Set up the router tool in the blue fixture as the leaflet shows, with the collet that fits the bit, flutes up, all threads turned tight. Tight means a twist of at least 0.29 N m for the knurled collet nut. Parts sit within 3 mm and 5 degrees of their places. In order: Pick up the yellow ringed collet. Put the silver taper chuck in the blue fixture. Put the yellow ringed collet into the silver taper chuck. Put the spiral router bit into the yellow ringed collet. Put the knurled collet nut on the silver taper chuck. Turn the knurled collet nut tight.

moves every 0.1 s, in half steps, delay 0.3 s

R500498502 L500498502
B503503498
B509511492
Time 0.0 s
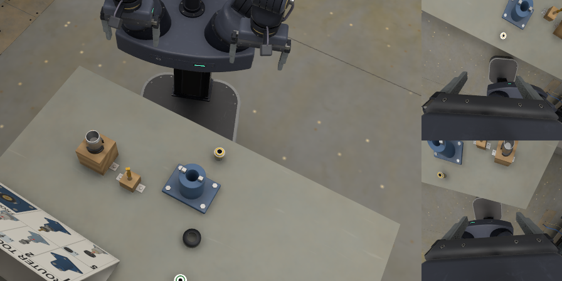C561 R461738459500600500401500514110e423681527 L539735442500600500401500514110e571682513

B519523484
B528533476
B535541470
B539545466
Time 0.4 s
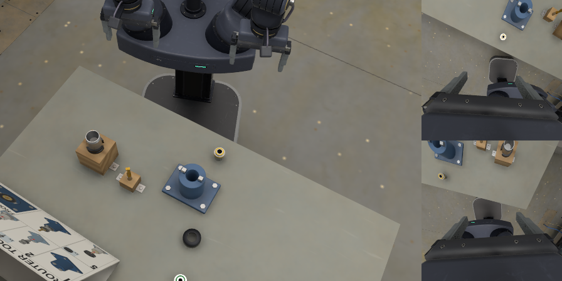C561 R461738457500600500401500515110e424681526 L539735439500600500401500515110e572682511

R500500500 B541547465
R499500503 L499500503 B540546466
B537542469
B530534475
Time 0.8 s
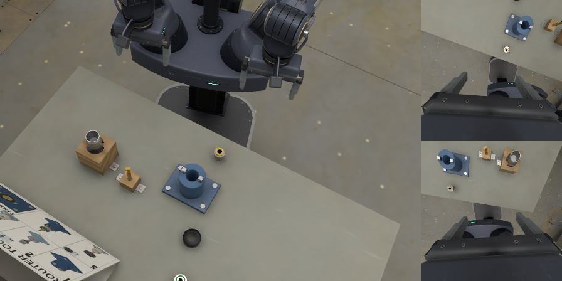C561 R469738443500600500403500524110e437681516 L545735418500600500403500524110e583682489

B522526481
B512515489
hold
hold
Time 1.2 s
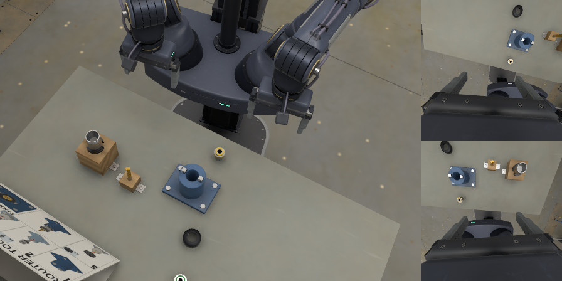C561 R475738429500600500405500532110e449681504 L549736398500600500405500532110e592682465

hold
hold
hold
hold
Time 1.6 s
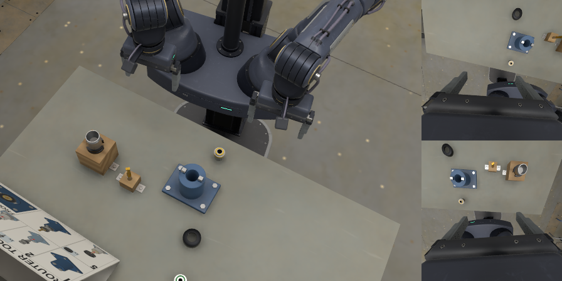C561 R475738428500600500406500533110e451681502 L548735396500600500406500533110e594682460

hold
R478518495500496500460 L486528513500500500460
R453540484500490500460 L473560523500500500460
R430556477500486500460 L461582531500500500460
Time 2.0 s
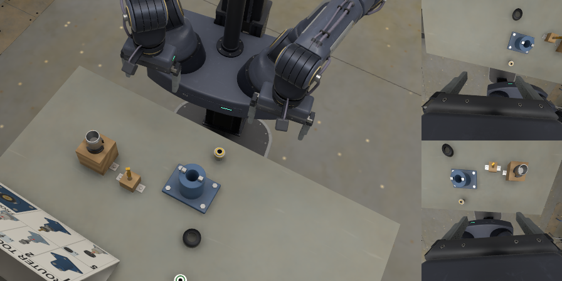C561 R475738427500600500406500533110e452681502 L549735395500600500406500533110e594682459

R424560473500484500460 L458590534500500500460
R420566473500484500469 L455598536500500500466
R420568473498484501500 L455598536
R420566473498484501500 L456596538
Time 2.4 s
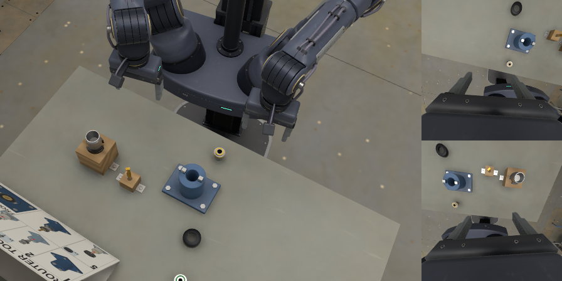C561 R465746423500600500403500526086e451681500 L543748400500600500405500533081e594682459

R420568473498484501500 L456598538
R425570475500484500500 L457596535
R432574476500484500500 L457598535
R448568482498488501500 L458600534
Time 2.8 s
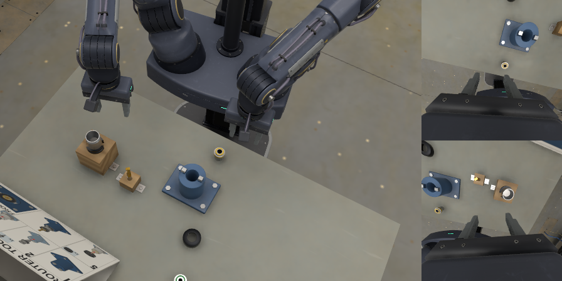C561 R448761417500600500401500514062e448683494 L533769407501600501405500532055e590682455

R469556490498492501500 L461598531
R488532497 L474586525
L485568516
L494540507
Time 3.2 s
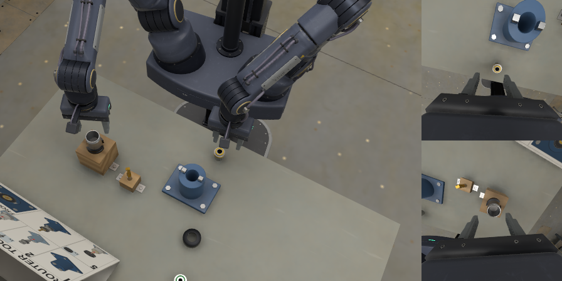C561 R435775413500600500400500504062e444686485 L524790414501600501405500533055e580683445

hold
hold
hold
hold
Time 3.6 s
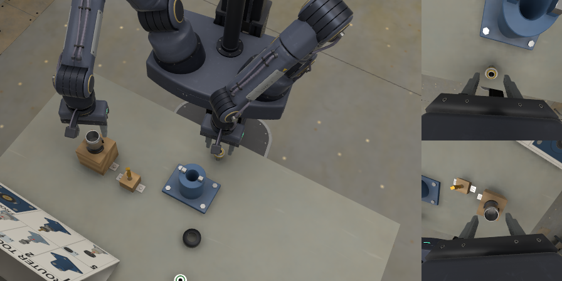C561 R434778412500600500400500503062e443687483 L521802417500600500405500533055e569686437

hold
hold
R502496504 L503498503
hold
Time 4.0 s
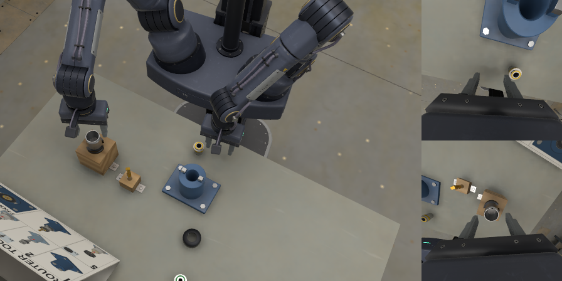C561 R434778412500600500400500503062e443687483 L521802416500600500405500533055e570686437

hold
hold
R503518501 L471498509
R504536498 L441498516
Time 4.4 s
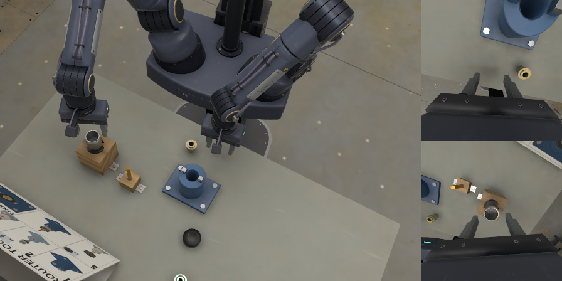C561 R434778412500600500400500503062e444687483 L522802417500600500405500533055e570685438

R502546499 L421498520
R501544502 L422502522498500501500
R501534502 L435510521
R502524504 L452522515
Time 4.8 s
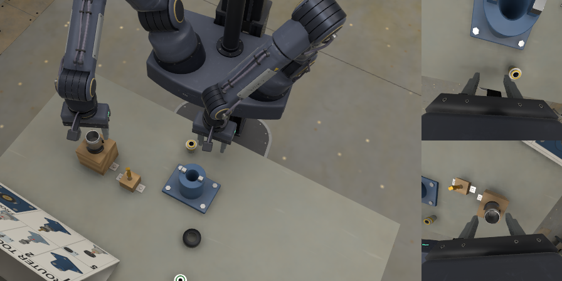C561 R434784412500600500400500503062e443688480 L512802419500600500405500533055e563686436

R501512502 L477528506
L493528503
L501516502
L503506501
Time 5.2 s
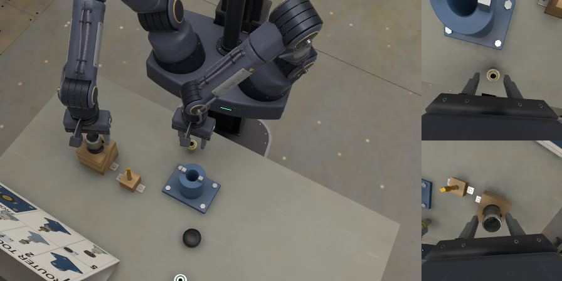C561 R434790412500600500400500503062e442689478 L501805422500600500405500533055e554688435

hold
hold
R501498502498498501460 L503498501500500500460
R501498502498498501460 L501498502500500500460
R503498501500500500460 L501498502500500500460
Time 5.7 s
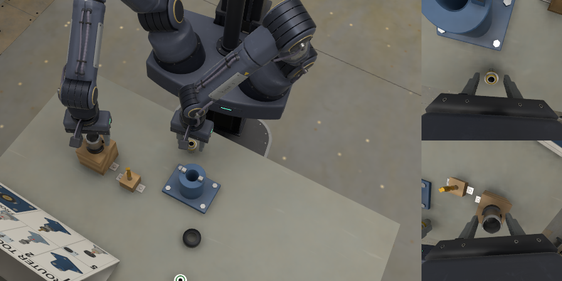C561 R434790412500600500400500503062e442690478 L501809422500600500405500533055e551690434

R503498501
L503500501500500500460
R501498502500500500460 L503500501500500500468
R501498502500500500490
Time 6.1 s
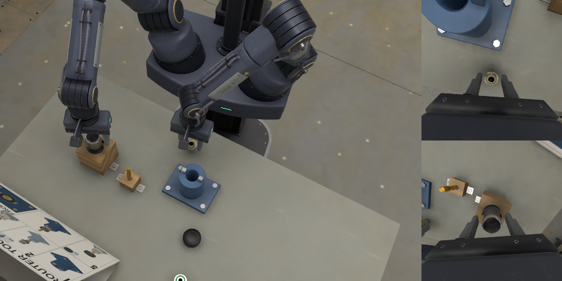C561 R434790412500600500400500503054e442689478 L501808422500600500405500533036e551690434

R501498502500500500490
R501482502500500500490 L503488501
R501450502 L504470500
R503416501 L514450498
R504392500 L532440494
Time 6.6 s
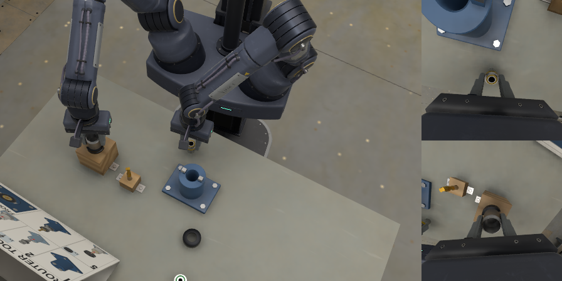C561 R434789412500600500400500503039e442689478 L501808422500600500405500533031e551690434

R520394495498506501500 L548442489
R547406487498516501500 L557444485
R576432479501524502500 L561450485
R595452472500526500500 L565452484
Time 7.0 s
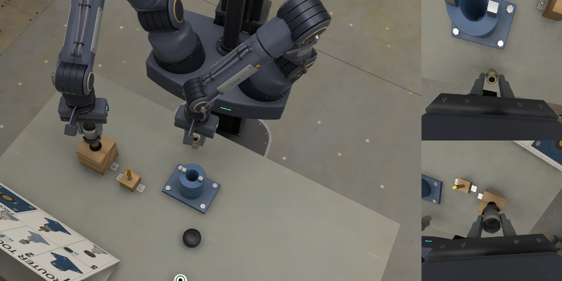C561 R435770412500600500400500504039e445686486 L506797420500600500405500533031e562686438

R603474471500526500500 L565456484
R605484470500526500500 L564456486
R605490470500526500500 L563456484
R605494470500526500500 L565456484
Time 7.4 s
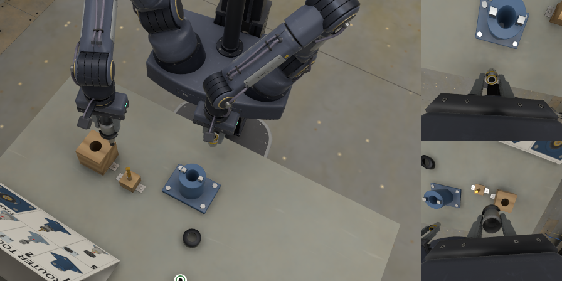C561 R450761407500600500402500520039e448685484 L518788417500600500406500533031e573683443

R607496469499526498500 L565456484
R605496470499526498500 L563456484
R606498472500526500500 L563456484
R604502472498526501500 L561458485
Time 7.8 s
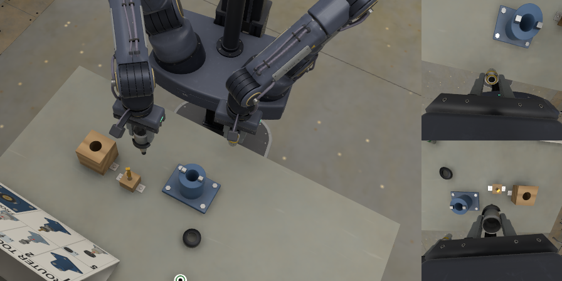C561 R472759400499600500407499538039e456685477 L531779413500600500406500533031e586682451

R596506474498522501500 L555462486
R574510479499516498500 L543472489
R547510487499510498500 L526480495
R520504495 L511490499
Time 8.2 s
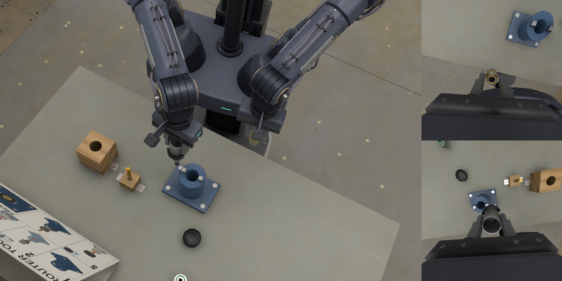C561 R494760394499600500416499555039e467688467 L544771410500600500405500533031e595682460

hold
hold
hold
hold
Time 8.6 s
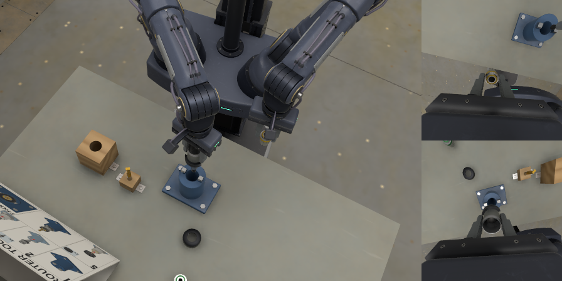C561 R503762391500600500420500560039e473690462 L549768408500600500405500533031e597682464

hold
R497496503 L497498503
hold
R497496503
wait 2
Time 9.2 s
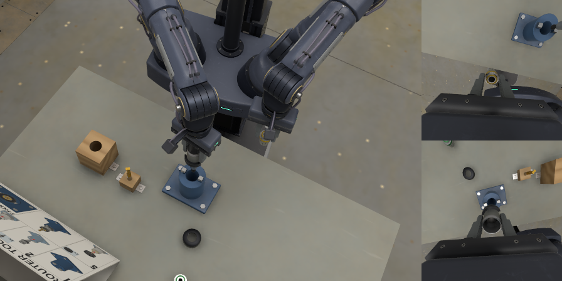C561 R502762391500600500420500560039e473690463 L549768408500600500405500533031e597682464

R498522501
R497550499
R496570500 L499498503
R498572501
R499564503
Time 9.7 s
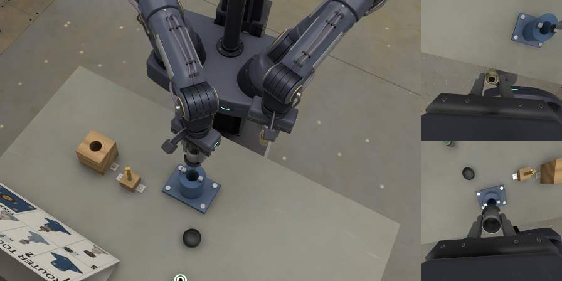C561 R502764391500600500420500560039e473690462 L549768408500600500405500533031e597682464

R497554503
R497538503
R499524503
R500514504
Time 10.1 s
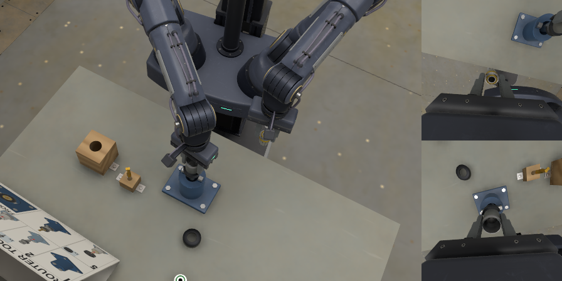C561 R502779390500600500420500560039e474693458 L549768408500600500405500533031e597682464

R499512503
R499506503
hold
hold
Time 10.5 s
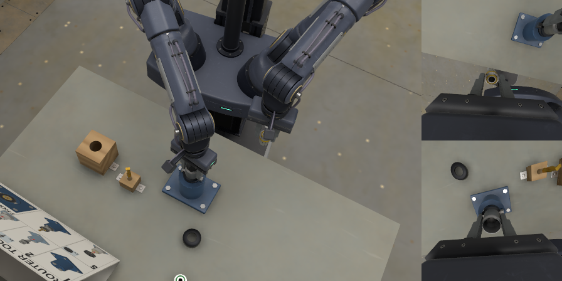C561 R502787390500600500420500560039e474695456 L549768408500600500405500533031e597682464

R499496503
hold
hold
hold
R499498503500500500516
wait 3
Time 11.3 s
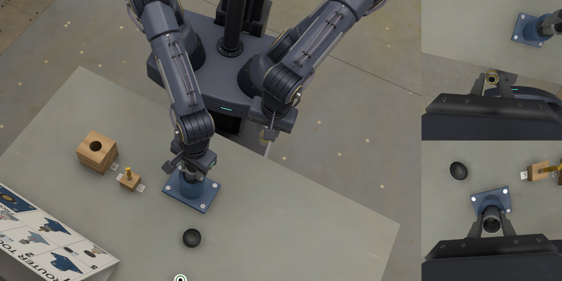C561 R502787390500600500420500560039e474695456 L549768408500600500405500533031e597682464

R499488503
R499458503
R490430502500498500500 L488496499
R469418503500490500500 L459494488
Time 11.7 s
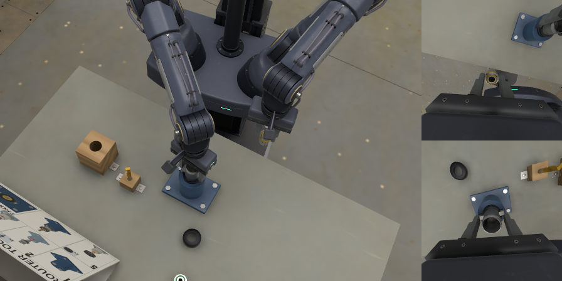C561 R502787390500600500420500560055e474695456 L549768408500600500405500533031e597682464

R439436506500484500480 L429494475
R411478508500482500500 L405492466
R395516511500482500500 L396490464
R391532512500480500500 L396490464
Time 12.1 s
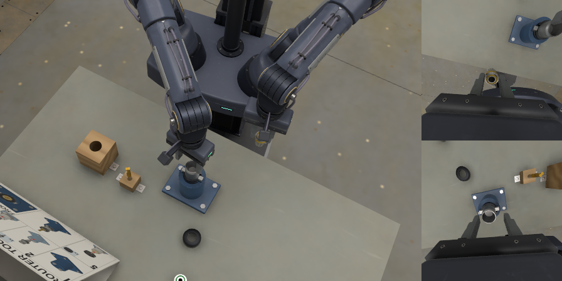C561 R496772391500600500416500554055e470691462 L541767405500600500405500533031e593682458

R389534513500480500500 L393492463
R390540510500482500500 L395494462
R405544508500484500500 L402500463
R437550507501486502500 L421508472
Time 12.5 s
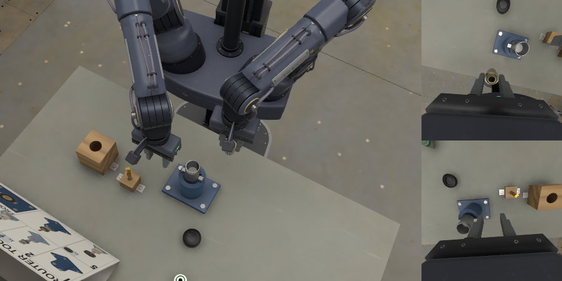C561 R474777393500600500409500542035e459691465 L520766397501600500405500533031e578683444

R465546505501490502500 L445510481
R486528504 L474506492
L495500498
hold
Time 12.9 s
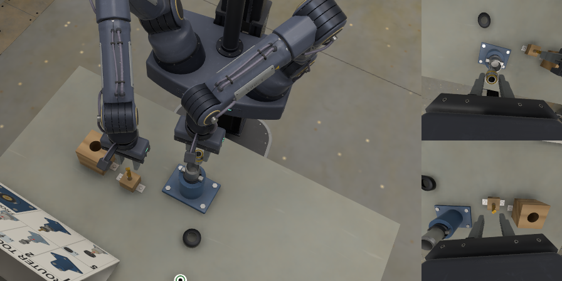C561 R459787394500600500406500533035e452693463 L502767391501600500405501533031e564687435

hold
hold
hold
R503498501 L503498501
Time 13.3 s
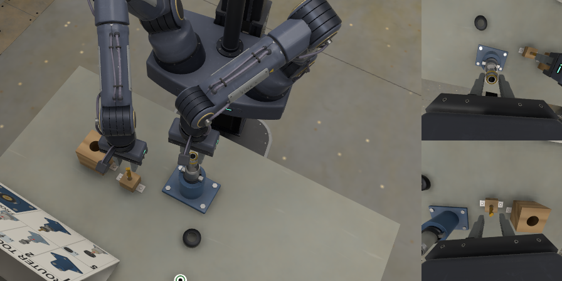C561 R458788394500600500406500533035e452693463 L501768391500600500405500533031e563687434

hold
R503498501 L503498501
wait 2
R501520502 L503520501
R501544502 L503540501
R499558503 L503546501
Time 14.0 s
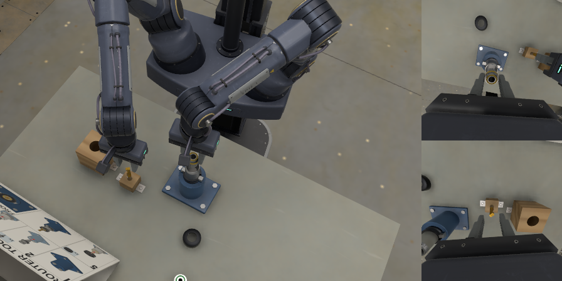C561 R459788394500600500406500533035e452693463 L502768390500600500405500533031e563687434

R501554502 L501536502
R501544502 L502526504
R501530502 L501514502
R502518504 L501506502
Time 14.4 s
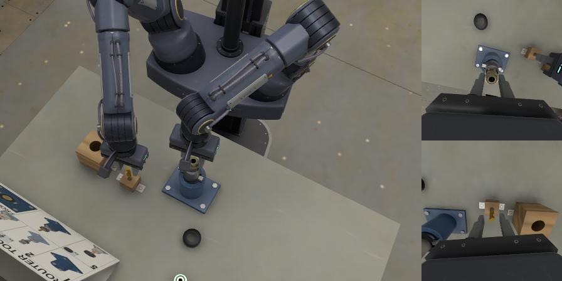C561 R458796394500600500406500533035e452696460 L502774390500600500405500533031e562688433

hold
R501498502
hold
R501498502500500500466 L501500502500500500514
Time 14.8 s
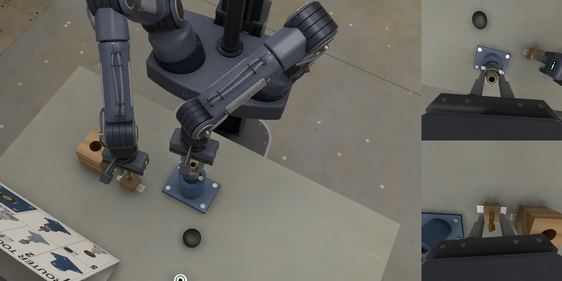C561 R459803394500600500406500533035e452698457 L502778390500600500405500533031e562689432

hold
hold
hold
hold
hold
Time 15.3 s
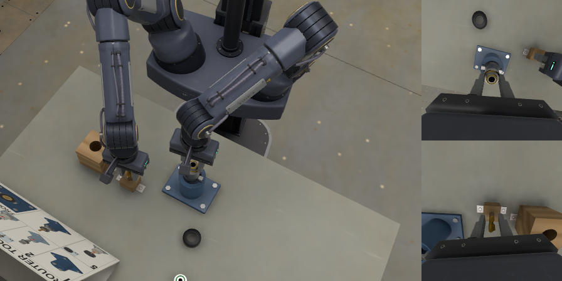C561 R459803394500600500406500533022e452698457 L502778390500600500405500533031e562689432

hold
hold
R500492500 L501492502
R500468500 L504468500
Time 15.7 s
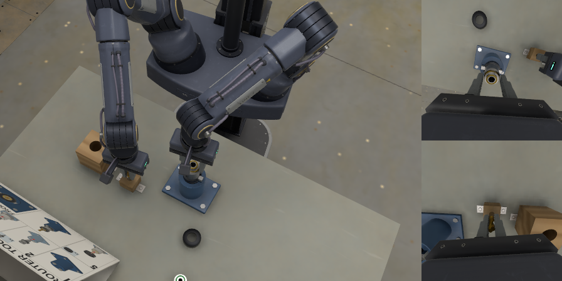C561 R459803394500600500406500533011e452698457 L502779390500600500405500533045e562689432

R503438501 L511442495
R513414500 L535438480
R529404500 L559450460
R550408499 L578474445
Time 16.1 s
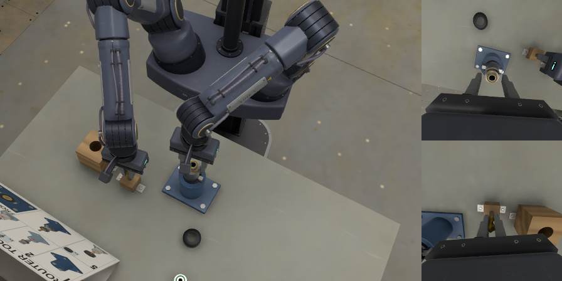C561 R459797394500600500406500533011e452696459 L503773390500600500405500533045e563688433

R565418499500500500500 L587494440
R575430496 L587504441
R584432497 L588504438
R589438497 L586506439
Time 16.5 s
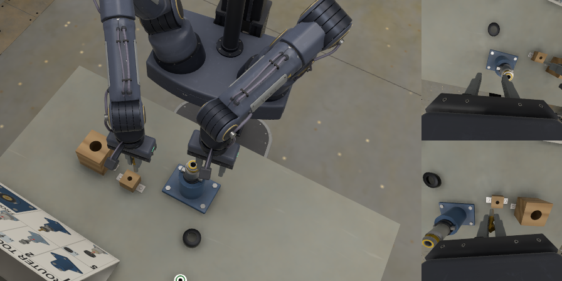C561 R466781393500600500406500533011e455692464 L515766381500600500405500533045e569687434

R589442497 L584506442
R591446496 L572504452
R591452496 L556502464
R574476499 L528500480
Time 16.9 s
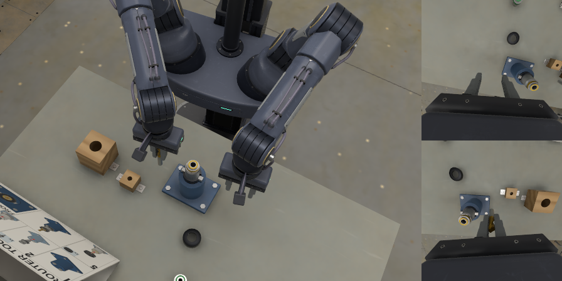C561 R485766392500600500406500533011e463689465 L535768366500600500406500533045e576690430

R555498499 L510500493
R527508501
hold
hold
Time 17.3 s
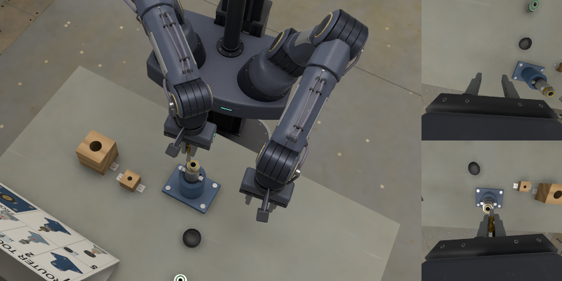C561 R500760391500600500406500533011e470690463 L543768361500600500406500533045e578691428

hold
hold
hold
R497498503 L497498503
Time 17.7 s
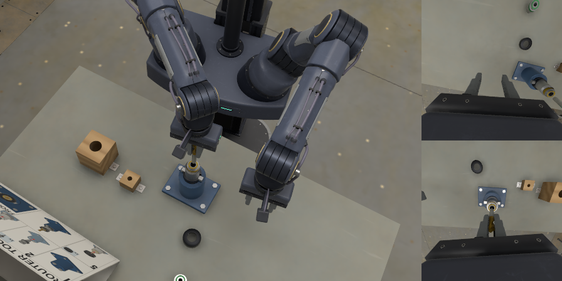C561 R502761391500600500406500533011e472690462 L543768361500600500405500533045e578691428

hold
L497498503
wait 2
R498508501
R497518499
R498522501 L499498503
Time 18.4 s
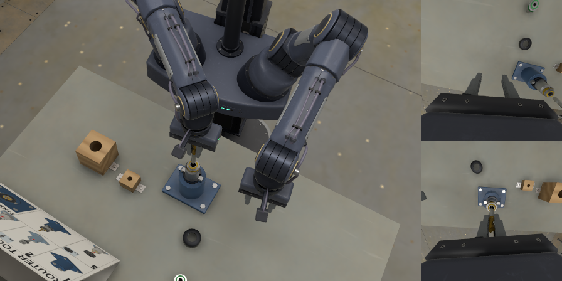C561 R502761391500600500406500533011e472690462 L542768361500600500405500533045e578691429

R499518503
R499520503
R499526503
R499536503
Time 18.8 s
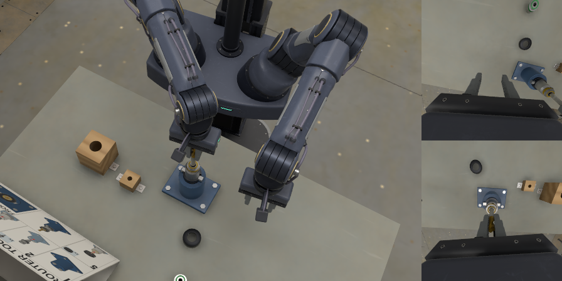C561 R502764390500600500406500533011e472691461 L542768361500600500405500533045e578691428

R499540503
R499532503
R499520503
R499508503
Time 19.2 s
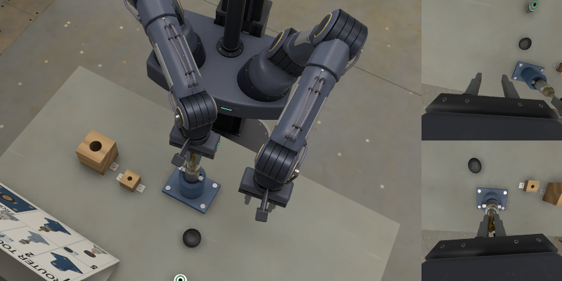C561 R502771390500600500406500533011e472692460 L542768361500600500405500533045e578691429

hold
hold
R499502503500500500519
hold
hold
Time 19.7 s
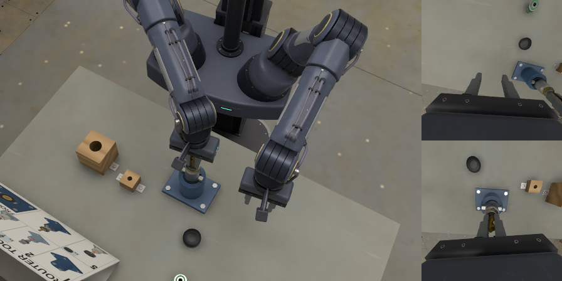C561 R502775390500600500406500533011e472692459 L542768361500600500405500533045e578691429

hold
hold
hold
R499478503 L490504502498492501526
R499446503 L475518498498478501500
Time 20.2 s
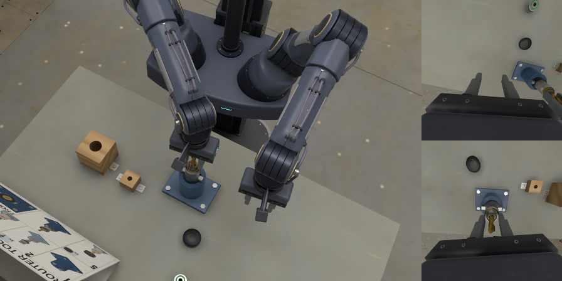C561 R502775390500600500406500533030e472692459 L542768361500600500405500533045e578691428

R494414507 L463530495500466500500
R485398516 L457532493500462500500
R466402531 L455532494500460500500
R443424553 L458532495500460500500
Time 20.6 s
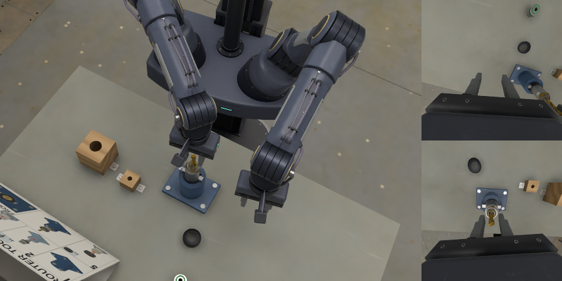C561 R502768391500600500406500533030e472692460 L539771360500600500403500523049e576691428

R424454570 L456534496500460500500
R415474578 L456534496500460500500
R413492579 L458532495498462501500
R413502579 L459532492498462501500
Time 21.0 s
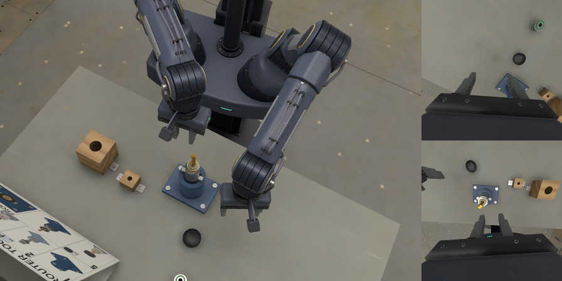C561 R491750400500600500406500533030e464685474 L529779358500600500400500490071e567695422

R411508580 L457534493500460500500
R413512579 L457534493500460500500
R413516579 L458534495500460500500
R417522578 L460532494498462501500
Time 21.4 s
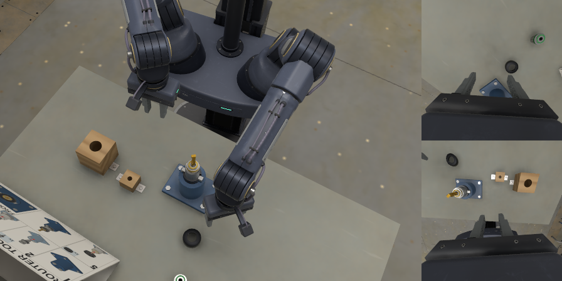C561 R476749414500600500406500533030e456682488 L521785357500600500406500467071e561698420

R424530570 L462536493498462501500
R444536552 L463536495500462500500
R467530533 L464540494500460500500
R487516515 L466540493499460503500
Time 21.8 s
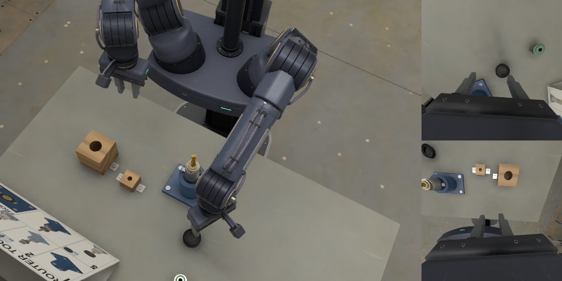C561 R458754430500600500406500533030e450681505 L513793355500600500419500441071e553702417

L473542495498464501500
L479542497500468500500
L487534500500478500500
L496516500498490501500
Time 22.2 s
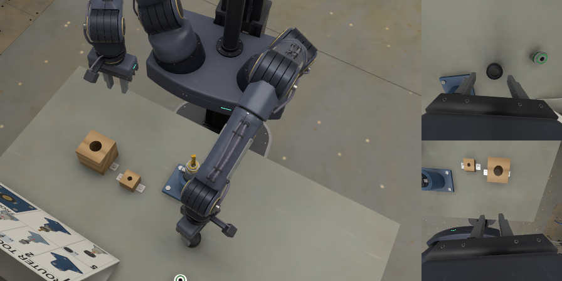C561 R451759436500600500406500533030e449681512 L505802354500600500441500419071e543710414

L501502502
hold
hold
hold
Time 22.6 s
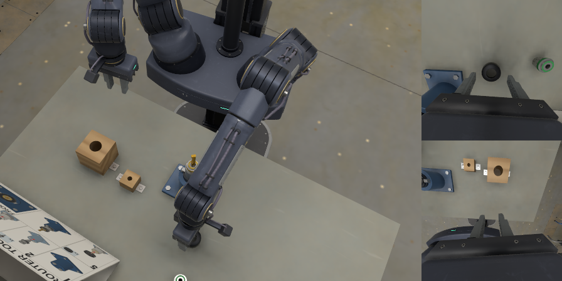C561 R452759436500600500406500533030e449681512 L502807353500600500450500413071e540712413

hold
R503498501 L504498500
hold
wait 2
L501520502
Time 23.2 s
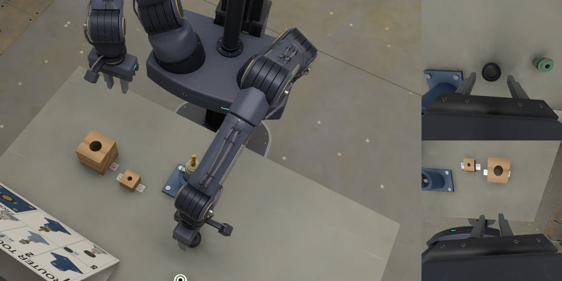C561 R452759436500600500406500533030e449681512 L503807353500600499450500413071e540712413

L502540504
L503544503
L501530502
L501516502
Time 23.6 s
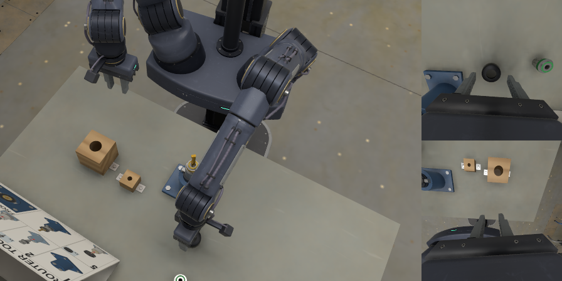C561 R452759436500600500406500533030e449681512 L503808353500600499450499413071e540713412

hold
hold
hold
L501498502500500500460
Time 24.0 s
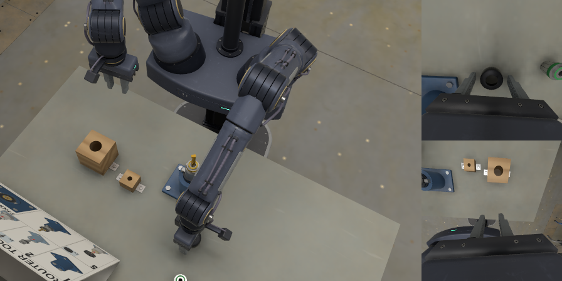C561 R452759436500600500406500533030e449681512 L503815353500600499450500413071e539716411

L501498502500500500460
L501498502500500500460
hold
L503498501501500502460
L503498501501500502460
L503500501500500500490
L501500502500500500490
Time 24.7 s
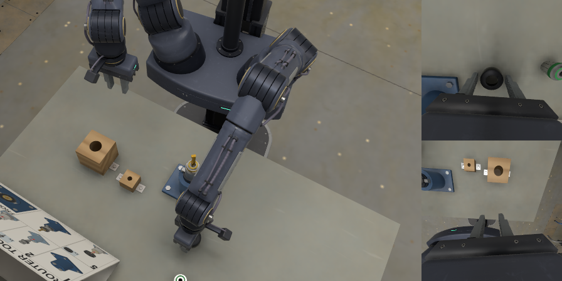C561 R452759436500600500406500533030e449681512 L503815353500600500450500413049e539716411

L501486502500496500490
L501460502500488500500
L501436502500478500500
R503498503 L500426504500470500500
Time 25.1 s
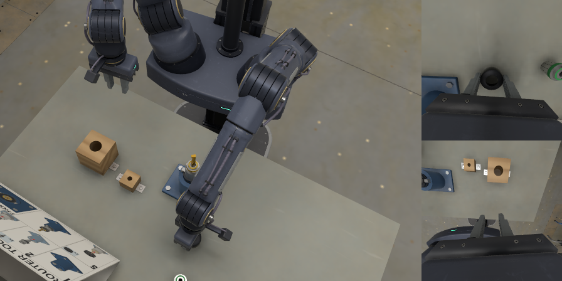C561 R452759436500600500406500533030e449681512 L503815353500600500450500413049e539716411

L502428505500464500500
L501428508500462500500
L501428511500462500500
L500430515500464500500
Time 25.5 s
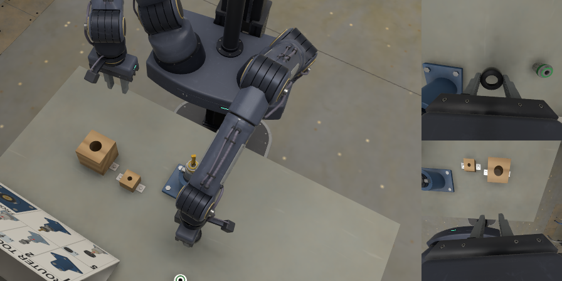C561 R452759436500600500406500533030e449681512 L503805354500600500463500407049e540711414

L501430517500462500500
L501432522500462500500
L501432526500462500500
L502436532500464500500
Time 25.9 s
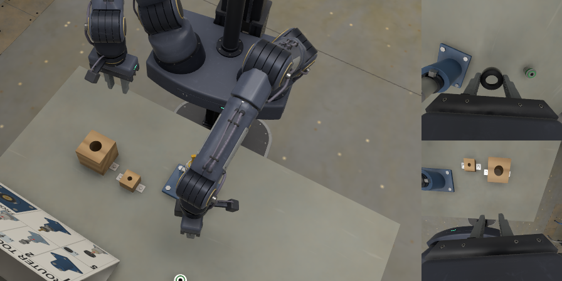C561 R452759436500600500406500533030e449681512 L503789356500600500492500400049e541703421

L500438539500462500500
L500442544500462500500
L499450551502464499500
L499454555500462500500
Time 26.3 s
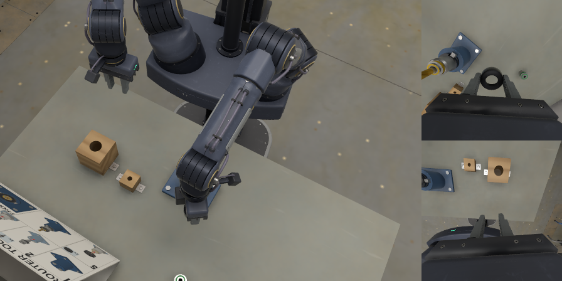C561 R452759436500600500406500533030e449681512 L503775361500600500520500402049e542696429

L499460560500462500500e517470543
L499462560500464500500
L500462562502462499500
L500464564502462499500
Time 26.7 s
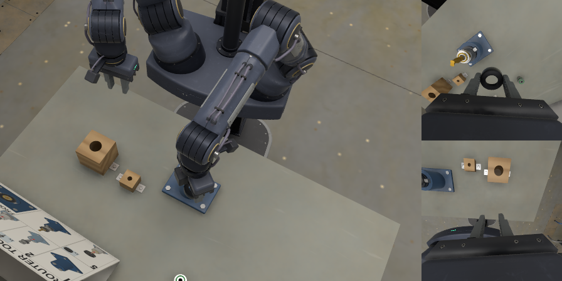C561 R452759436500600500406500533030e449681512 L503765372500600499546500411049e545690438

L501478561500466500500e502480552
L500498553500472500500e478486558
L500510538500480500500e467494548
L499506518e479500525
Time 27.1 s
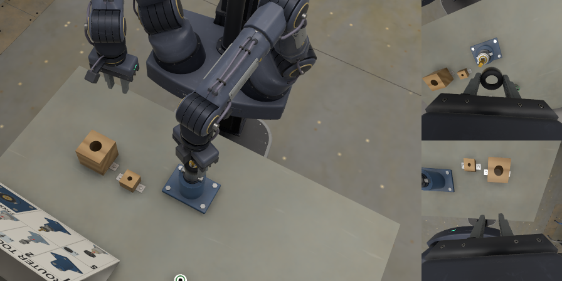C561 R452759436500600500406500533030e449682512 L502759383500600500566500425049e548686445

hold
hold
hold
L503524501e479506503
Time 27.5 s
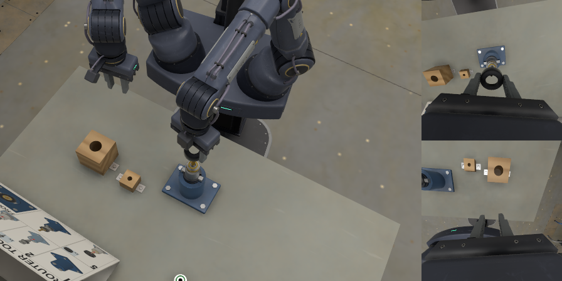C561 R452759436500600500406500533030e449681512 L502759391500600500576500435049e544684455

L502550499e459514507
L502566499e445520510
L502566499e447522509
L503554501e461516502
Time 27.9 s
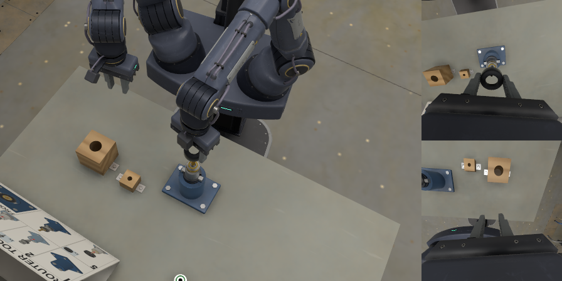C561 R452759436500600500406500533030e449681512 L502763390500600500576500435049e540685456

L503540503
L503526501
L501516502
L501508502
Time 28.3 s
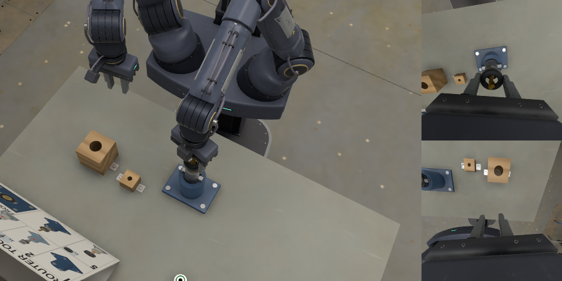C561 R452759436500600500406500533030e449681512 L502775390500600500576500435049e532688457

hold
hold
hold
L501500502500544500500
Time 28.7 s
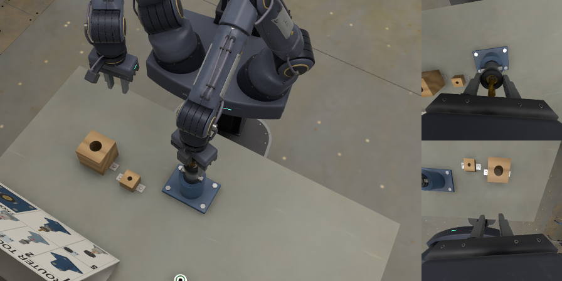C561 R452759436500600500406500533030e449681512 L502779390500600499576500435049e531689456

L502500504500590500500
L502500504500612500500
L502500504500612500500
L502500504500612500500
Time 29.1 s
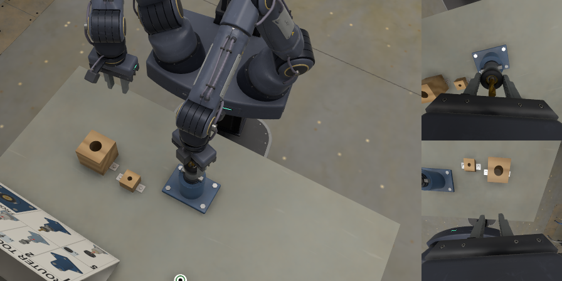C561 R452759436500600500406500533030e449681512 L502779390500600499562499421049e532688456

L503500503500614500500
L503500503500612500500
L503500501500610500500
L503500501500612500500
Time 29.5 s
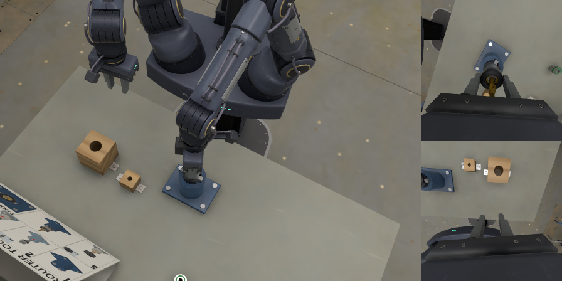C561 R452759436500600500406500533030e449681512 L502779390500600499485499401049e540686450

L503500501500612500500
L503500501500612500500
L503500501500610500500
L503500501500612500500
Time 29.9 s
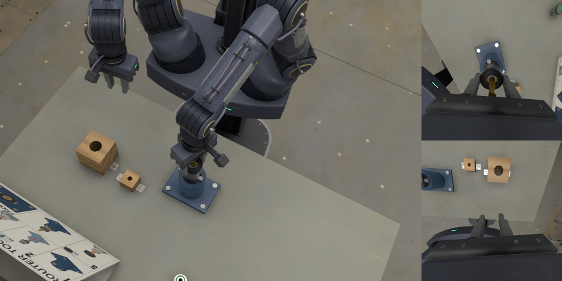C561 R452759436500600500406500533030e449681512 L502779390500600500418500442049e547686445

L503500501500612500500
L503500501500612500500
L503500501500610500500
L503500501500614500500
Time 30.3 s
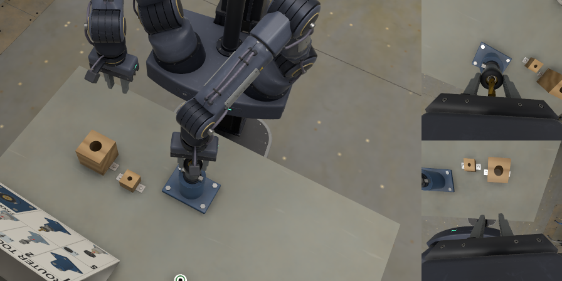C561 R452759436500600500406500533030e449681512 L502779390500600500404500529049e554686439

L503500501500610500500
L503500501500610500500
L503500501498612501500
L503500501498610501500
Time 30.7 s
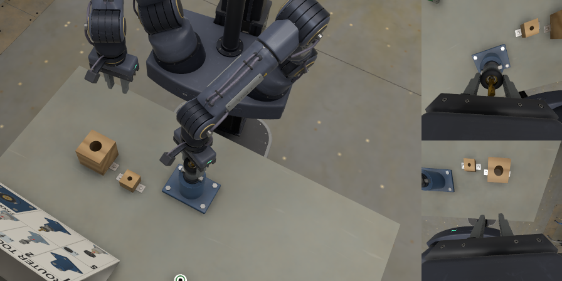C561 R452759436500600500406500533030e449681512 L502779390500600500445500584049e557687436

L503500501500612500500
L503500501499610498500
L503500501498614501500e511508486
L503500501498614501500
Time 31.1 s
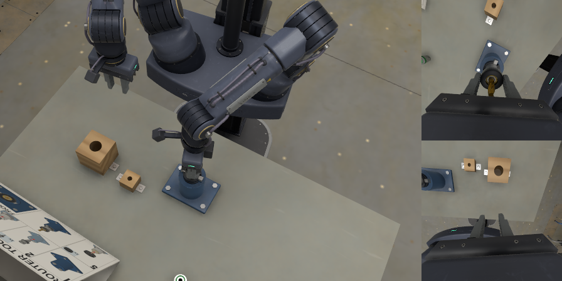C561 R452759436500600500406500533030e449681512 L502779390500600500531500595049e562690431

L501500502498612501500
L500500500500612500500
L500500500500610500500
L501500502498610501500
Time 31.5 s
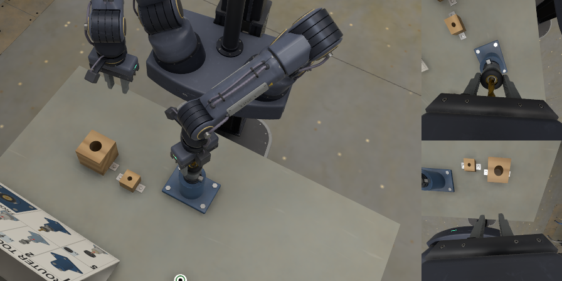C561 R452759436500600500406500533030e449681512 L502779390500600500586500551049e564691428

L501500502498614501500
L501500502500612500500
L501500502500604500500
L503500501500566500500
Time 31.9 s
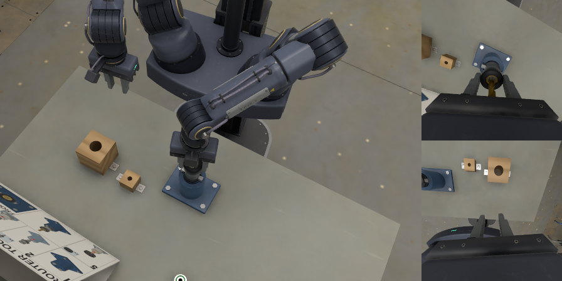C561 R452759436500600500406500533030e449681512 L502779390500600500593500464049e568694423

L503498501500526500500
hold
hold
L503500501500500500511
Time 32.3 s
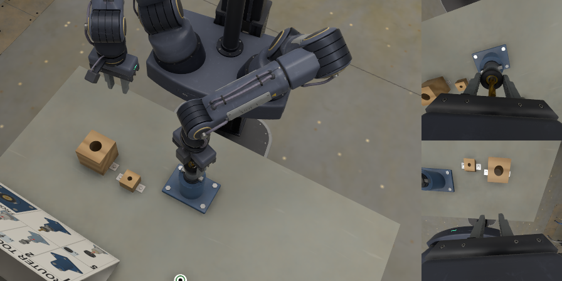C561 R452759436500600500406500533030e449681512 L502779390500600500565500424049e570696421

hold
hold
hold
L501498502500492500500
L499498503500454500500
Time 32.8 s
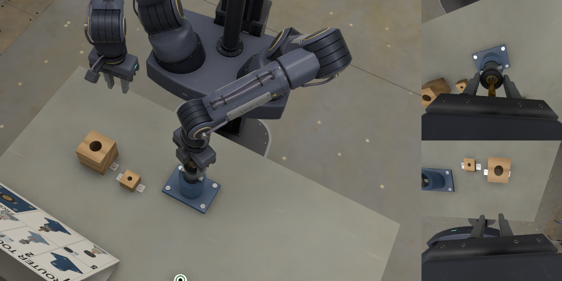C561 R452759436500600500406500533030e449681512 L502779390500600500565500424059e570696421

L499498503500414500500
L501498502500394500500
L501498502500390500500
L501498502500388500500
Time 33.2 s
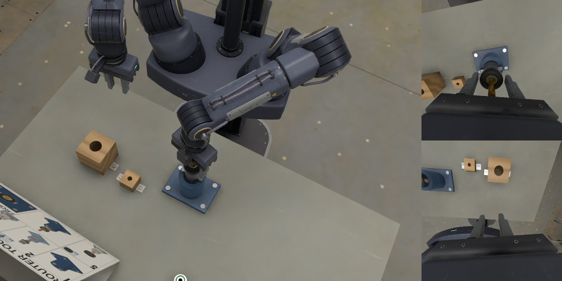C561 R452759436500600500406500533030e449681512 L502779390500600500580500439060e570696421

L503498501498388501500
L503500501498388501500
L501500502500390500500
L501498502500388500500
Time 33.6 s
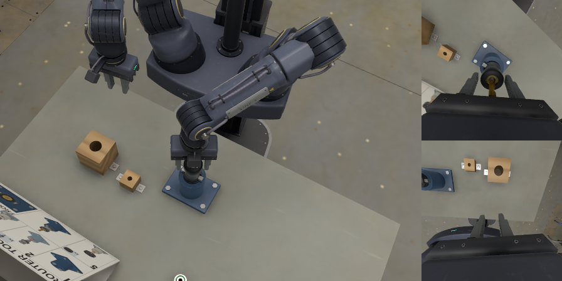C561 R452759436500600500406500533030e449681512 L502779390500600500597500525060e566692426

L501498502500390500500
L502498504501388502500
L501498502501388502500
L501498502500390500500
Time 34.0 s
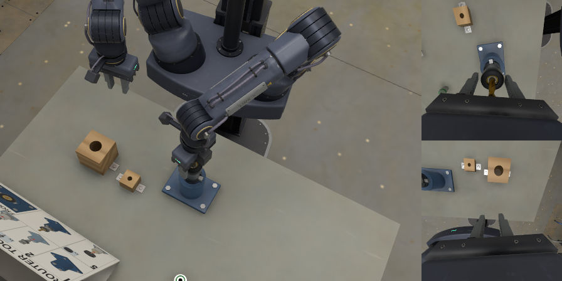C561 R452759436500600500406500533030e449681512 L502779390500600500558500581060e563690429

L501500502500390500500
L501500502500388500500
L503498501500388500500e473494523
L503498501500388500500
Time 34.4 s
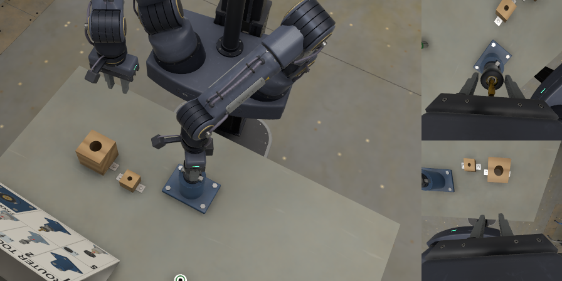C561 R452759436500600500406500533030e449681512 L502779390500600500482500598060e560689433

L501498502500388500500
L501500502500388500500
L501500502500386500500
L503500501501390502500
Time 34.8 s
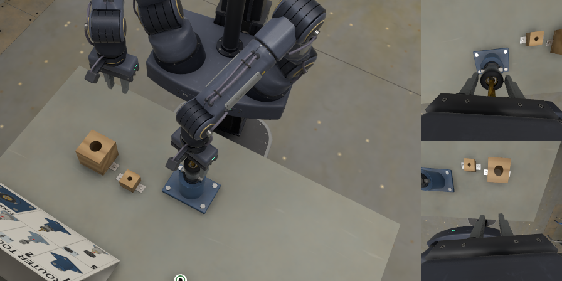C561 R452759436500600500406500533030e449682512 L502779390500600500417500556060e555687438

L503498501501388502500
L501498502500390500500
L501498502500388500500
L501498502500390500500
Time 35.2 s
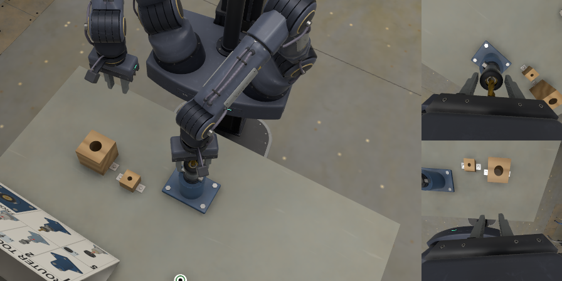C561 R452759436500600500406500533030e449682512 L502779390500600500402500478060e551686442

L503498501500390500500
L501500502500390500500
L502500504500388500500
L502500504500388500500
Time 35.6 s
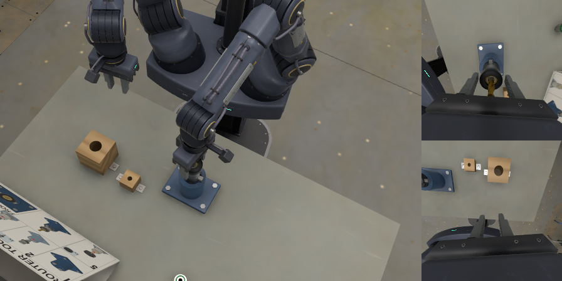C561 R452759436500600500406500533030e449682512 L502779390500600500448500415060e545686446

L503498501500388500500
L503498501500388500500e456512529
L503498501500396500500
L501500502500432500500
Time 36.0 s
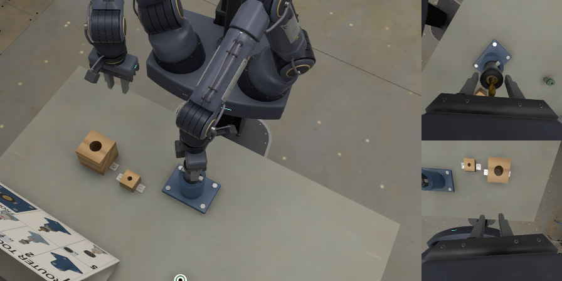C561 R452759436500600500406500533030e449682512 L502779390500600500526500403060e539687451

hold
hold
L503498501500500500460
L503498501500500500460
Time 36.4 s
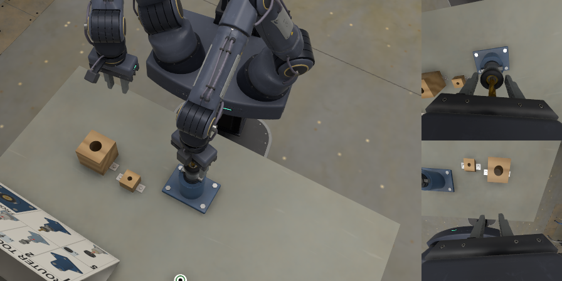C561 R452759436500600500406500533030e449682512 L502779390500600500576500435060e531689456

L503498501500500500460
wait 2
L501500502498500501460
L501500502498500501490
L503500501500500500490
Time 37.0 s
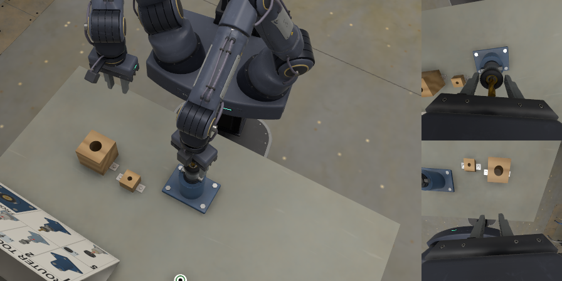C561 R452759436500600500406500533030e449682512 L502779390500600500576500435050e531689456

L503500501500500500490
hold
hold
hold
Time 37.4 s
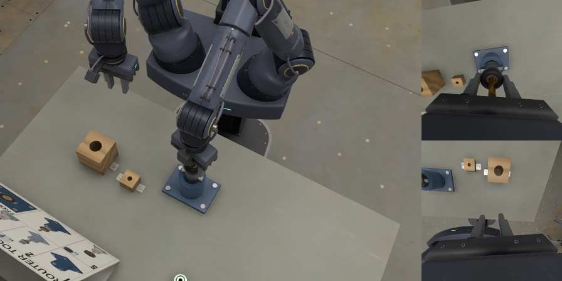C561 R452759436500600500406500533030e449682512 L502779390500600500576500435049e531689456

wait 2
L501500502500546500500
L501500502500590500500
L503500501500610500500
L503500501500612500500
L503500501500614500500
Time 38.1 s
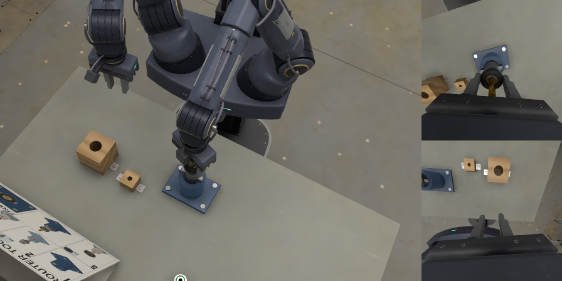C561 R452759436500600500406500533030e449682512 L502779390500600500561500421049e532689455

L503500501498612501500
L503500501498612501500
L502500499500612500500
L504500498500612500500
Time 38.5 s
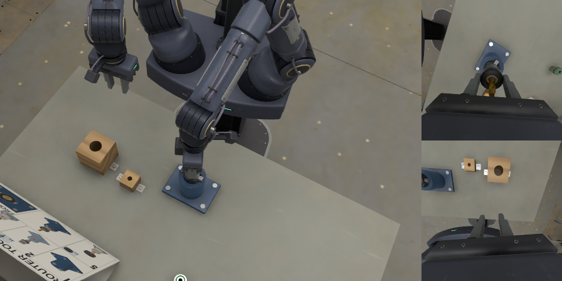C561 R452759436500600500406500533030e449682512 L502779390500600500476500403049e542686449

L502500499498610501500
L502500499498610501500
L501500497498612501500
L501500497500614500500
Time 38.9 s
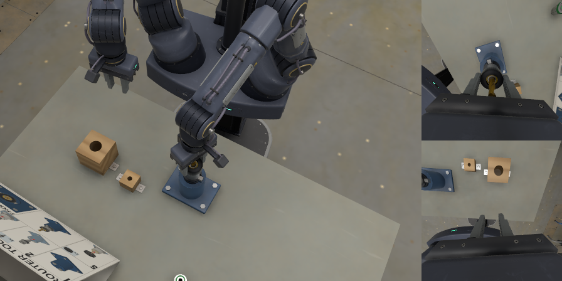C561 R452759436500600500406500533030e449682512 L502779391500600500413500450049e548686444

L501500497500612500500
L501500497499610503500
L501500497499612503500
L499500498498610501500
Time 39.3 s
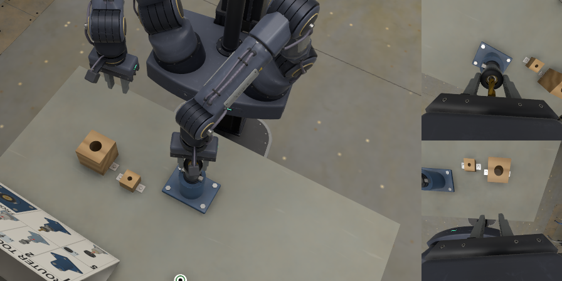C561 R452759436500600500406500533030e449682511 L502779391501600500402500518049e552687440

L499500498498614501500
L500500500498610501500
L500500500498612501500
L500500500498612501500
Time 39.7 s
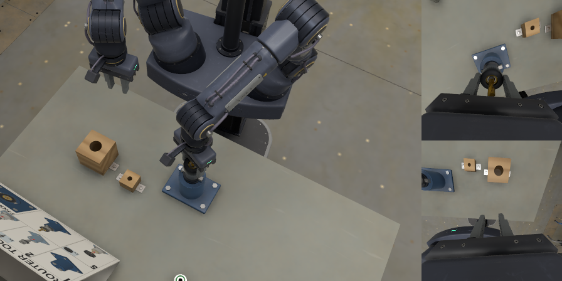C561 R452759436500600500406500533030e449682511 L502779390500600500445500583049e557688436

L500500500500612500500
L498500501500610500500
L498500501500610500500
L498500501498610501500
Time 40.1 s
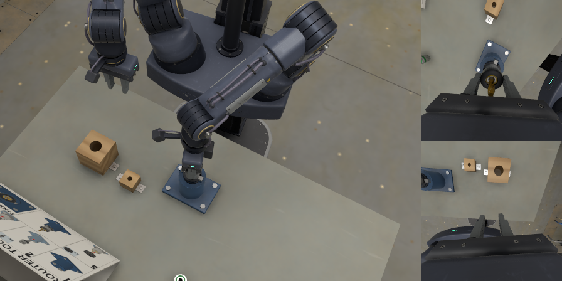C561 R452759436500600500406500533030e449682512 L502779390500600500532500595049e562690430

L499500503498610501500
L501500502500614500500e511508486
L501500502500612500500
L501500502500612500500
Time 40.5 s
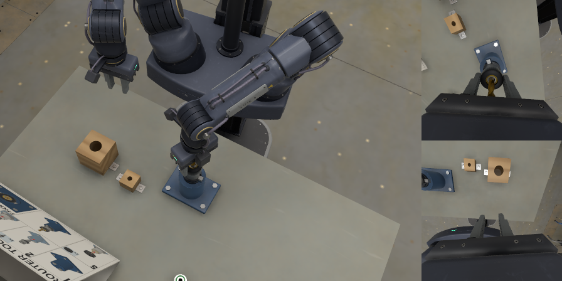C561 R452759436500600500406500533030e449682512 L502779390500600500590500543049e566692426

L501500502500610500500
L501500502500612500500
L501500502500606500500
L503500501500566500500
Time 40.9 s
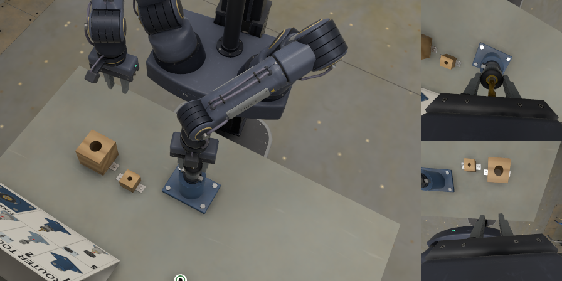C561 R452759436500600500406500533030e449681512 L502779390500600500597500474049e567694424

L503500501500524500500
hold
hold
L503500501500500500510
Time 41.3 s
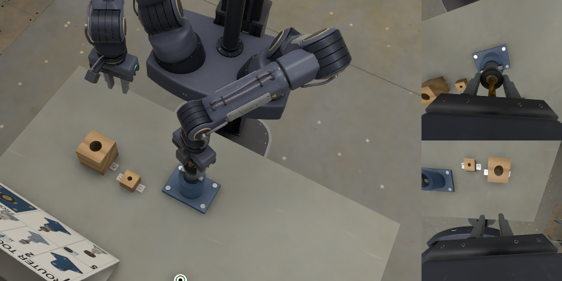C561 R452759436500600500406500533030e449681512 L502779390500600500565500424049e570696420

hold
hold
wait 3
L502498504500492500500
L502498504500456500500
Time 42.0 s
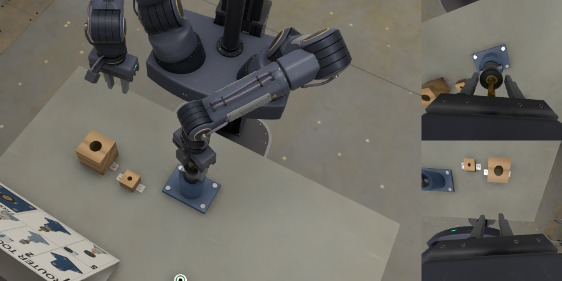C561 R452759436500600500406500533030e449681512 L502780390500600500565500424059e570696420

L501498502500414500500
L501498502500392500500
L499498503500388500500
L501498502500390500500
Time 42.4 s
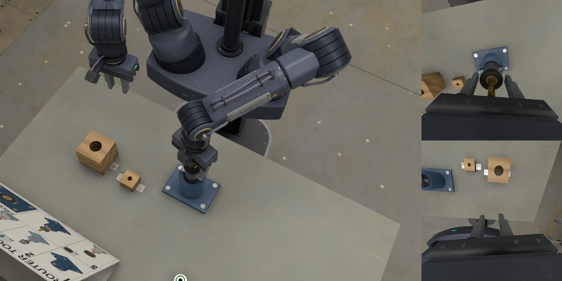C561 R452759436500600500406500533030e449681512 L502780390500600500585500447059e569695422

L502498499500390500500
L503498501500386500500
L501500502500388500500
L501500502500388500500
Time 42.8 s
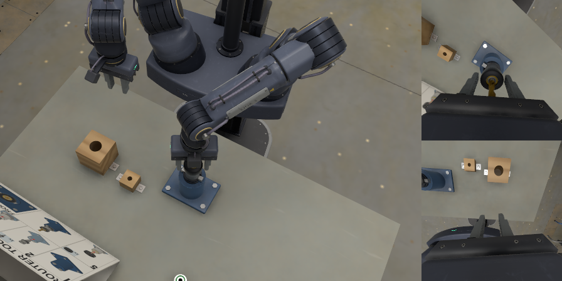C561 R452759436500600500406500533030e449681512 L502779390500600500597500524059e566692426

L501498502500388500500
L501498502500388500500
L501498502500388500500
L501498502500386500500
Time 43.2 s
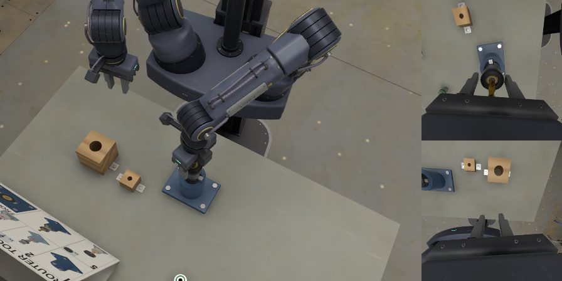C561 R452759436500600500406500533030e449681512 L502780390500600500558500581059e564691429

L501498502500390500500
L501500502500390500500
L501500502500388500500
L503498501500388500500
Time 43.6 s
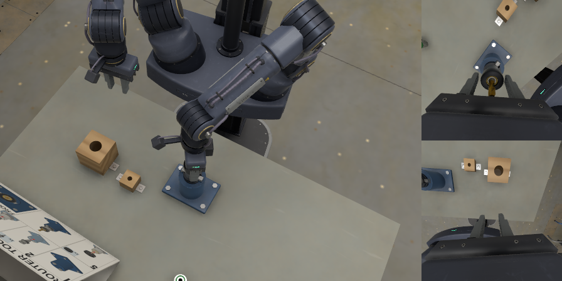C561 R452759436500600500406500533030e449681512 L502779390500600500472500596059e559688434

L503498501500390500500
L503500501500388500500
L502500504500388500500e471496524
L502498504501386502500
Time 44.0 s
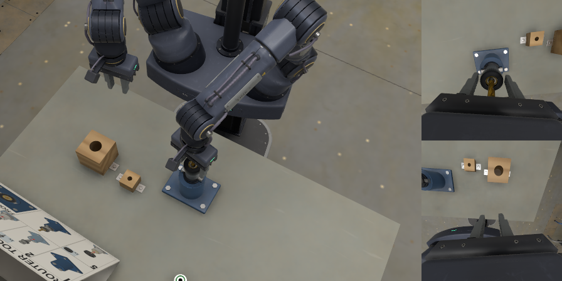C561 R452759436500600500406500533030e449681512 L502779390500600500411500546059e555687438

L501498502501386502500
L502498499500388500500
L501500502500388500500
L501498502500390500500
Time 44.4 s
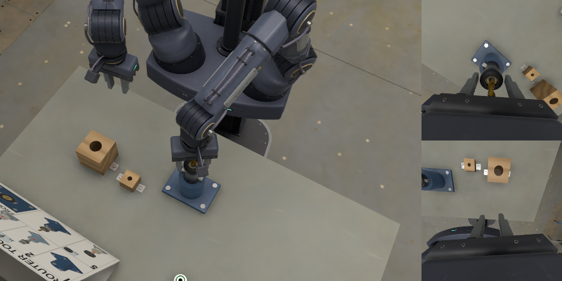C561 R452759436500600500406500533030e449682512 L502779390500600500405500468059e550686442

L503498501500390500500
L503498501500388500500
L502500504500388500500
L501500502500390500500
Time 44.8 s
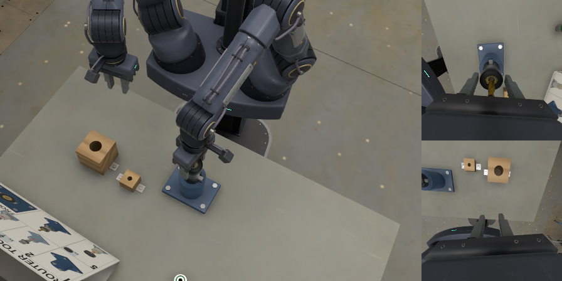C561 R452759436500600500406500533030e449682512 L502779390500600500448500414059e545686446

L501500502500390500500
L503498501500390500500e458512528
L503498501500396500500
L501498502500432500500
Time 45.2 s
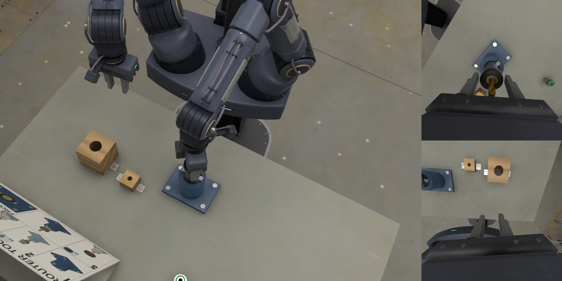C561 R452759436500600500406500533030e449682512 L502780390500600500536500407059e537687452

L501500502500476500500
hold
L503500501500500500460
L503498501500500500460
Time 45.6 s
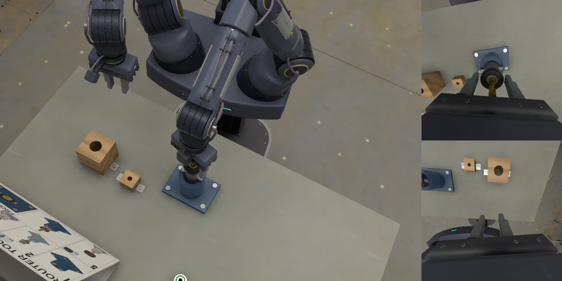C561 R452759436500600500406500533030e449682512 L502779390500600500576500435059e531689456

L503498501500500500460
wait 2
L502498504498500501460
L503500503498500501490
L503500501500502500490
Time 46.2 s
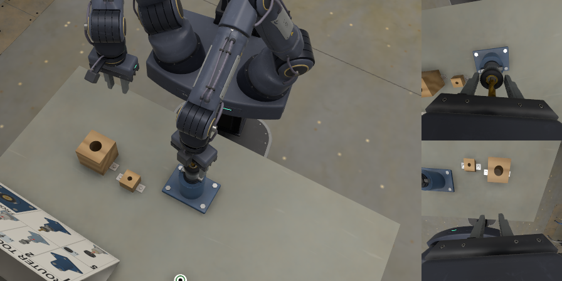C561 R452759436500600500406500533030e449682512 L502779390500600500576500435049e531689456

L501500502500502500490
L501500502500500500500
hold
hold
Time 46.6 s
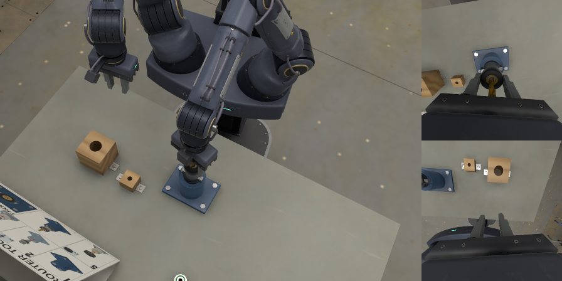C561 R452759436500600500406500533030e449682512 L502779390500600500576500435049e531689456

hold
L503500503500544500500
L503500503500590500500
L503500501500610500500
L503500501500614500500
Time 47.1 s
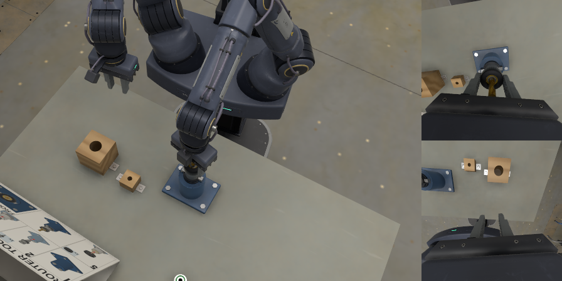C561 R452759436500600500406500533030e449682512 L502779390500600500576500435049e531689456

L503500501498612501500
L503500501498612501500
L503500501500612500500
L504500498500612500500
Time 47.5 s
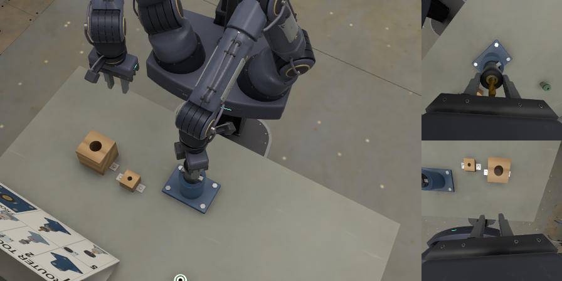C561 R452759436500600500406500533030e449682512 L502780390500600500506500400049e540687450

L504500498500612500500
L504500498500612500500
L502500499498612501500
L501500497498612501500
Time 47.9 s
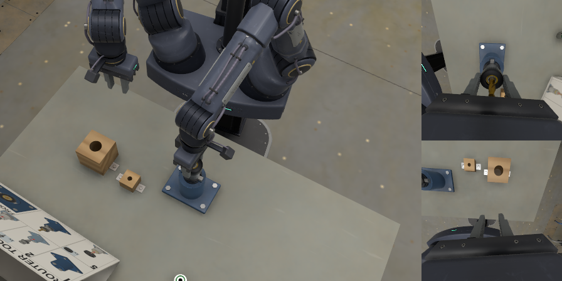C561 R452759436500600500406500533030e449682512 L502780391500600500440500420049e545686446

L501500497500612500500
L501500497500614500500
L501500497498612501500
L501500497499612503500
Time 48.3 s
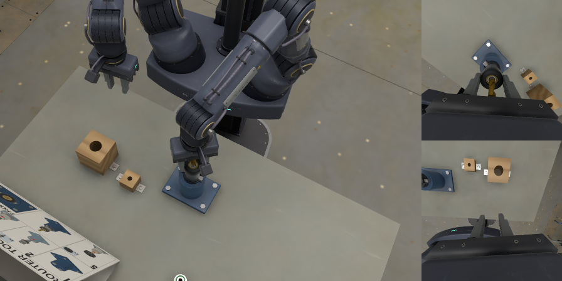C561 R452759436500600500406500533030e449682511 L502780391500600500401500487049e551686441

L499500498498612501500
L499500498498614501500
L499500498498612501500
L499500498501612502500
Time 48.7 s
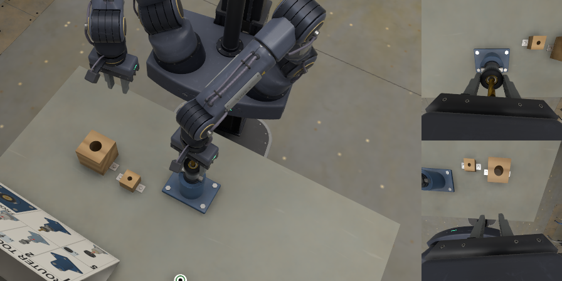C561 R452759436500600500406500533030e449682512 L502780391500600500422500563049e556687437

L497500499498610501500
L498500501498610501500
L498500501498612501500
L498500501501612502500
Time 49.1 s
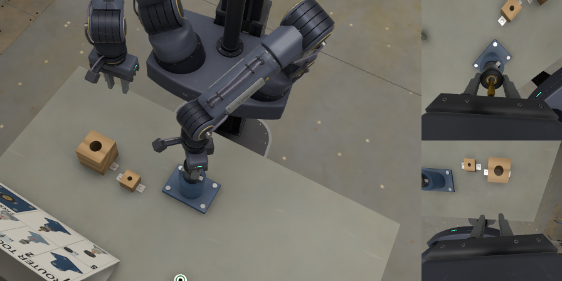C561 R452759436500600500406500533030e449682512 L502780390500600500492500600049e560689432

L498500501500614500500
L499500503500612500500e510508484
L499500503500612500500
L501500502500612500500
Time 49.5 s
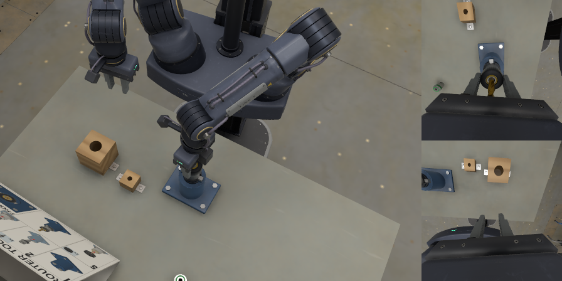C561 R452759436500600500406500533030e449682512 L502780390500600500573500568049e565692427

L501500502500614500500
L501500502500614500500
L501500502500612500500
L502500504500604500500
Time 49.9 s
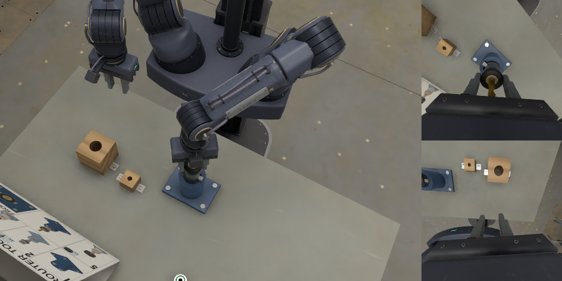C561 R452759436500600500406500533030e449681512 L502780390500600500600500505049e567693425

L503500503498568501500
L503500501
L503500501500504500500
hold
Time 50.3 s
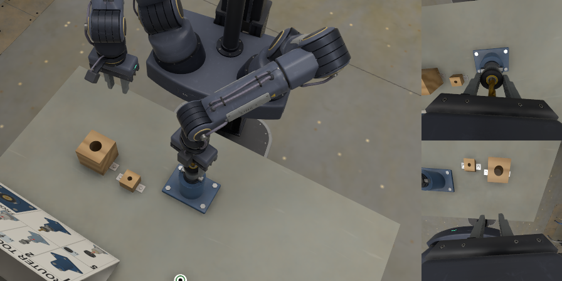C561 R452759436500600500406500533030e449681512 L502780390500600500573500432049e570696420

hold
L503500501500500500511
hold
hold
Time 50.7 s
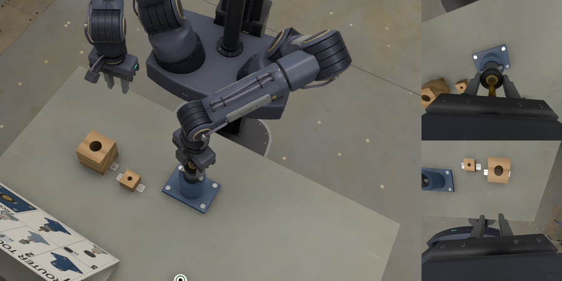C561 R452759436500600500406500533030e449681512 L502780390500600500565500424049e570697420

hold
L501498502498492501500
L501498502498454501500
L501498502500414500500
L499498503500392500500
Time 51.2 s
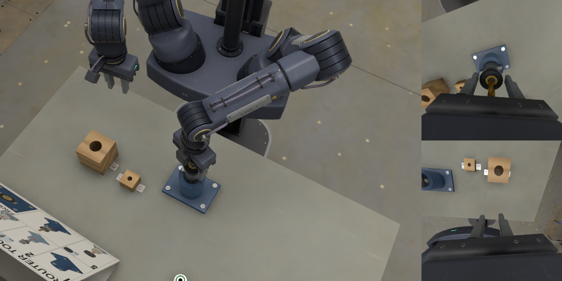C561 R452759436500600500406500533030e449681512 L502780390500600500565500424060e570697420

L499498503500388500500
L501498502500388500500
L503498501500388500500
L501498502500386500500
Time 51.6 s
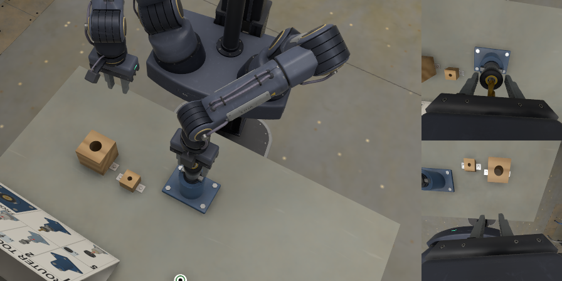C561 R452759436500600500406500533030e449681512 L502780390500600500597500475060e568694423

L501498502500388500500
L501498502500390500500
L501498502500390500500
L501500502500390500500
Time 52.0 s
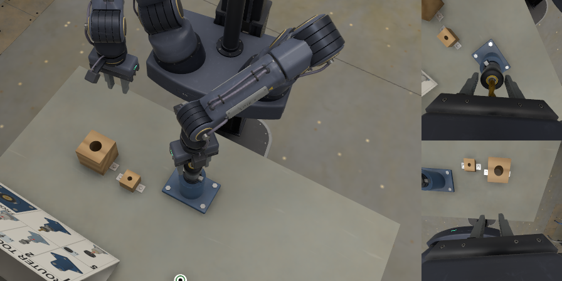C561 R452759436500600500406500533030e449681512 L502780390500600500590500544060e565692426

L501500502500388500500
L503498503500388500500
L503498503500390500500
L501498502500388500500
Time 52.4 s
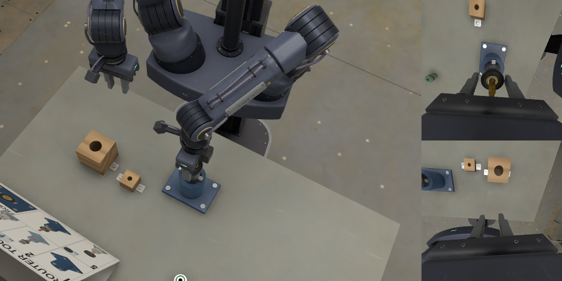C561 R452759436500600500406500533030e449681512 L502780390500600500532500595060e562690430

L501500502500388500500
L501500502500388500500e473492523
L503500501500390500500
L501498502500388500500
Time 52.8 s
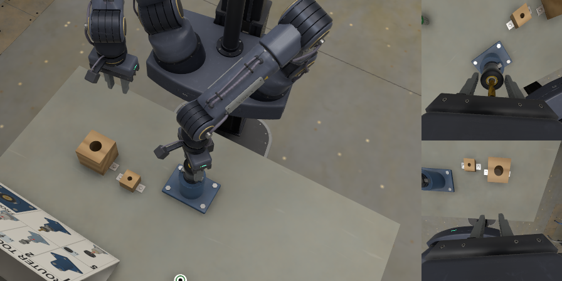C561 R452759436500600500406500533030e449681512 L502780390500600500453500588060e558688434

L501498502500388500500
L501498502500388500500
L503498501500390500500
L503498501500388500500
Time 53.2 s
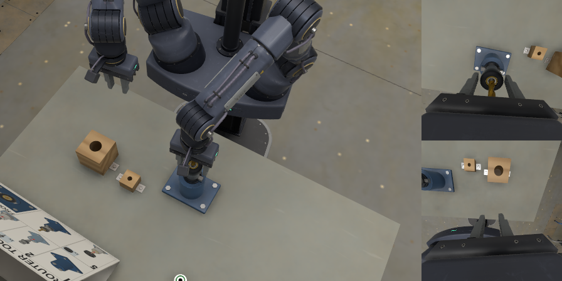C561 R452759436500600500406500533030e449681512 L502780390500600500402500518060e552686440

L501500502500388500500
L501500502500388500500
L503498501500388500500
L503498501500388500500
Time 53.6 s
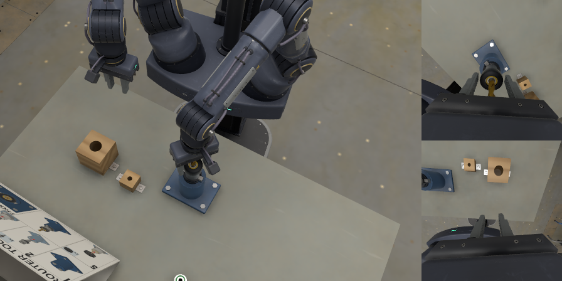C561 R452759436500600500406500533030e449681512 L502780390500600500413500450060e548686443

L501498502500388500500
L501500502500388500500
L503500501500392500500
L503500501500390500500
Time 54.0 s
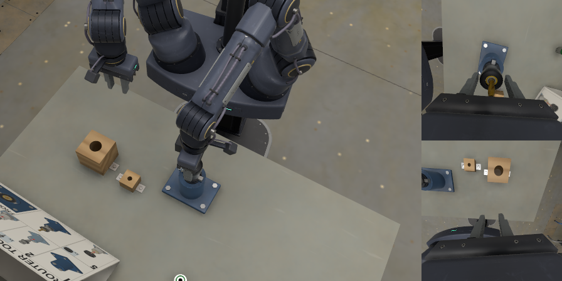C561 R452759436500600500406500533030e449681512 L502780390500600500476500403060e542686448

L501498502500396500500e458514528
L501498502500432500500
L501498502499474498500
L503498501500496500500
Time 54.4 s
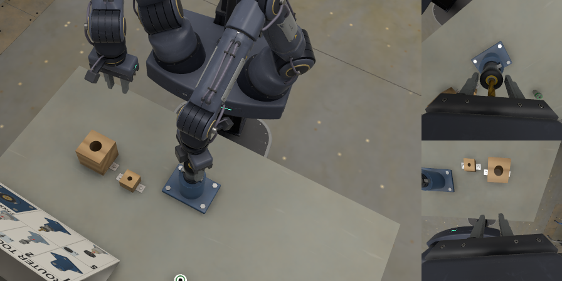C561 R452759436500600500406500533030e449681512 L502780390500600500553500415060e535688453

L503500501500500500460
L503500501500500500460
L503500501500500500460
hold
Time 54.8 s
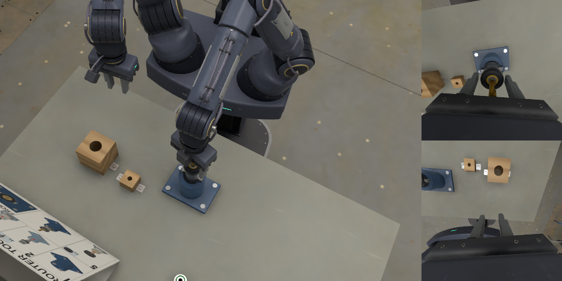C561 R452759436500600500406500533030e449681512 L502780390500600500576500435060e531689456

hold
L502498504498500501490
L502498504498500501490
L503498501500500500490
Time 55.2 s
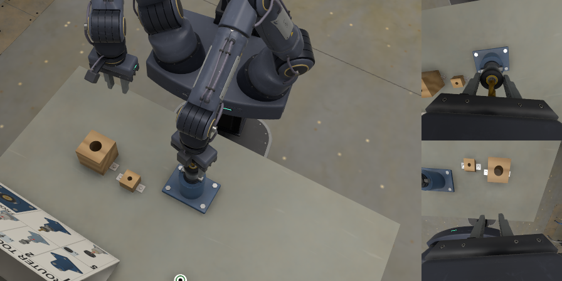C561 R452759436500600500406500533030e449681512 L502780390500600500576500435049e531689455

hold
hold
hold
hold
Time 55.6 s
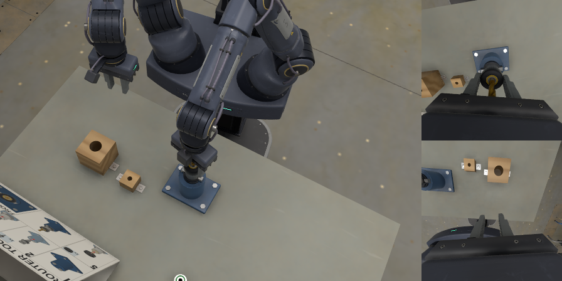C561 R452759436500600500406500533030e449681512 L502780390500600500576500435049e531689456

hold
L502498504500544500500
L502498504500588500500
L503498503500610500500
L503498501500612500500
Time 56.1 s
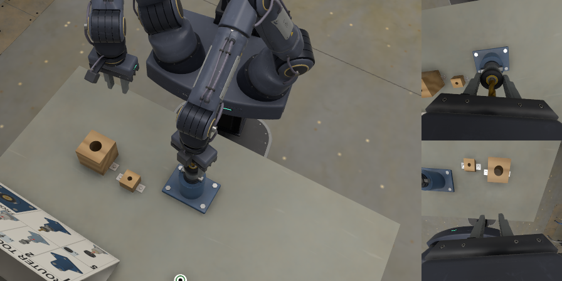C561 R452759436500600500406500533030e449681512 L502780390500600500575500434049e531689456

L503498501500608500500
L503498501498612501500
L503498501498610501500
L502498499500608500500
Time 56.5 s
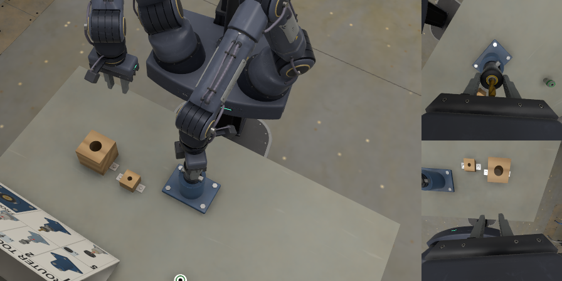C561 R452759436500600500406500533030e449681512 L502780390500600500507500400049e538687451

L502498499500610500500
L502498499499610503500
L502498499499610503500
L502498499500610500500
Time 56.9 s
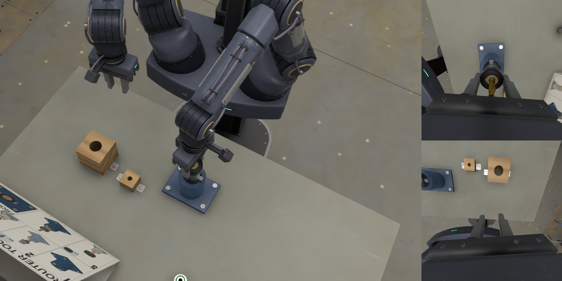C561 R452759436500600500406500533030e449681512 L502780391501600500434501425049e544686446

L501498497500608500500
L499498498498608501500
L499500498499610503500
L500500500499610503500
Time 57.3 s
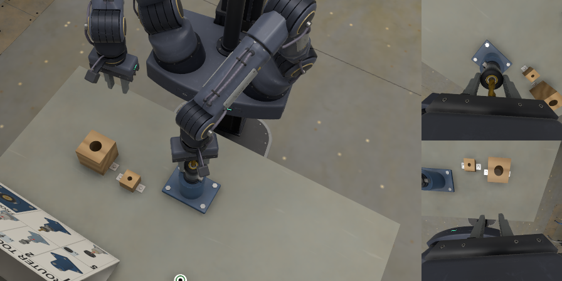C561 R452759436500600500406500533030e449681512 L502780391501600500400501504049e552687440

L500500500498608501500
L500500500498610501500
L499500498500610500500
L498498501500608500500
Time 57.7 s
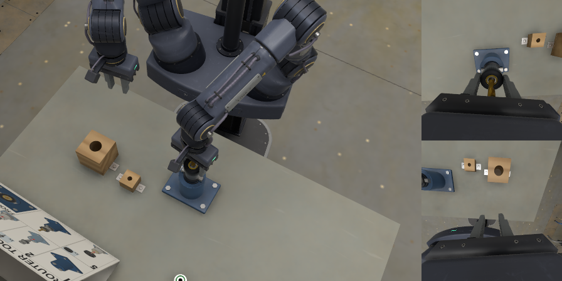C561 R452759436500600500406500533030e449681511 L502780390500600500426500567049e556687437

L498500501498610501500
L498500501498610501500
L498500501500608500500
L498500501500610500500
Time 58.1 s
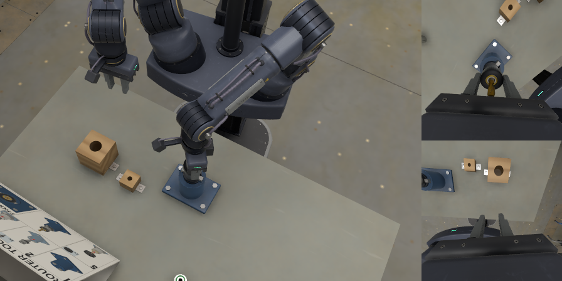C561 R452759436500600500406500533030e449681512 L502780390500600500495500600049e560689432

L499500503500610500500
L499500503498608501500
L499500503500610500500
L501498502500606500500
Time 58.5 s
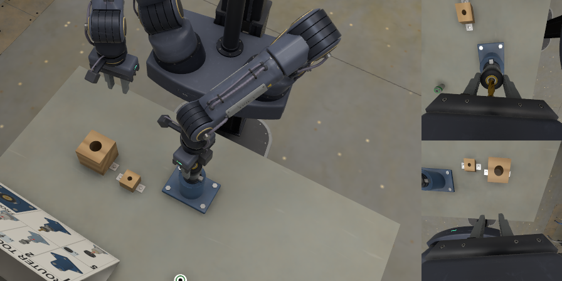C561 R452759436500600500406500533030e449681512 L502780390500600500568500573049e563691428

L501498502500596500500
L502498504500582500500e509506491
L502498504500564500500
L502498504500556500500
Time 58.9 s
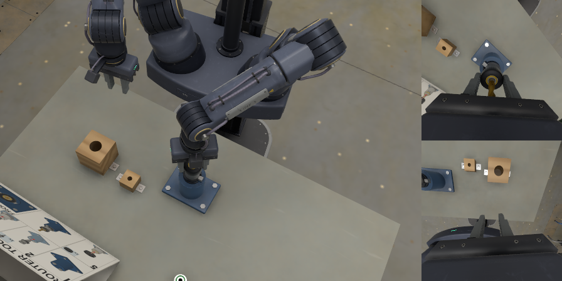C561 R452759436500600500406500533030e449681512 L502780390500600500600500505049e567693424

L501498502500548500500
L503498501500542500500
L503498501500536500500
L503498503500532500500
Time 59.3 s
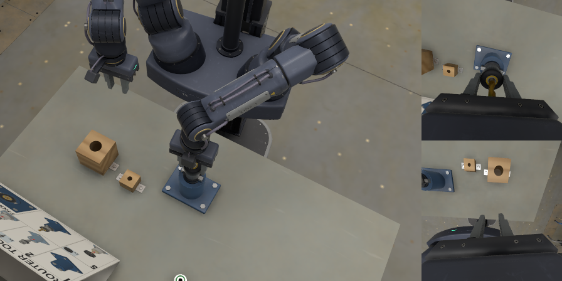C561 R452759436500600500406500533030e449681512 L502780390500600500592500460049e568695422

L503498501500520500500
hold
hold
L503500503500502500513
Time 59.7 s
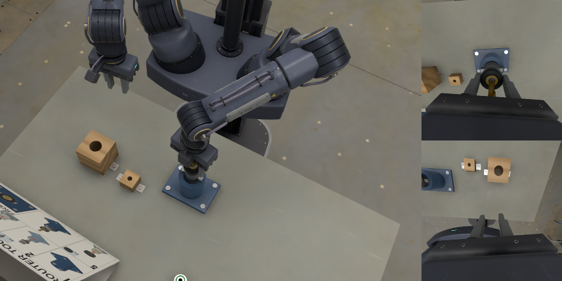C561 R452759436500600500406500533030e449681512 L502780390500600500580500440049e570696421

hold
hold
hold
L500492500
L500466500
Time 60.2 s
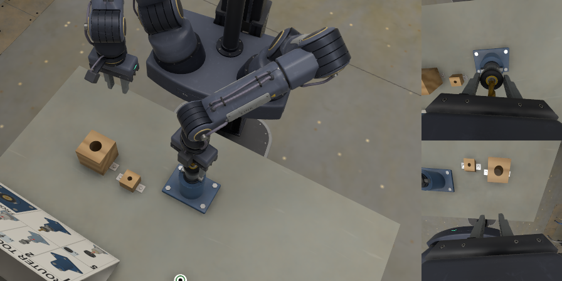C561 R452759436500600500406500533030e449681512 L502780390500600500579500439060e570696421

L501434502
L502408504
L509398505
L538410507
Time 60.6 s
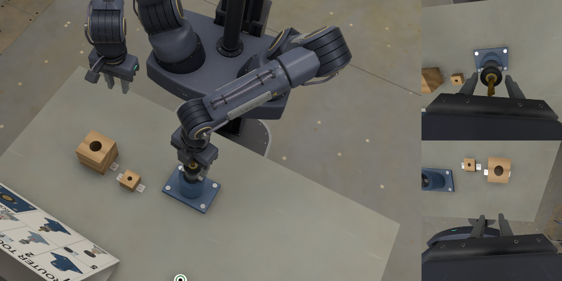C561 R452759435500600500406500533030e449681512 L502776390500600500579500439062e570696421

L571438512
L596470513
L606488515
L593498515
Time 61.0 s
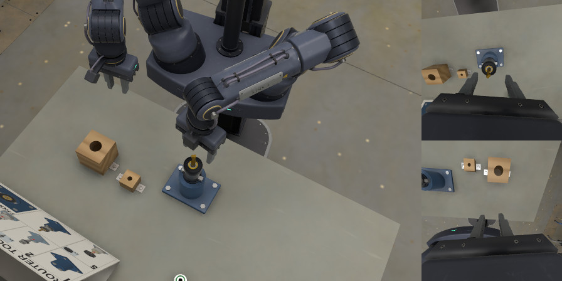C561 R452759436500600500406500533030e449681512 L509756391500600500579500439062e577690430

L574500513
L541500508
hold
hold
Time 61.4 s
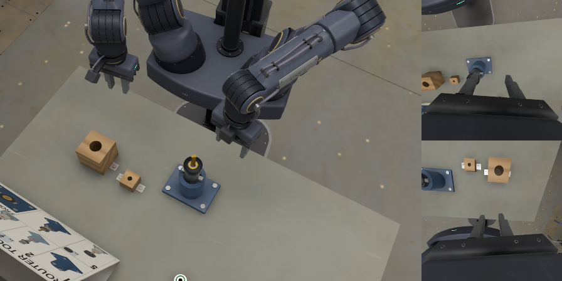C561 R452759436500600500406500533030e449681512 L526755393499600500579500439062e588686439

hold
hold
hold
hold
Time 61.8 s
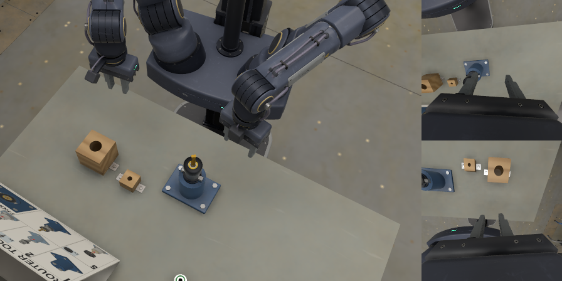C561 R452759435500600500406500533030e449681511 L530755394500600500579500439062e590686443

hold
hold
hold
hold
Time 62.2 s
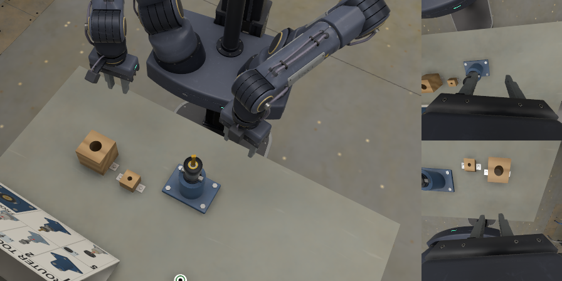C561 R452759436500600500406500533030e449681512 L530755394500600500579500439062e590686443

hold
hold
hold
hold
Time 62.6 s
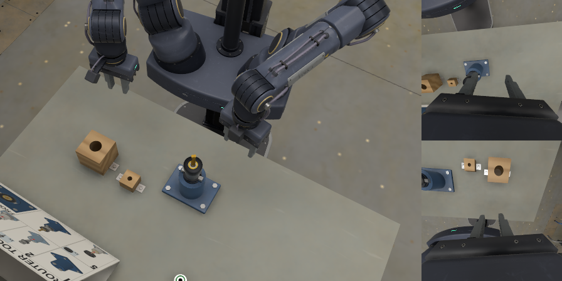C561 R452759436500600500406500533030e449681512 L530755394500600500579500439062e590686443

done
